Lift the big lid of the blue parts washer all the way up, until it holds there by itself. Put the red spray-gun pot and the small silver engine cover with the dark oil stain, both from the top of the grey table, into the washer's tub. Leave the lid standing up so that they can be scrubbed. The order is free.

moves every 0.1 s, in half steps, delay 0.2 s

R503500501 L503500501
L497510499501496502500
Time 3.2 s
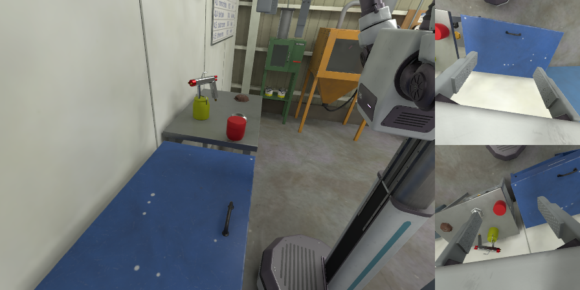C532 R566509440500600500469500405104e614442479 L523496364500600500469500405104e587436363

L490528499503490501500
L480554498505480501500e481516539
L468578497509472504500e471522546
L460594495510468506500e460530546
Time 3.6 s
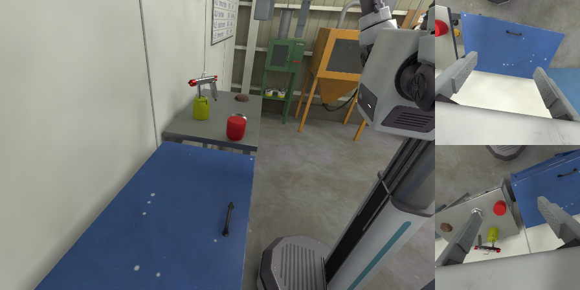C532 R566509440500600500469500405104e614443479 L521500364500600502473501404104e586437366

R503498498 L457602493512464505500e449534536
L457604493512462505500e440538528
L457604493512462505460
L458602494512462505460
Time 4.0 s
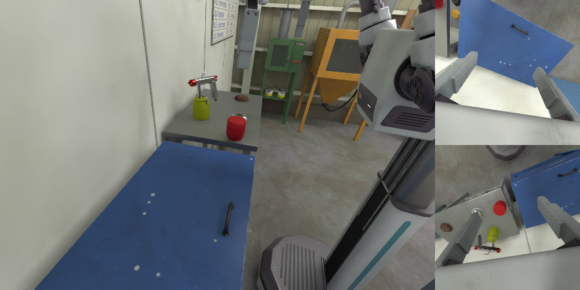C532 R566509440500600500469500405104e614443479 L513520364496599509497509400104e579442375

L462602494514462504460
L466604494514462504460
L472604491514462504460e443542489
L479604491515462505460e443546489
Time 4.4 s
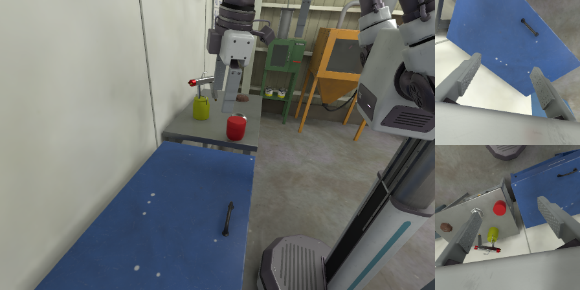C532 R566509440500600500469500405104e614442479 L504542362491598517524518405086e566450377

L487602489515462505461e440558500
L497602488514462504500
L506600487514464504500
L518598487515464503500e447568496
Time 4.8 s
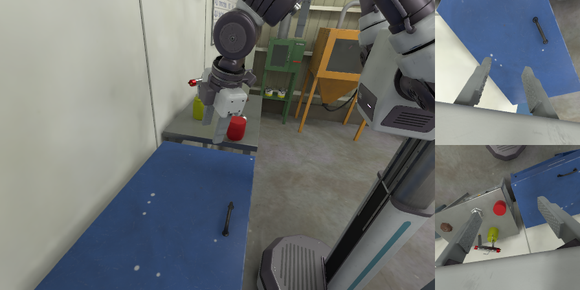C532 R566509439500600500469500405104e614442479 L499564360483596523548528417050e554460376

L530594485515464503500e449574499
L540588482515462503500e452578500
L547582482515462503500
L552578482514464501500
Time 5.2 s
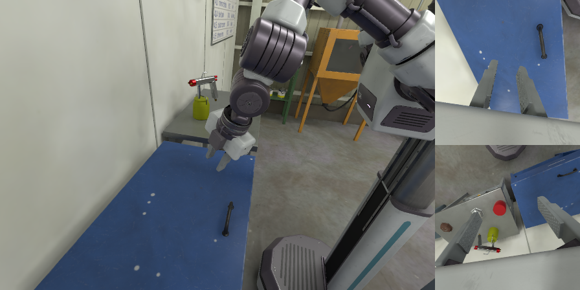C532 R566509440500600500469500405104e614442479 L503585357475593527567537436034e543474375

L555578480514464501500
L554578481514464501500
L552578482516464500500
L534578492513470499500
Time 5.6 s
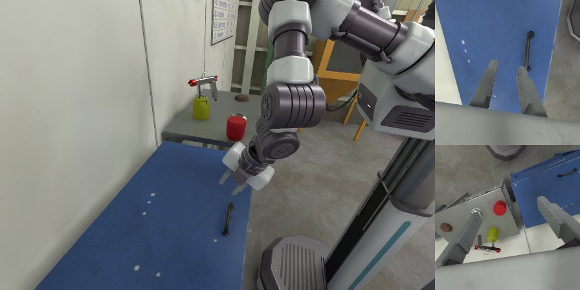C532 R566509440500600500469500405104e614442479 L513602353466590529581543460034e534488369

L507574505509478499500e482592505
L488564516505488501500e493582541
L483548519e500562539
L484536516e503544533
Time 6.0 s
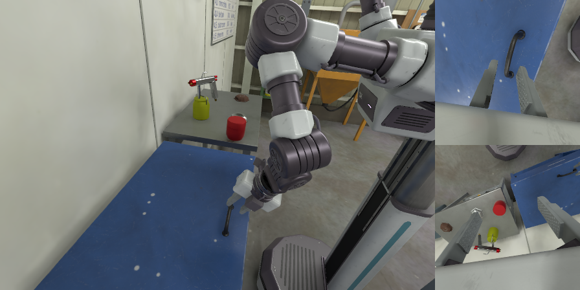C532 R566508439500600500469500405104e614442479 L518618352461587529587545481034e528505361

L488530511e509542539
Re496502498 L492526509e509538539
L492522509500500500466
L495518507
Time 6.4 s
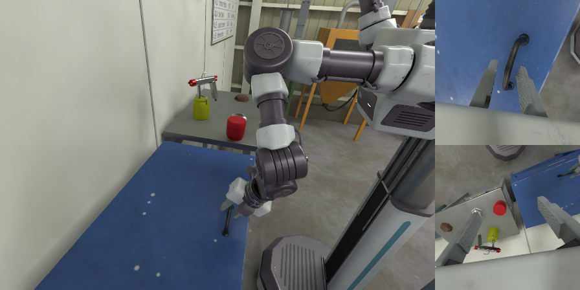C532 R566508440500600500469500405104e613442479 L514626355460587530587546481034e528517368

R503498501 L497506502
hold
hold
hold
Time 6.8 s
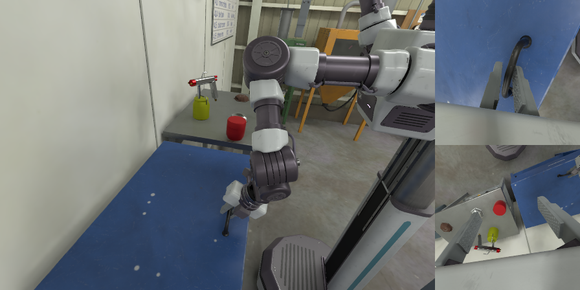C532 R566509440500600500469500405104e614442479 L513630356461587530587546481015e529521371

hold
hold
L498482501497502499500
L497466502498502497500
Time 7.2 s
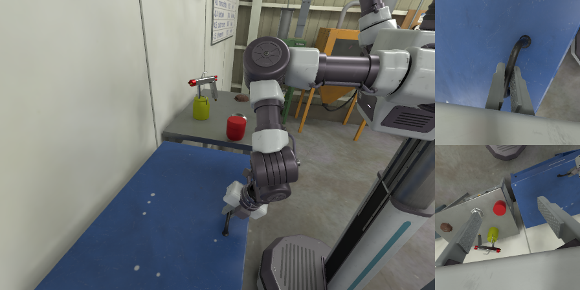C532 R566509440500600500469500405104e614442479 L513630356461587530587545482011e529521371

L492446502497502495500
L489430504496502493500
L480410505497502490500
L473398506497502490500
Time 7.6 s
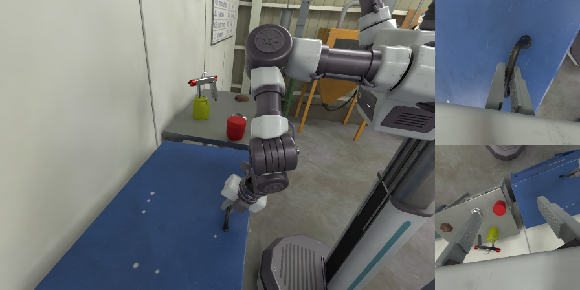C532 R566509439500600500469500405104e614442479 L512623356465589528589541482011e530516374

L464390509498504492500e528404521
L458390510498504492500
L450390513499504494500
L443394514499502494500
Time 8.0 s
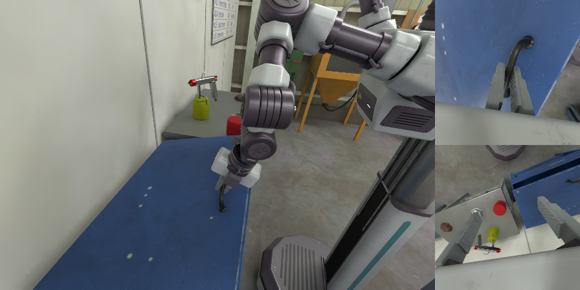C532 R566509440500600500469500405104e614442479 L506603357474593526593532481011e535498380

L437398515500502496500
L431402516499504498500
L428410516500504500500
L428418516500504500500e502468464
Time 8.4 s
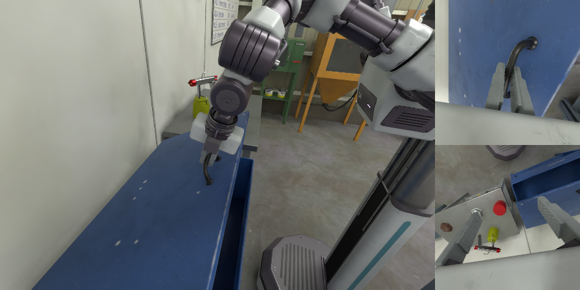C532 R566509440500600500469500405104e614442479 L495582359480595525595525481011e540483382

L441438513
L458456510502502503518
L478476506
L493488504
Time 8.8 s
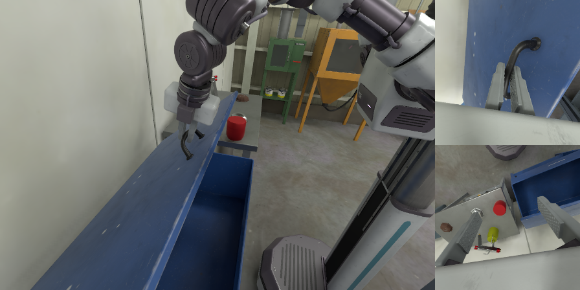C532 R566509440500600500469500405104e614442479 L482568362482595524595523480012e542477376

L499496503
hold
hold
L504498500
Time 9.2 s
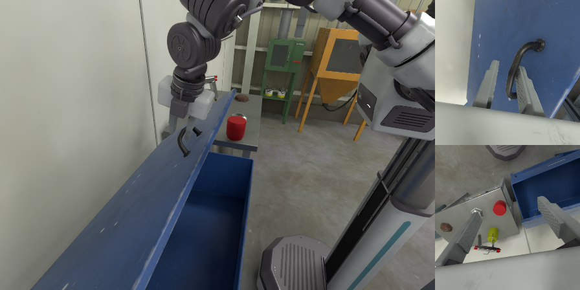C532 R566509440500600500469500405104e614442479 L479566363481595525595524480030e542476374

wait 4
L505496501
hold
L505496501
hold
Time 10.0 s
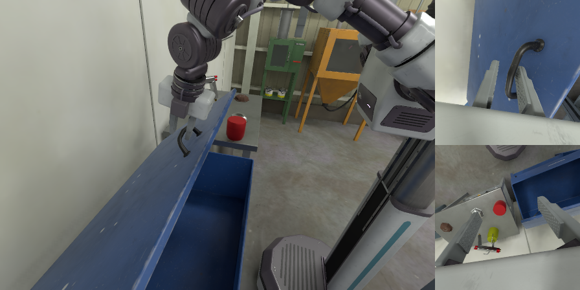C532 R566509440500600500469500405104e614442479 L480566363481595525595524480030e542476375

hold
L507480496
L512458489
L517430481
L521412476500500500470e529448474
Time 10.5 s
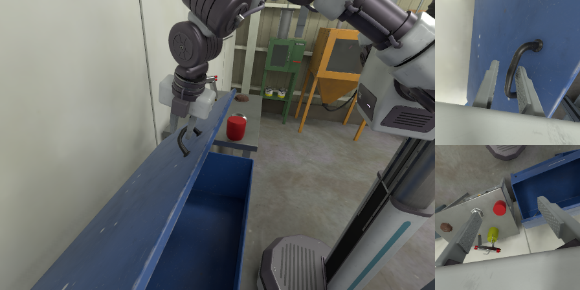C532 R566509440500600500469500405104e614442479 L480565363481595525595524480030e542475375

L523400475502500508500e541434472
L525404474504498516500e551428473
L542440473506498522500e552442493
L560484472507498524500e541464511
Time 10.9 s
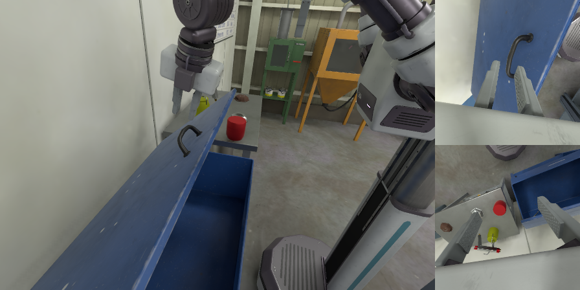C532 R566509440500600500469500405104e614442479 L483548358479594526594527480024e549464371

L569528476508496526500e520488514
L567556480509496527500e498500501
L562572480508498526500
L557578479508498526500
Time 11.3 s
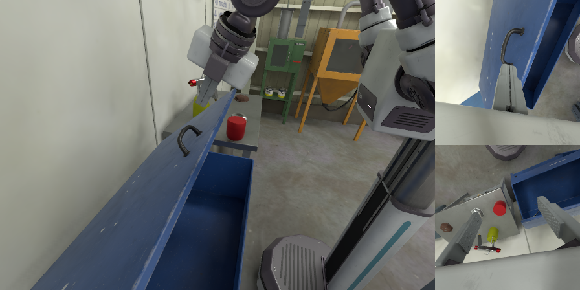C532 R566509440500600500469500405104e614443479 L494543353462588530589543484000e558455371

L542584476509496525500e452528408
L520586475508496523500e445542377
L483580475508498523500e438566384
L449566479506498522500e441582417
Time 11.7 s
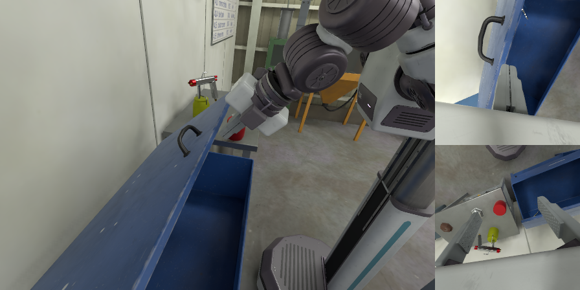C532 R566509440500600500469500405104e614443479 L504559349446577534579561490000e551458360

L429532488505498520500
L428496500505498518500
L446472510506498515500
L460460511505498513500
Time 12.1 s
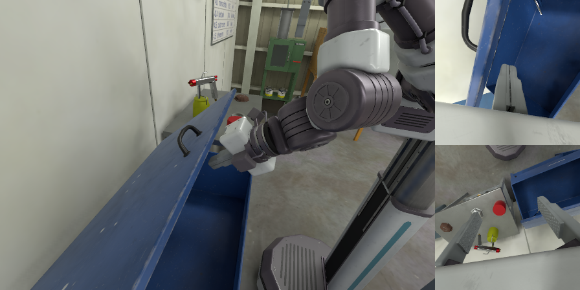C532 R566509439500600500469500405104e614443479 L496573344434566536569572494000e540471342

L457448513504498516500
L443438514505498518500
L429430517506498519500
L419426519507498521500
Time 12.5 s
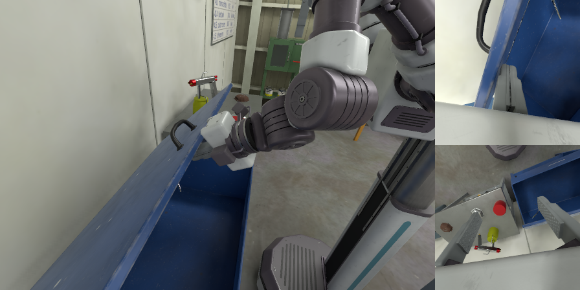C532 R566509440500600500469500405104e614443479 L485566345427557538561579498000e540471342

L413428522507496524500
L412434520508496523500
L411440521508496523500e486522536
L406444521507496524500e478536547
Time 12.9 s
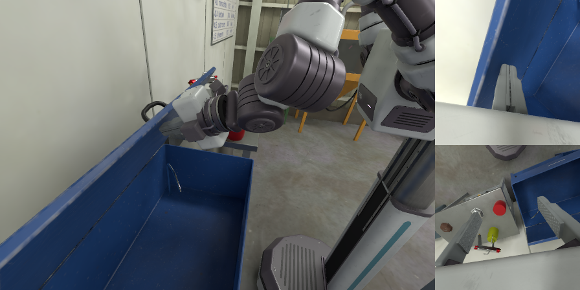C532 R566509440500600500469500405104e614443479 L468552349419544539549587504000e542469347

L405452522507496524500e475550556
L402456522508496523500e472562560
L406464521507496521500e475566556
L415470521505496520500e478562547
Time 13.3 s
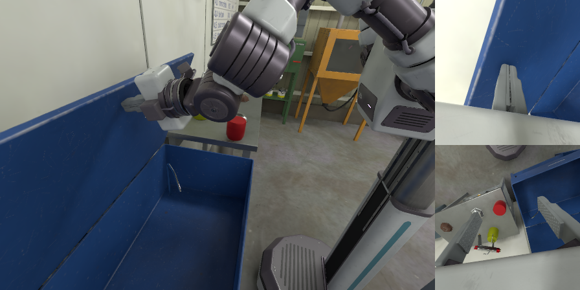C532 R566509439500600500469500405104e614443479 L448541353412528539534593510000e538475355

L433480515503498514500e485550530
L451486512e488534511
L465490507e492524507
L472492504e495520507
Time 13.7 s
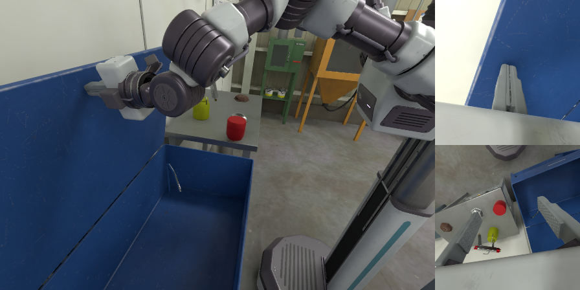C532 R566509440500600500469500405104e614442479 L430535357409515539522596515000e534487364

L485494502
hold
hold
hold
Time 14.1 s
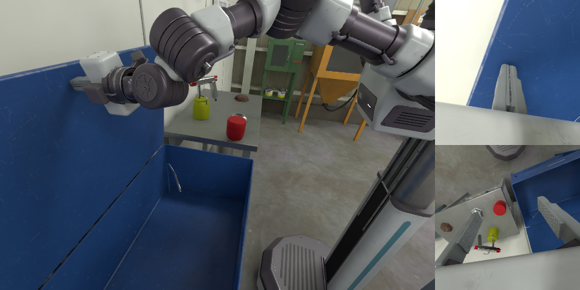C532 R566509440500600500469500405104e614442479 L424534359409514539521596515000e533491366

R498504508502492499500 L515498494
R496510516502484499500e503498494 L533496486498498501500
R493516527503476498500e509494492 L552496470498496497500
R491520540503468498500e509492492 L565490456497492495540
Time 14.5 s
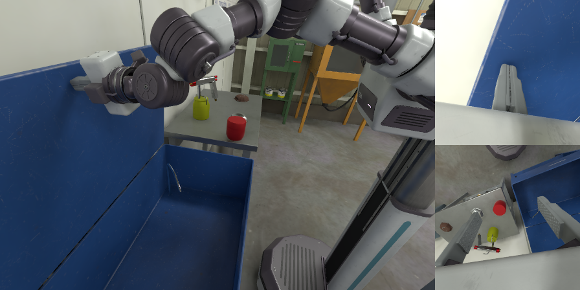C532 R566509440500600500471501404104e614442479 L424534358409514539521597515000e533490366

R483530556504462500500e504496500 L569486440498490492540
R475538570506462503500 L566488434497490490540
R465548580508470507500 L557488430496490489540
R458554591509480511500 L552488426496490489540e505476469
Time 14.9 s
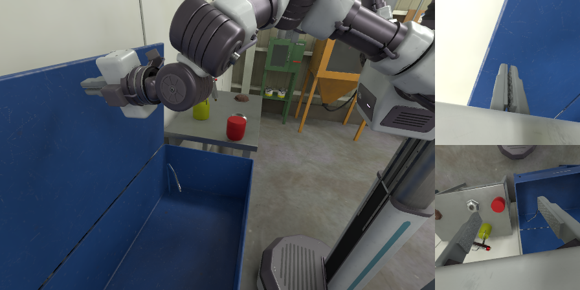C532 R562514448502600503492504400104e616441478 L435532349407518533524596515007e535486368

R455556598507494517500 L549486425497490490540e509462451
R456556597507506521500 L548484426497492490540e516450443
R461552596508518523500 L541484442496494493540e519452448
R464552599508524523500 L531490457497496495540e518462460
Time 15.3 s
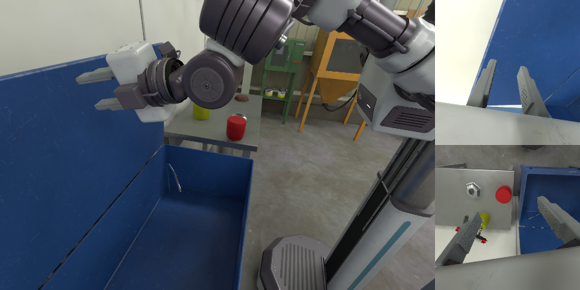C532 R554525466494599509507509401104e615446487 L446530335407525526530594514042e536480362

R466554602508530523500 L518494476498496497540e510480478
R470554605508532523500 L506496494499498498534
R477554605508534523500 L501500502
R486554607509532520500
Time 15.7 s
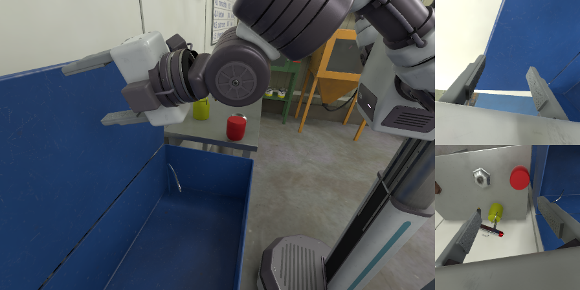C532 R546536486481597516490515402104e614454499 L452528325407529522533594514078e540472353

R496550606507530517500e502558556
R505548605506526515500e508566562
R510548602504522511500
R510546594505516509500
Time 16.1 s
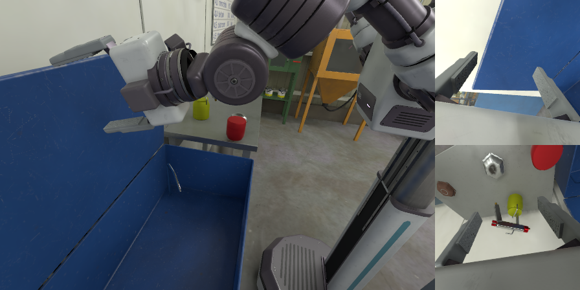C532 R542547508473593527467517407104e615464510 L451528325407530522533593513103e540472353

R507540572e509556539
R503532545502504503500
R500518521
hold
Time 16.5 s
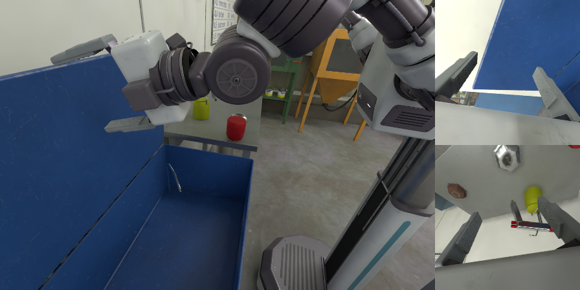C532 R543557527471590532456518412104e618475521 L452528325407530521533593513103e540472353

hold
hold
hold
hold
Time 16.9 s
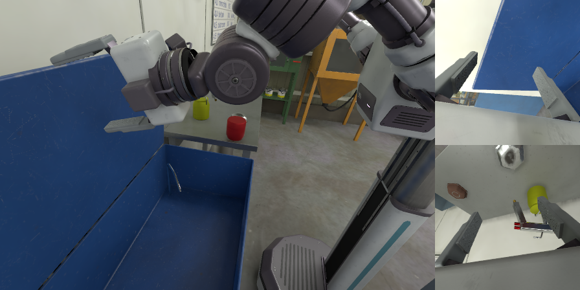C532 R543560530471590533455517412104e619478522 L451528325407530521533593513103e540472353

hold
hold
R503496498
hold
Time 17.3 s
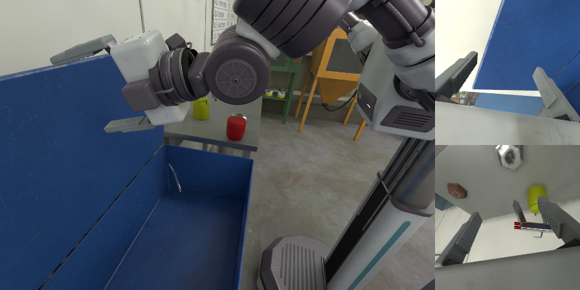C532 R543560530471590533455517412104e619478522 L451528325407530521533593513103e540472353

hold
hold
R503500501
R502506499 L504504500
R502514499e495518499 L504514500e498518501
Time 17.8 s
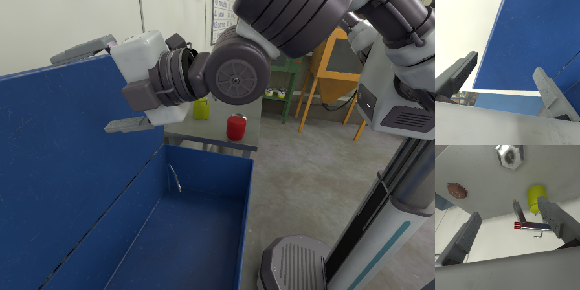C532 R543559529471590533455517412104e619478522 L452528325407530521533593514103e540472353

R503524498e495530499 L503526498e498532501
R504534500e496538498 L502536499e498542501
R502542499e495544499 L502542499e497548502
R502554499e491552501 L503552498e494554501
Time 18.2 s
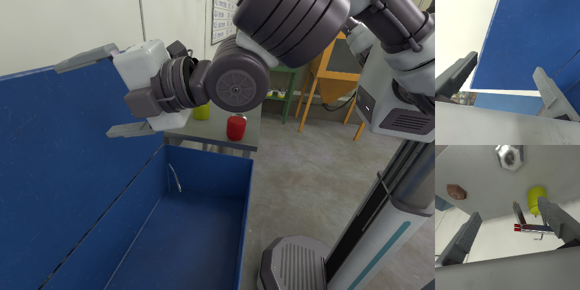C532 R543563530471590533455517412104e619482522 L452531325407530521533593514103e540475353

R502550499e491550501 L503550498e494552501
R502544499e493544500 L503544501e496548500
R503538498e495540499 L503538501e499544503
R503538498e495542499 L504538500e498544501
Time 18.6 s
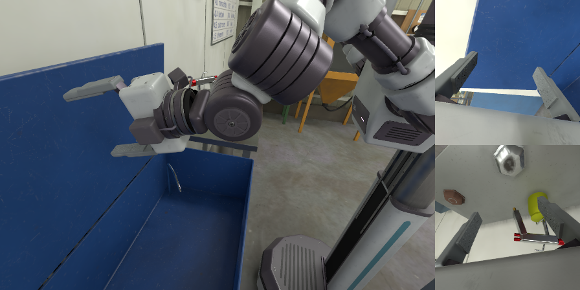C532 R543573530471590533455518412104e619491523 L452541325407530521533593514103e539484353

R503536498e495542499 L504538500e498544501
R502540499e495542499 L503540498e497546502
R502540499e494542497 L502538499e497546502
R502538499e494542497 L502538499e499544503
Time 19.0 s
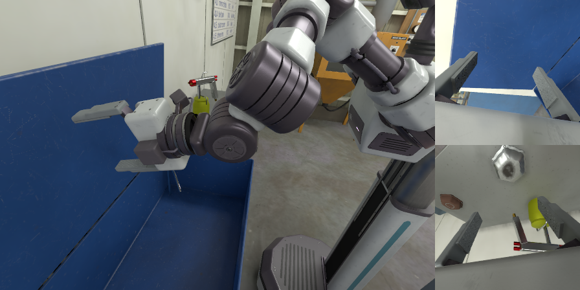C532 R543582529471590533455517412104e619500523 L452550325407530522533594513103e539493353

R502538499e495542499 L503538501e499546503
R503540501e495544499 L504542500e497548502
R504540500e495544499 L503540498e498546501
R502542499e495544499 L503542498e498548501
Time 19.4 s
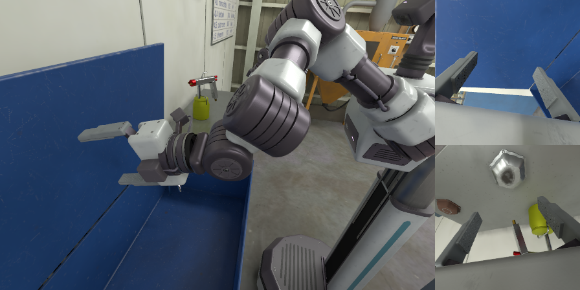C532 R543590529471590533455517412104e619508523 L451559325407530522533593514103e539501353

R502542499e495544499 L502540499e498546501
R502542499e495544499 L502542499e497548502
R502538499e495542499 L503538501e498546501
R503538498e495544499 L504540500e499546503
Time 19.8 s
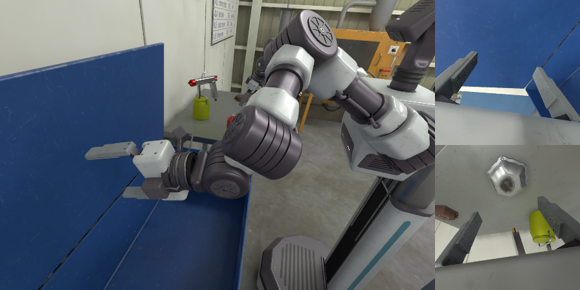C532 R543599530471590533455517412104e619517523 L452568325407530521533593513103e539511353

R502540499e495544499 L504540500e498546501
R502536499e496542498 L503536498e499544503
R502528499e497536495 L502528499e502538503
R502516499e497524495 L502516499e501526502
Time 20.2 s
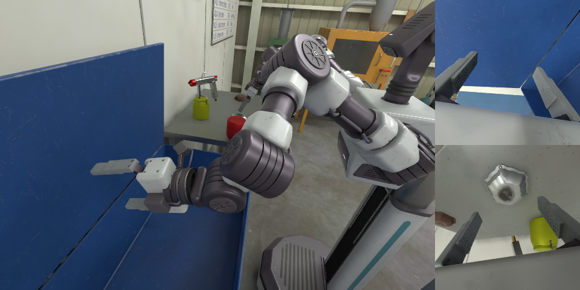C532 R543608530471590533455517412104e619526523 L452576325407530522533593513103e540519353

Le498512501
hold
hold
hold
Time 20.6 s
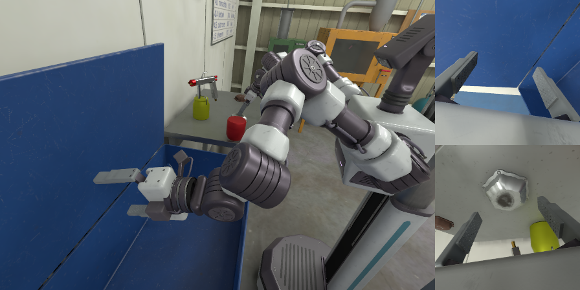C532 R543612530471590533455517412104e619531522 L452580325407530522533593513103e540524353

hold
R500502500
R493512504
R483524510e477526504
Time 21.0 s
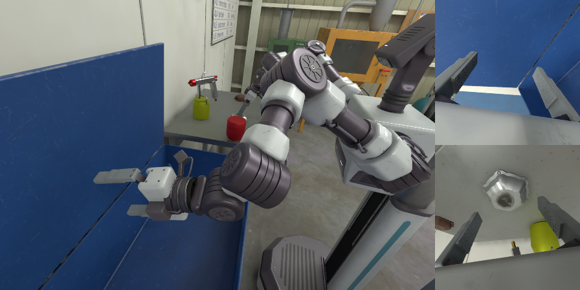C532 R543612530471590533455517412104e619531522 L452581325407530522533593513103e540524353

R478538515e473542509
R478546517500498500500
R484542516
R490532510e484538509
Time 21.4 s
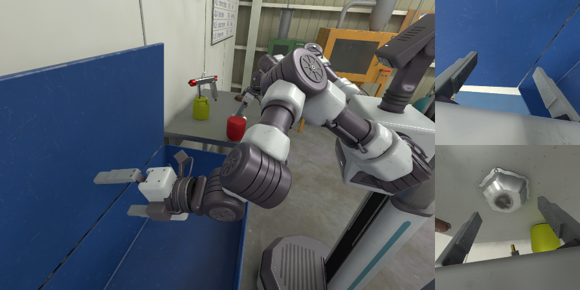C532 R540617531471590533455518412104e616535523 L452581325407530521533593514103e540524353

R493526508
R496524509498500501500
R498518508495500503500
R504512507490500506500
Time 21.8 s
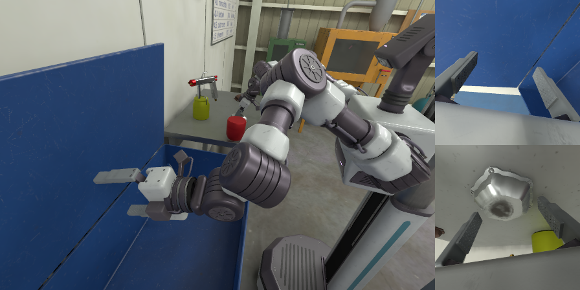C532 R537625534471590532456518412104e613542525 L452581325407530521533593513103e540524353

hold
R504504502498500501483
hold
R502502499
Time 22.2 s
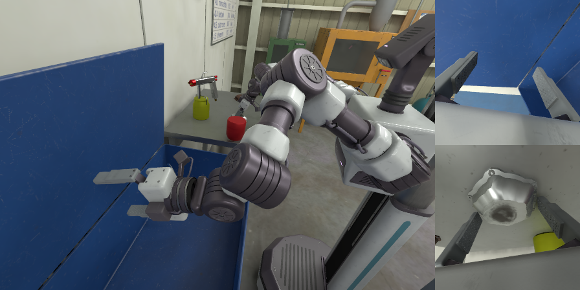C532 R536628536468591527456512411104e616545527 L452581325407530521533593514103e540524353

R502502499500502500500
hold
R503492501
R503478501
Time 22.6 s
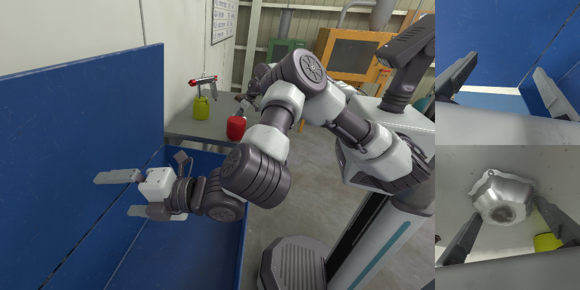C532 R536628536469591528456512411101e615545527 L452581325407530521533593514103e540524353

R504464500
R502454499
R501458497
hold
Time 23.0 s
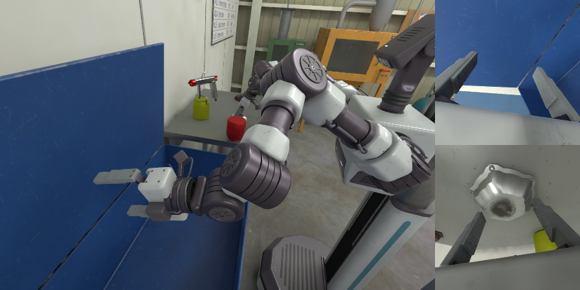C532 R536624536469591529455513411087e616544527 L452581325407530521533593513103e540524353

hold
hold
R504496500500490500517
R509490499502478499500
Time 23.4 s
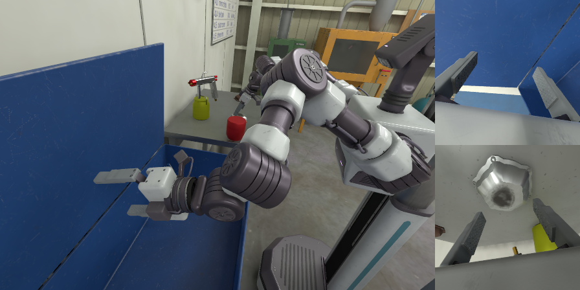C532 R536619536469591528455512411087e616541526 L452581325407530521533593514103e540524353

R513486499503468501500
R513486499503462501500
R514488501502460499500
R514486501502460499500
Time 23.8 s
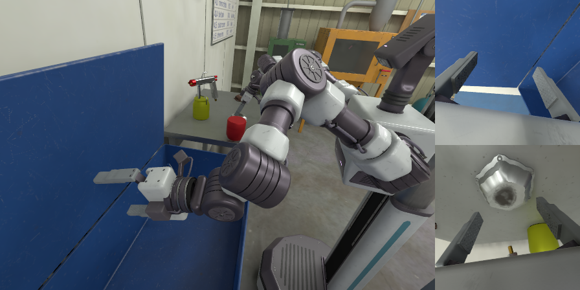C532 R537617536465591524468513406104e621542528 L451581325407530521533593513103e540524353

R515486498502460499500
R515486498502462499500
R516486500503462501500e526500506
R517486502503460501500
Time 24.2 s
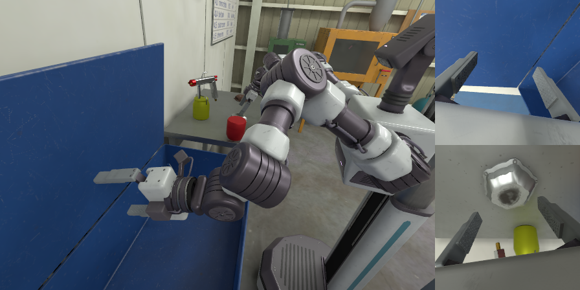C532 R540615536460591515496514401104e628544531 L452581325407530521533593513103e540524353

R518486499502460499500
R518488499502460499500
R516492500502460499500
R514496501503462501500e503514505
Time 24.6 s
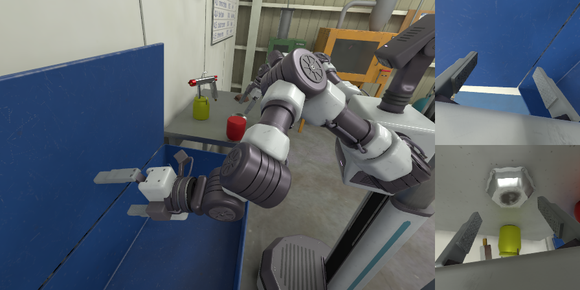C532 R543612536458591504524516404104e634544532 L452580325407530521533593513103e540524353

R503508494503468501500
R489524488502474499500
R477540483502484499500
R472548484
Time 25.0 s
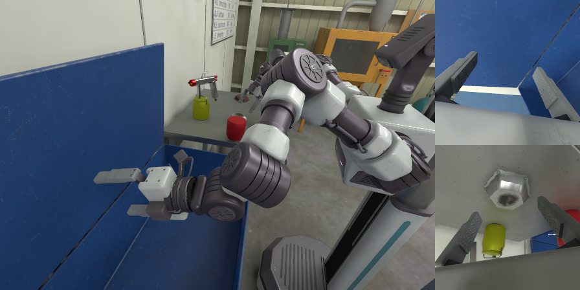C532 R545612536458591494549517414104e636546533 L452580325407530521533593513103e540524353

R476546486
R483536491
R488528495
R489524497498500501500
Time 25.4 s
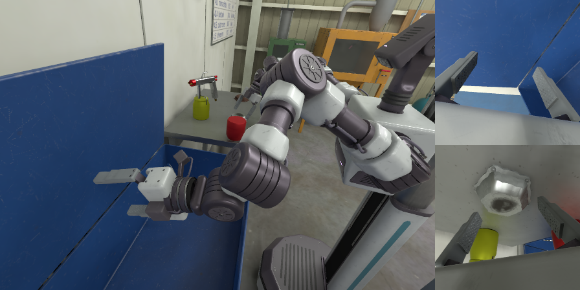C532 R540621533459591492555517418104e630549533 L451581325407530521533593513103e540524353

R491520501494500497500
R496512505492500493500
R498504504494500497500
R500502500
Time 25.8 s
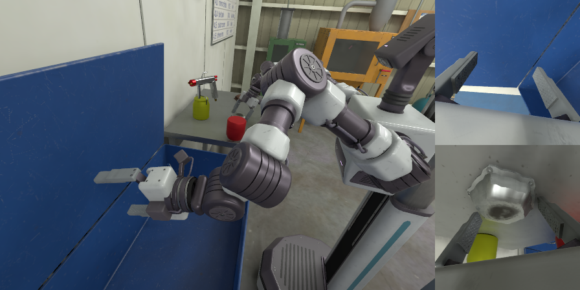C532 R537627533460591490555515418104e627552533 L452580325407530521533593513103e540524353

hold
hold
hold
R502502499502500499483
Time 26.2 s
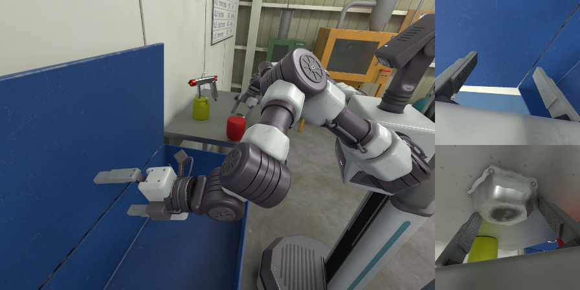C532 R537628534461591487555512418104e625552532 L452581325407530521533593513103e540524353

hold
R503502501
hold
hold
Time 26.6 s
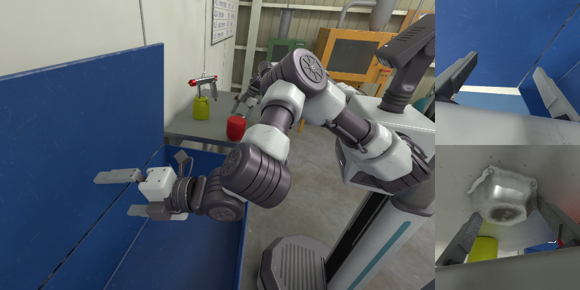C532 R537628533462592487556512418102e625551532 L452581325407530521533593514103e540524353

R503502501500502500500
hold
hold
hold
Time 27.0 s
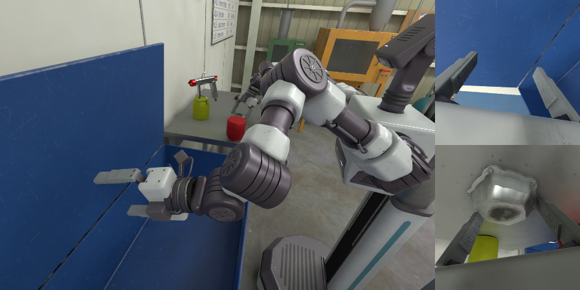C532 R537627534461591489555513418100e625552532 L452581325407530521533593514103e540524353

hold
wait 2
R504492500
R504478500
R505464497
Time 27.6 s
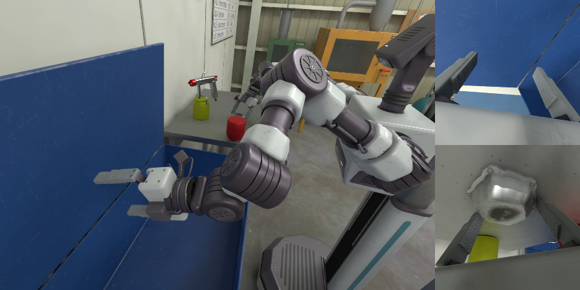C532 R537627534461591489555513418099e625552532 L452581325407530521533593514103e540524353

R503454498
R503458498
hold
R501494497
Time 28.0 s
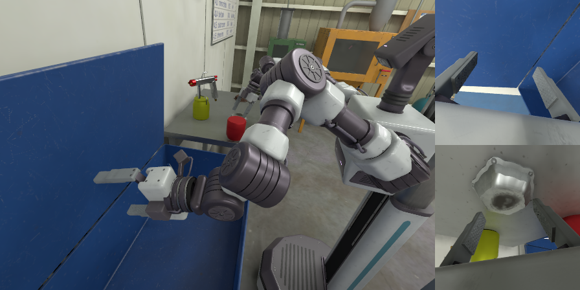C532 R537620534462591488555512417087e625549532 L451581326407530521533593513103e540524353

hold
hold
hold
R507506505499502491517
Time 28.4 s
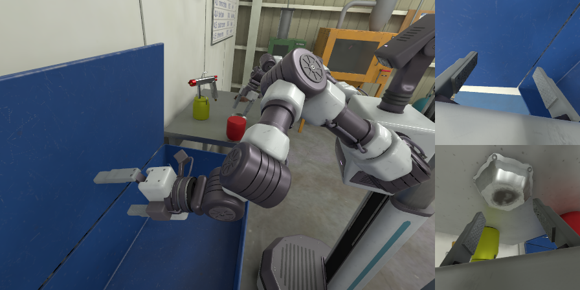C532 R537619534462592488555512417087e625548531 L452581325407530521533593513103e540524353

R510516510500502484500
R508526509500504479500
R504532502499504482500
R500528500
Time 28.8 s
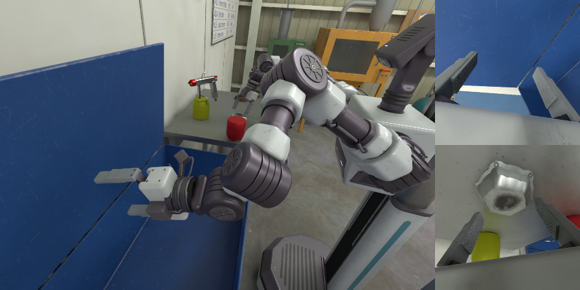C532 R538621535469594488555507417100e622547530 L452580325407530521533593513103e540524353

R501522495501498497500
R511510482500488500500
R523504468500478500500
R535498457500470500500
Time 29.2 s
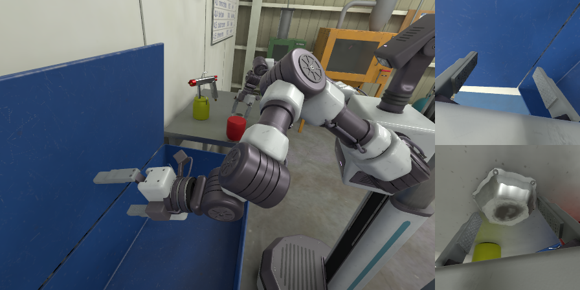C532 R538627535475596487555504417104e615548528 L451581325407530521533593513103e540524353

R544498452500464500500
R551498452500460500500
R555498455500460500500
R558500457499460498500e526494506
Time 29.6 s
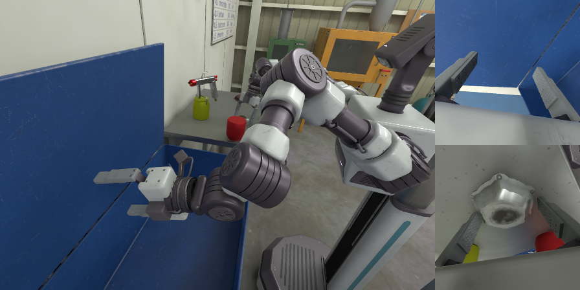C532 R545627526478596482573504431104e620548530 L452581325407530521533593513103e540524353

R559500462499460498500e528490505
R559500466499462498500e526496506
R556498473499464498500
R547498482499472498500
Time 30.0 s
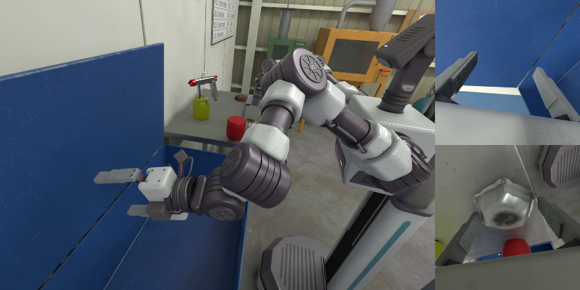C532 R557627518484596477589504455104e628547532 L452581325407530521533593513103e540524353

R534500487499480498500
R519500494500488500500
hold
hold
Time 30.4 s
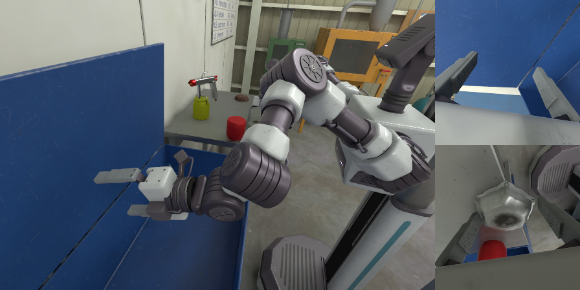C532 R565627515489596474596504472104e633547533 L452580325407530521533593513103e540524353

hold
R508498498
R513498495
R511494496501500506500
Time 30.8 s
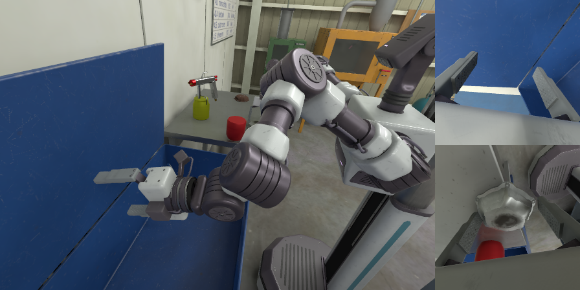C532 R566627515489596474596504473104e634548533 L452581325407530521533593513103e540524353

R505488497503498512500
R505484497503498521500
R506482494505496529500
R508488493507494535500
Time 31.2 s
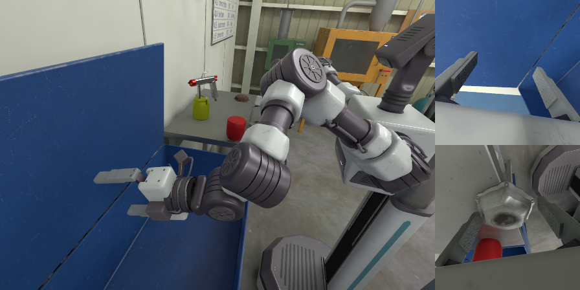C532 R567626514483595475596510474104e638549534 L452581325407530521533593513103e540524353

R508494491507494535500
R508496491506496538500
R507498492506496538500
R508500493506494538500
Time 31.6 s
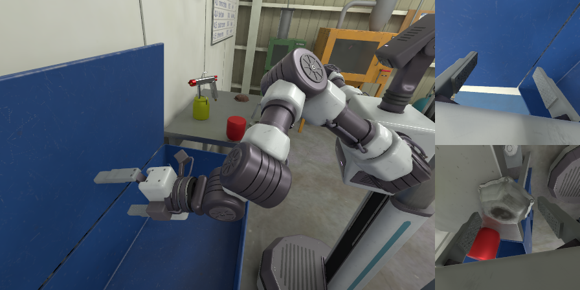C532 R568624513461590478591534479104e654558536 L452580325407530521533593513103e540524353

R507502492507494535500
R507502492507496535500
R506502494506496538500e569578472
R506504494506494538500e570582465
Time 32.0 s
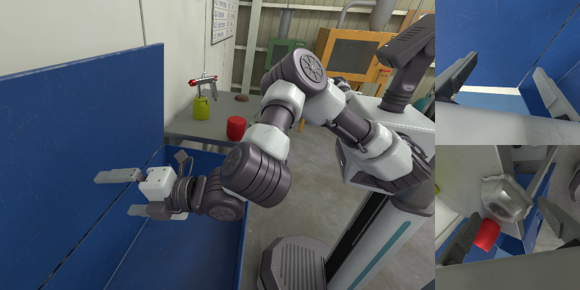C532 R569624512439577480580558484104e671572535 L452580325407530521533593513103e540524353

R505504493506494538500e564580459
R506506494508496537500e563574453
R506506494508496537500e555574448
R504504495505494536500e547574445
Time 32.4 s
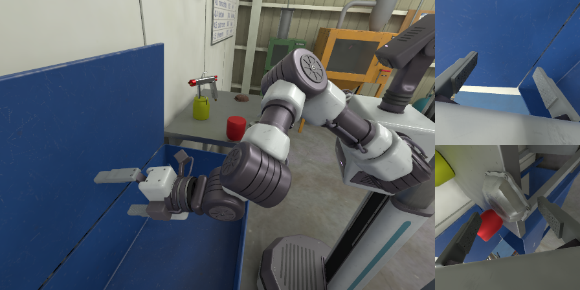C532 R570625511421559481561578490104e686589527 L452580325407530521533593513103e540524353

R502502496506494538500
R503502498508496537500
R505502497508496537460
R503498498507496535460
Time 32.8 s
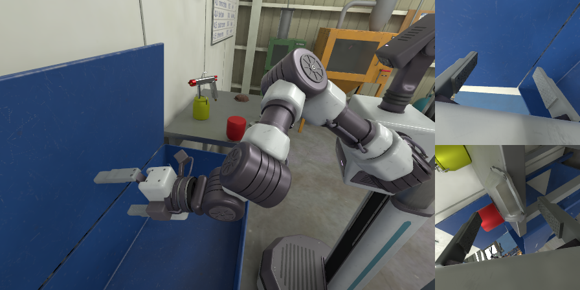C532 R571626510409537480538592496104e696604516 L452580325407530521533593513103e540524353

R502498499506496534460
R501498497504496528460e499546466
R501498497504498519465
R502498499503498510500
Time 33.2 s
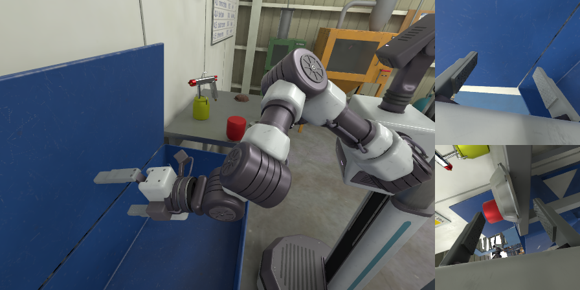C532 R571627510403514479515599501085e700616505 L452581325407530521533593513103e540524353

hold
hold
hold
R493500495
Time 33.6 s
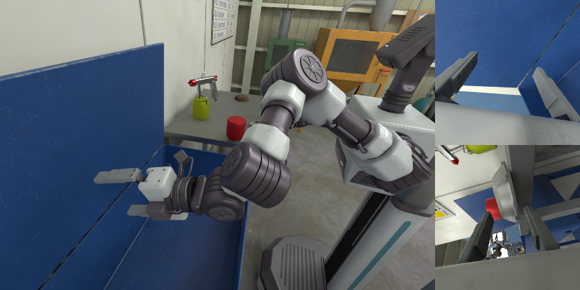C532 R571627510403509478508600503054e700621502 L452581325407530521533593513103e540524353

R484500493
R479500491e478516506
R480500493e476522502
R488500495
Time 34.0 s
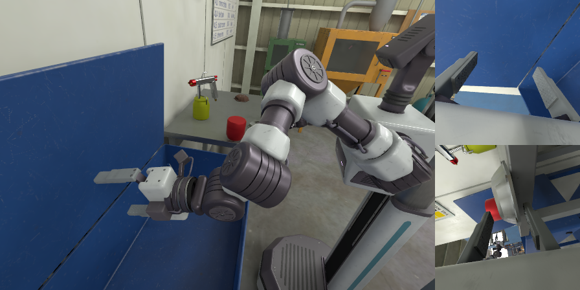C532 R569627509403509478508600503054e699621503 L452581325407530521533593513103e540524353

R498500497499500498500
hold
R502498499500500500460
R500498500500500500460
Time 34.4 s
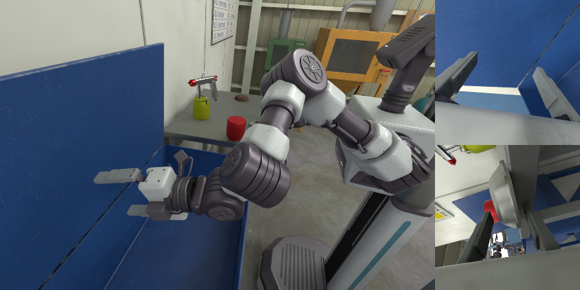C532 R566627508403509478509600502054e696624503 L452581325407530521533593513103e540525353

R500498500500500500460
R502498499500500500460
R502498499500500500460
R502498499
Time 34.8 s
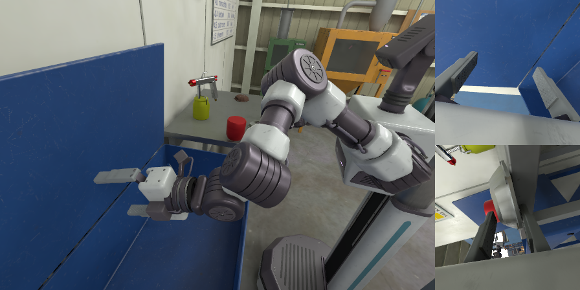C532 R566627509403509478509600502037e696624503 L452581325407530521533593513103e540524353

R502502499500500500500
hold
hold
hold
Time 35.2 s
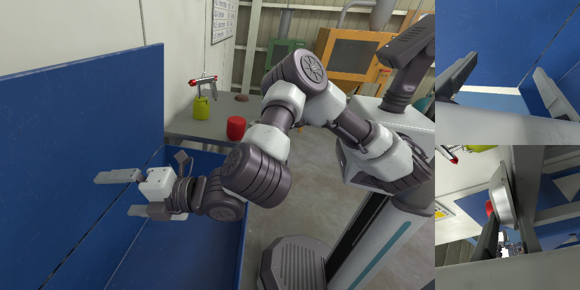C532 R566626508403507477507600502030e695624503 L452581325407530521533593514103e540524353

hold
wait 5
R503504498
R503494498
R503482498
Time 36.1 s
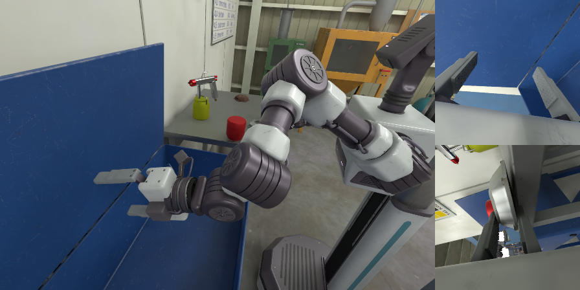C532 R566626508403506477506600502029e695625503 L452581325407530521533593514103e540525353

R502464499e498488513
R502448499
R502448499
R502456499
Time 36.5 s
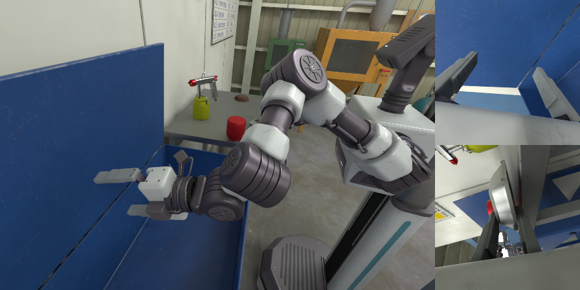C532 R566623508403509478509600502029e696622504 L452581325407530521533593513103e540524353

R502474499
hold
hold
R502478496503494501500
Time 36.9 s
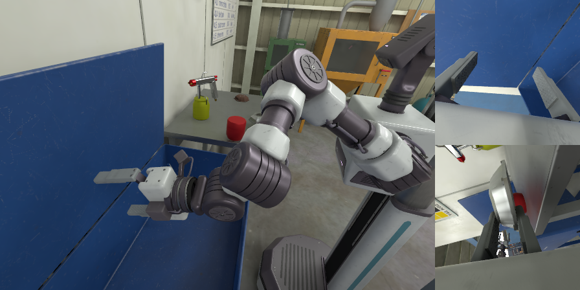C532 R566615509403509477509600502029e696619507 L452581325407530521533593513103e540524353

R503454494505486497500
R502426487510478494500e478436559
R497410479514472492500e464422569
R479414455516470491500
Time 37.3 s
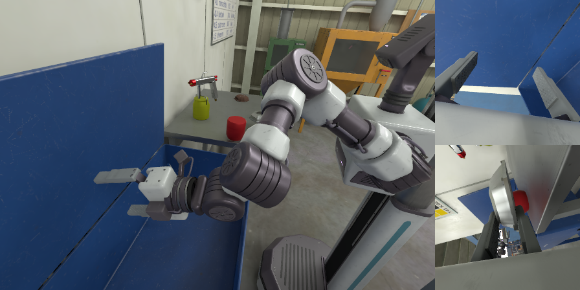C532 R566611508404510473510599504029e695615511 L452581325407530521533593513103e540524353

R458430432516470491500e439380579
R446450414516470491500e425358575
R444468406516472491500e411356562
R442480402516472491500
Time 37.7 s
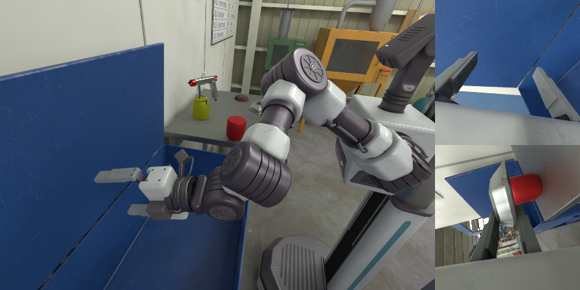C532 R562594500413521456515597517029e686596526 L452580326407530521533594513103e540524353

R441486400516474491500e380384532
R440496403516476491500e372408518
R443506401516476491500e370420506
R446518402517478493500e366428492
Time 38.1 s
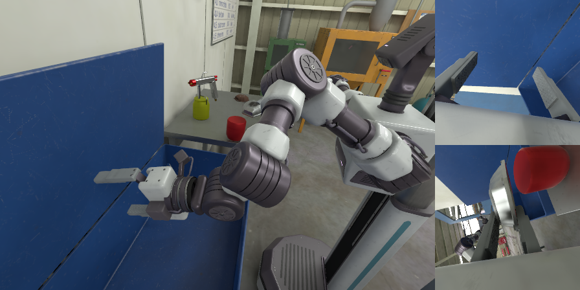C532 R549590480425533442517593532029e665568536 L452581325407530521533593513103e540524353

R450528402517480493500e366438480
R455538401516480491500e365450469
R459546404516480491500e370462462
R464552410516482491500e377474455
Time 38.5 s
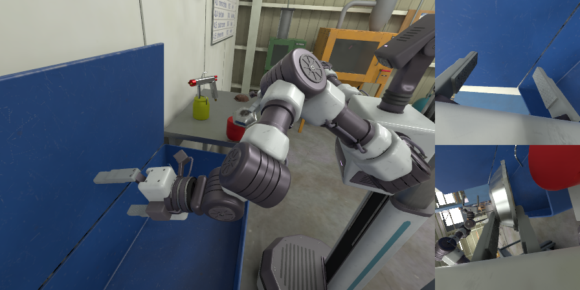C532 R537593459439545435517588545029e638552535 L452581325407530521533593513103e540524353

R469560410514484492500e379482445
R473564412514484492500
R474568414514484492500
R476570417514486492500
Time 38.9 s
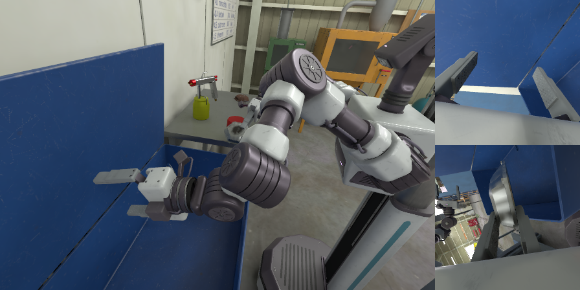C532 R529605439452557433516581557029e612545526 L451581325407530521533593513103e540524353

R478574418513486490500
R480578421513488490500
R481578423512488493500e415526415
R484580424512488493500
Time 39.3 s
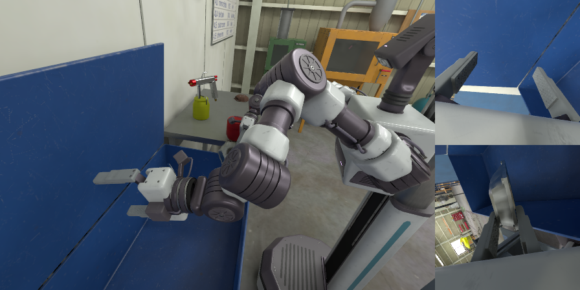C532 R524620421464566434515573566029e589547511 L451581325407530521533593514103e540524353

R485580426512488493500
R484580424511490491500
R483580427509492492500
R483580427509492492500
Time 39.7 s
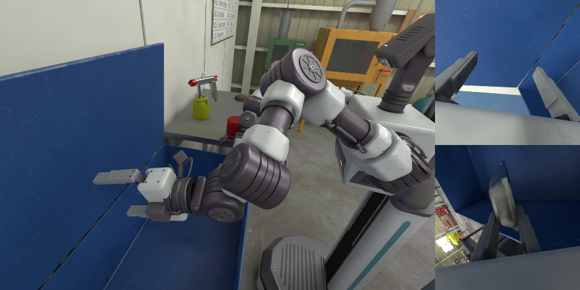C532 R520637404475574438513566574029e573553493 L451581325407530521533593514103e540524353

R484582428510490494500e459552392
R484582428510492494500
R484580431509492495500
R485582437507494496500e485582402
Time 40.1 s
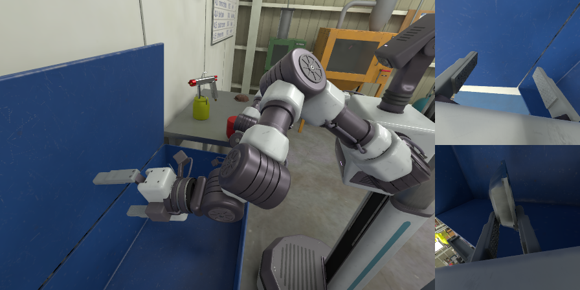C532 R516654388485580442511560579029e562564472 L451581325407530521533593514103e540524353

R488582447507494496500e497592410
R495576471505496497500e505586433
R499568491503498498500e508568454
R500550504502500499500e506550471
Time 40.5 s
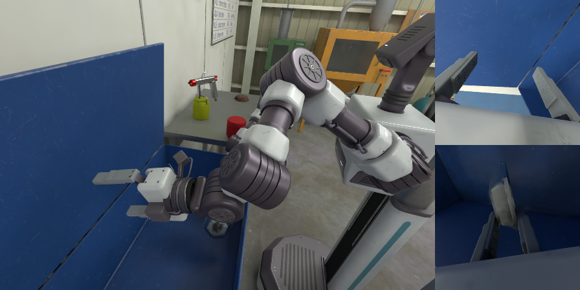C532 R513672374492584446509555583029e559579451 L451581325407530521533593514103e540524353

R502536503e506544478
R502528503
R504528502
R504518502
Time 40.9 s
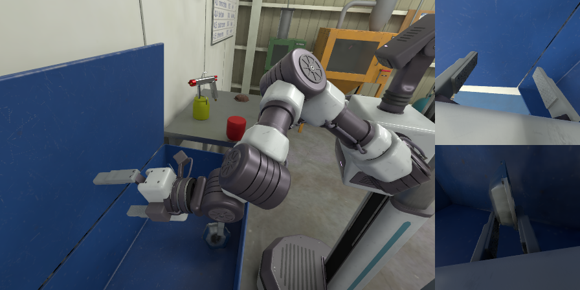C532 R513684372494585447509553584029e561590445 L451581325407530521533593514103e540524354

R501504502500500500540
R502498503500500500540
R504498502500500500540
R504498502500500500540
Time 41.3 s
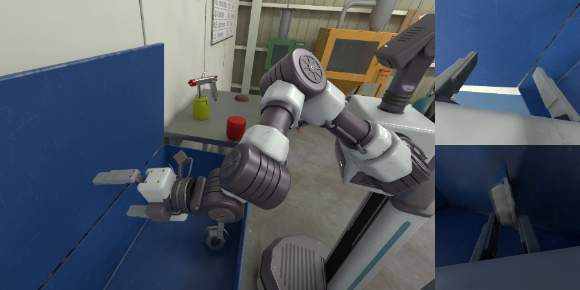C532 R513688372494585447509553584032e562594443 L451581325407530521533593514103e540524354

R503498501500500500540
R501496502500500500540
R503496501500500500539
hold
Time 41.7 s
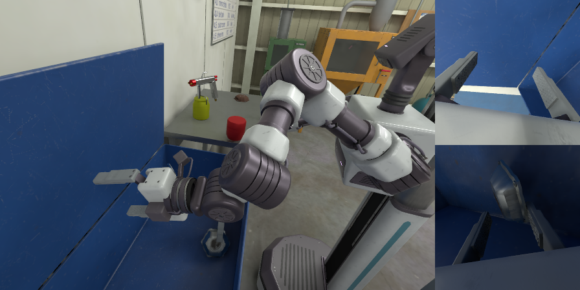C532 R513688372494585447510553584066e562594443 L451581325407530521533593514103e540524354

R504498502
hold
hold
hold
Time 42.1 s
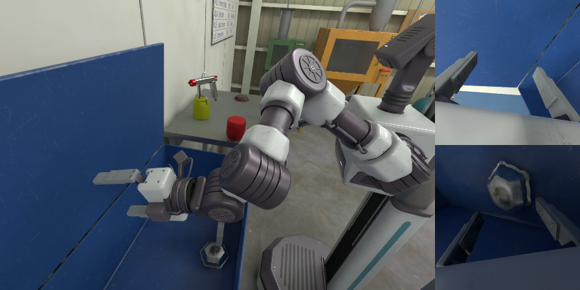C532 R513688372495585447510553584101e562594443 L451581325407530521533593514103e540524354

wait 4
R504498502
hold
R504496502
hold
hold
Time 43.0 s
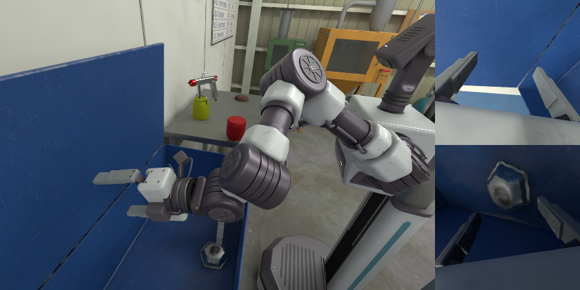C532 R513688373495585447510553584104e562594443 L451581325407530521533593514103e540524354

hold
R504486500
R504472500
R503460501
R503454505501502502500
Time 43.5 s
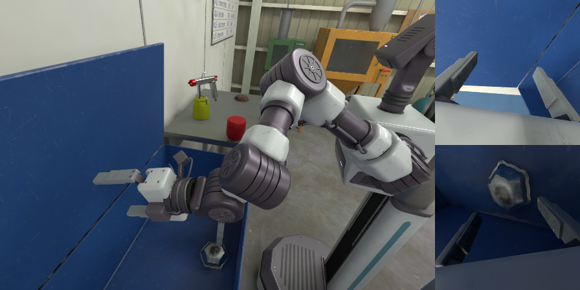C532 R513686373494585447510553584104e562593444 L451581325407530522533593514103e540524354

R499446526507510500500
R495438551515520498500
R492432571519526496500
R492428583521528497500
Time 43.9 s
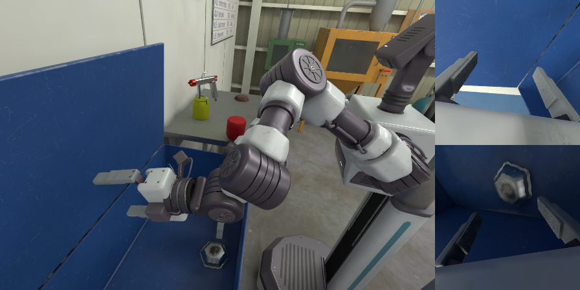C532 R512677376492587451514550586104e560586449 L451581325407530522533593514103e540524354

R493426589521528497500
R495426593521528497500
R500426592521528497500e509424532
R506428591522528499500
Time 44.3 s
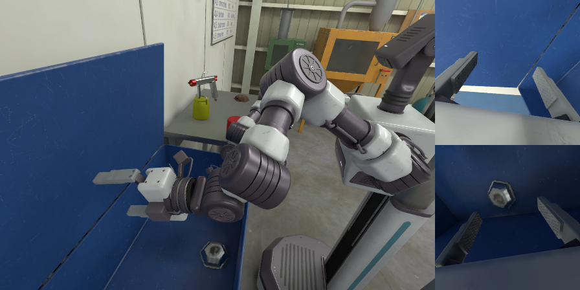C532 R510662393485593466532537587104e559571458 L451581325407530522533593514103e540524353

R512426590522528499500
R517426590521528500500
R522426591521528500500
R526426589521528500500
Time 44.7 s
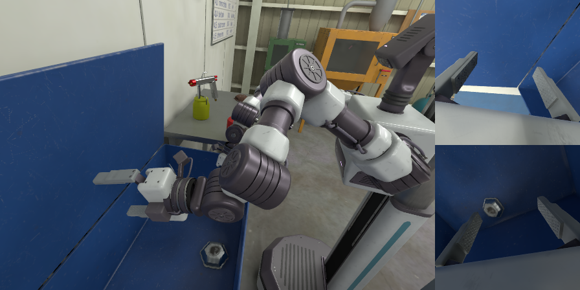C532 R511647412480597484550524583104e562556466 L451581325407530522533593514103e540524353

R529424587521528500500
R532424588519526501500e529436518
R534426587519526501500e535428512
R535426586519526501500e541420504
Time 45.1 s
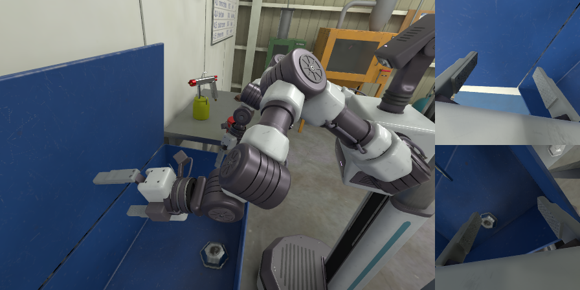C532 R516631430478598502565513574104e567542472 L451581325407530522533593514103e540524353

R538426587520526502500e546416496
R537426585518526503500e547428501
R538424587517526502500e548434500
R538426587515526503500e550438499
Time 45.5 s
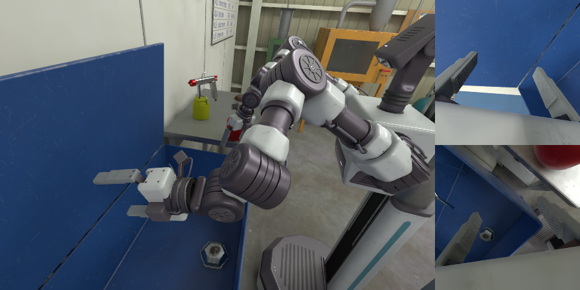C532 R523616447478596519578506562104e576526474 L451581325407530522533593514103e540524353

R536430583515524503500e547446498
R535436577515522503500e545450490
R526456561512518500500e531466489
R518478543507512500500
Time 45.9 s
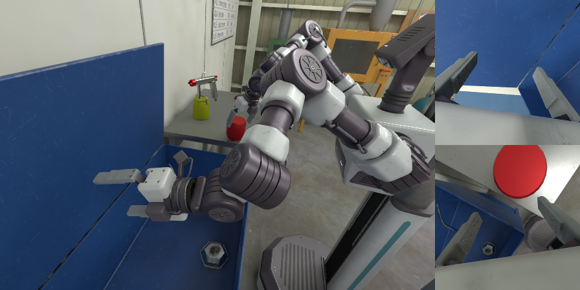C532 R530601465480592533588501548104e587512475 L452581325407530522533593514103e540524353

R508494523504506500500
R503498510503502501500
hold
hold
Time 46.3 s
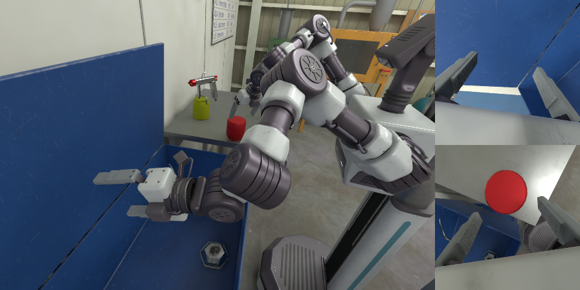C532 R533597472483590539591500541104e592507475 L451581325407530521533593514103e540524353

hold
R503500501
hold
R503502501
hold
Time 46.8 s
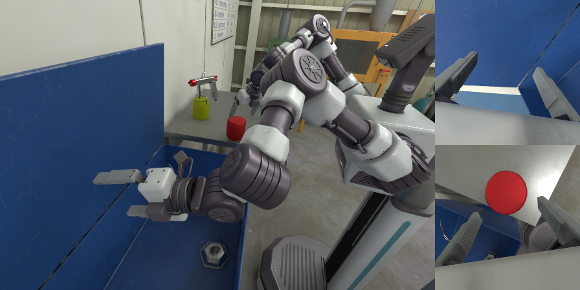C532 R533597472482590539591500541104e592507474 L452581325407530521533593514103e540524353

R503500501
hold
hold
R500514507
R495532515
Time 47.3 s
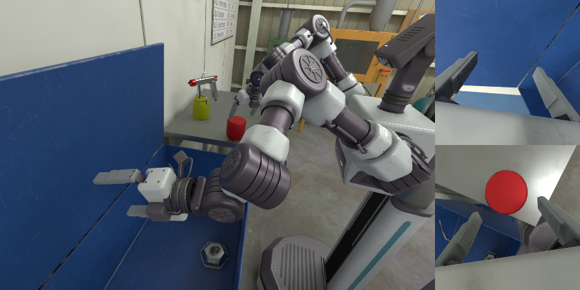C532 R533597472482590539591500541104e592507474 L451581325407530521533593514103e540524353

R492552523
R489564529
R490566531
R493560527
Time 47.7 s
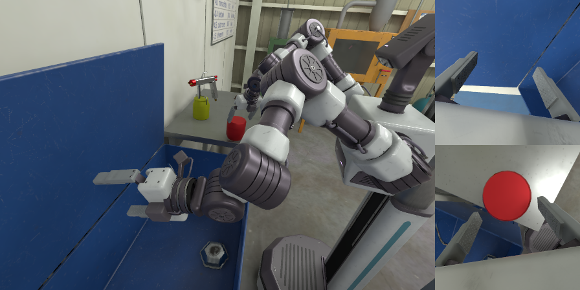C532 R531605475483590539591500541104e589511477 L452581325407530521533593514103e540524353

R496546521e481530511
R498534517e485522506
R498526513
R497522511
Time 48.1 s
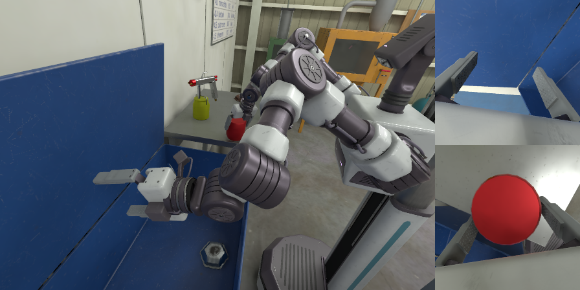C532 R529617481483590539591500541104e584518481 L451581325407530522533593514103e540524353

R500514507
hold
hold
R503498501500500500460
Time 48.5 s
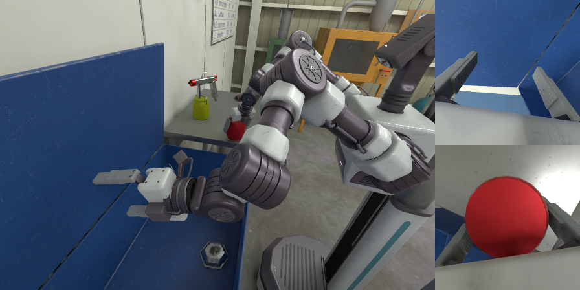C532 R528621483483590539591500541104e582521482 L451581325407530521533593514103e540524353

R503498501500500500460
R501500502500500500460
R501500502498500501460
R503500501498500501490
R503500501500500500490
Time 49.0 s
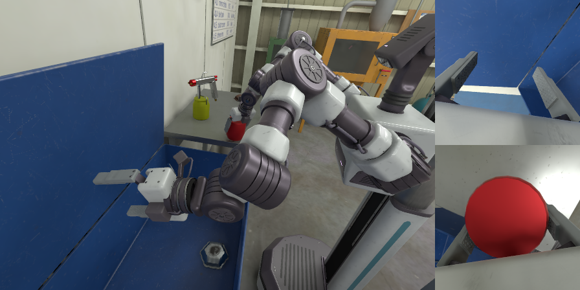C532 R528621482483590540591500541095e582521482 L452581325407530521533593514103e540524353

R503500501500500500490
hold
hold
hold
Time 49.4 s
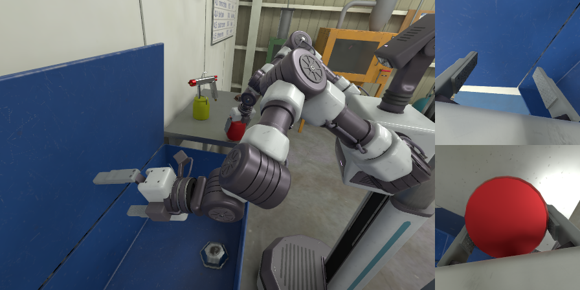C532 R528621482483590540591500541095e582521482 L451581325407530521533593514103e540524353

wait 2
R503498501
R503488501
R503476501
R503460501
R503448501
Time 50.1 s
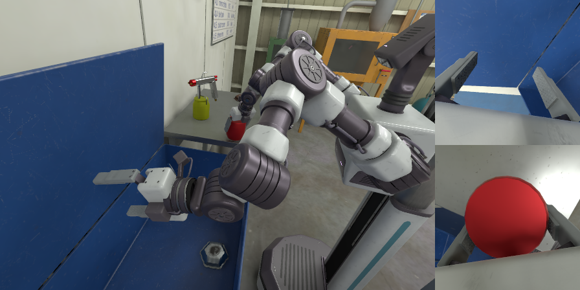C532 R528619483483590539591500541094e583521482 L451581325407530521533593514103e540524353

R503448501
R503458501
R504476502
hold
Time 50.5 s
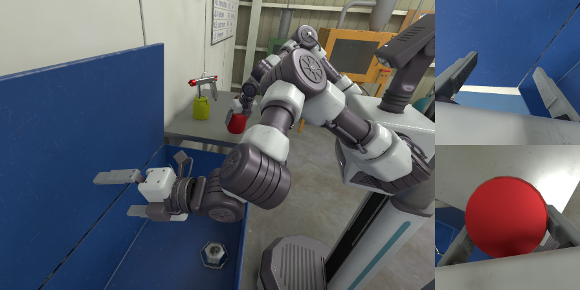C532 R528610482483590539591500541094e586516482 L452581325407530522533593514103e540524353

hold
hold
R497494486500496500500
R489490469500490500500
R478496441500482500500e482498460
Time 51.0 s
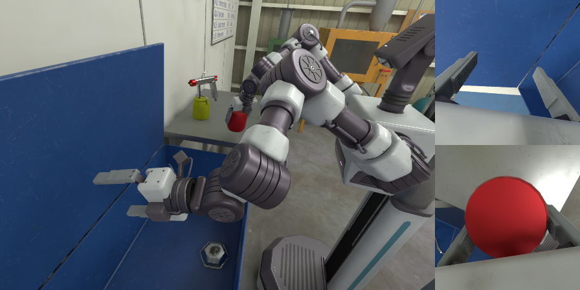C532 R528608483483590539591500541094e588515481 L451581325407530521533593514103e540524353

R469508418501476502500e474504446
R463514404501474502500e464514438
R460518398500472500500e463520436
R459520397498474501500e463522431
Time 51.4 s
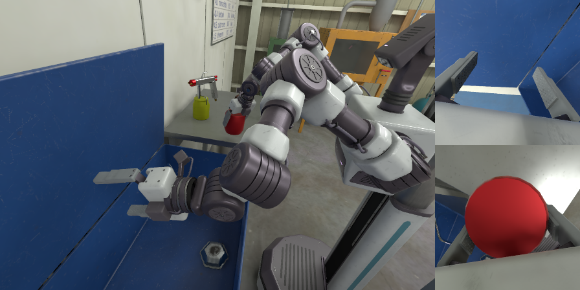C532 R524608472478590537586500551094e585514474 L452581325407530521533593514103e540524353

R460524398498476501500
R458528399498476501500
R459536404500476500500e459554441
R460550414501478502500e457566449
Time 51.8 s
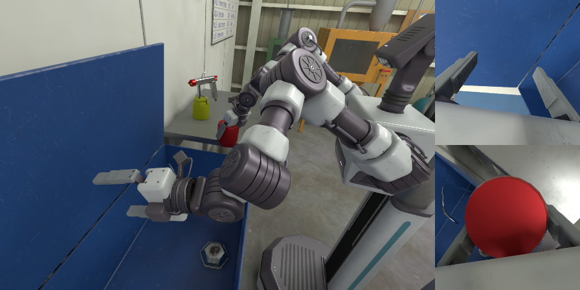C532 R515613450472590532575500566094e577518460 L451581325407530521533593514103e540524353

R462566430499480503500e455578461
R470584455498482501500e459582480
R478600482498484501500e461588500
R485608497499484503500e464596514
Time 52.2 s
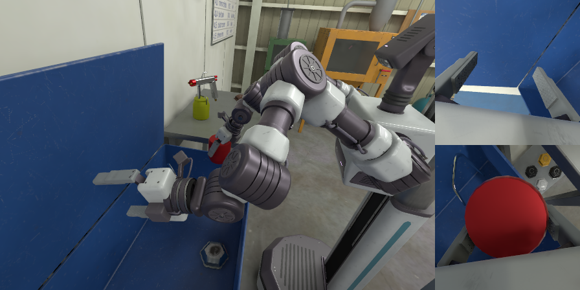C532 R506623431467590528563499577094e569531449 L451581325407530521533593514103e540524354

R491608501499484503500e469602522
R497610502500486500500e474612524
R498608501500488500500e482610522
R501610502500488500500e489604513
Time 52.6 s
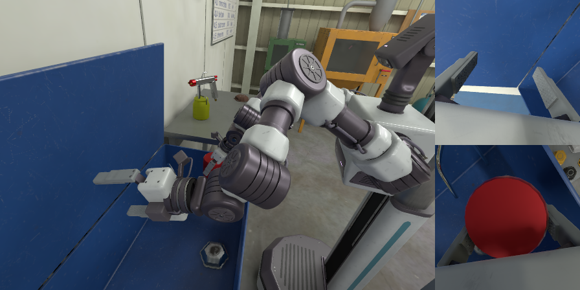C532 R501645428464590523554500584094e562549451 L451581325407530521533593514103e540524354

R504608502501490502500e494594506
R504604502499492503500e500590504
R504596502499492503500e503586498
R502580503e506574494
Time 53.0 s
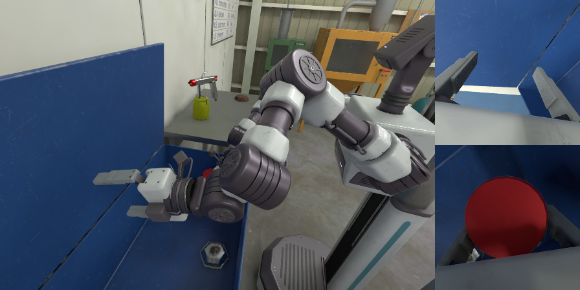C532 R501668428463591520547499588094e559570453 L451581325407530521533593514103e540524353

R503562501500496500500e508564493
R503542501e508552498
R504532502
R502528503
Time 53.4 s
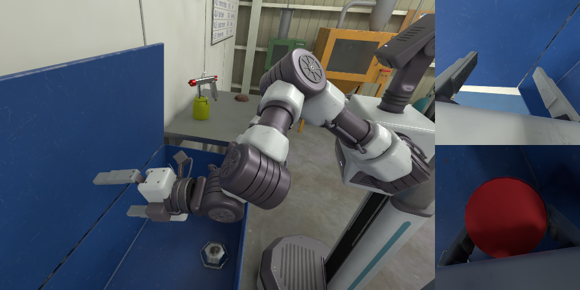C532 R501686428461590519543500590094e560586453 L451581325407530521533593514103e540524353

R503526501500500500510
R503516501
hold
hold
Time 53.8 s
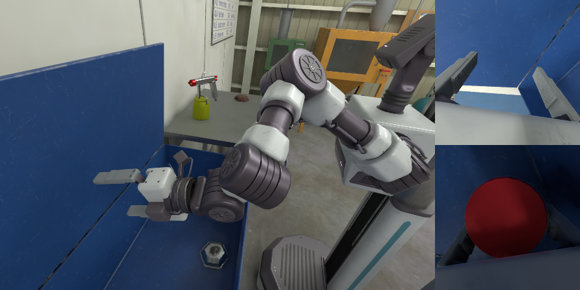C532 R501693428462590519543500590094e561592452 L451581325407530521533593514103e540524353

hold
hold
hold
hold
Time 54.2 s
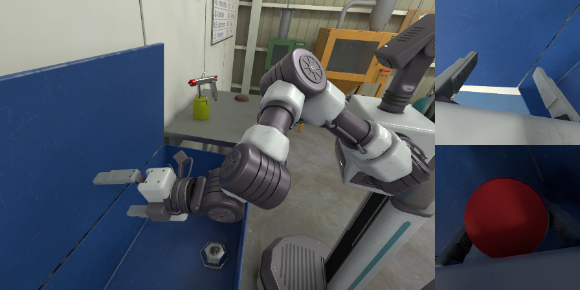C532 R501694428462590519543499590104e562593452 L451581325407530521533593514103e540524353

hold
hold
R504496502
hold
R503496501
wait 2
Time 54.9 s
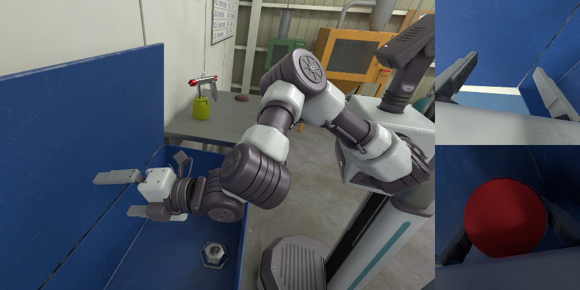C532 R501694429462590519543500590104e561593452 L451581325407530521533593514103e540524353

R503486501
R503472501
R501458502
R503448501
R503430501
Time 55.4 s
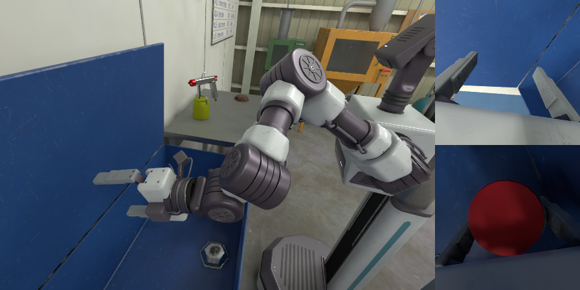C532 R501691428461590519543500590104e561591453 L451581325407530521533593514103e540524353

R504412502
R501396502
R501386502
R501382502
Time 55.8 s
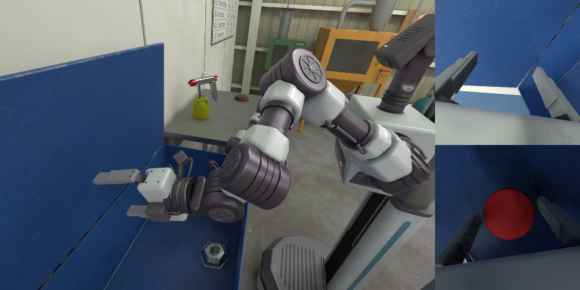C532 R501677428461590519543500590104e560581457 L451581325407530522533593514103e540524353

R500382500500500500500e504418502
R498382501e508406493
R498382501e513404490
R498388501e519406485
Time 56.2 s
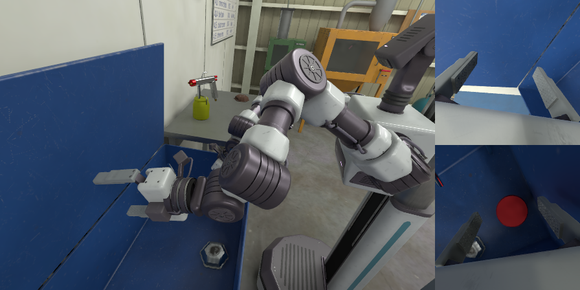C532 R500654428461590518543500590104e560565460 L451581325407530522533593514103e540524353

R498396501e523410480
R498414501e521428481
R503442501e514456485
R503470501
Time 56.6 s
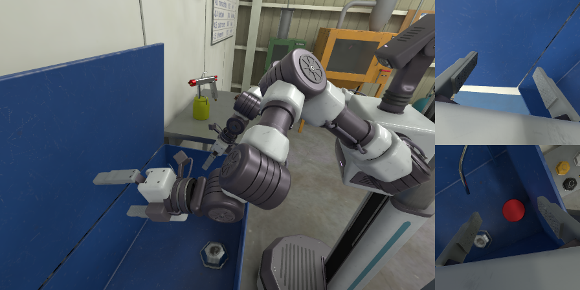C532 R499630428461590518543500590104e564544458 L451581325407530521533593514103e540524353

hold
R501498502
hold
hold
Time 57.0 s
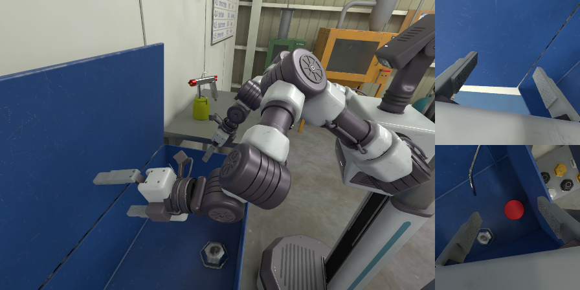C532 R499622428461590518543500590104e566537456 L451581325407530521533593514103e540524353

hold
hold
hold
hold
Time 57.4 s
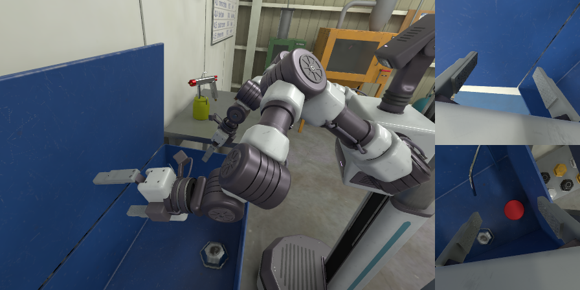C532 R499622428461590518543500590104e566537456 L451581325407530522533593514103e540524353

hold
hold
hold
hold
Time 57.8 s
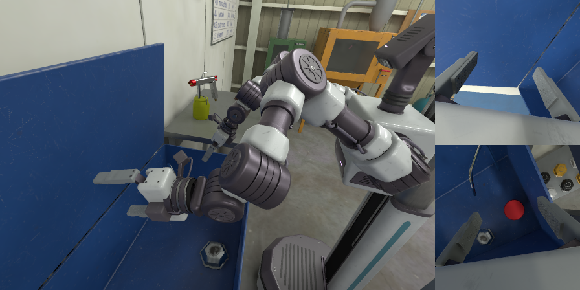C532 R499622428461590518543500590104e566537456 L451581325407530521533593514103e540524353

done
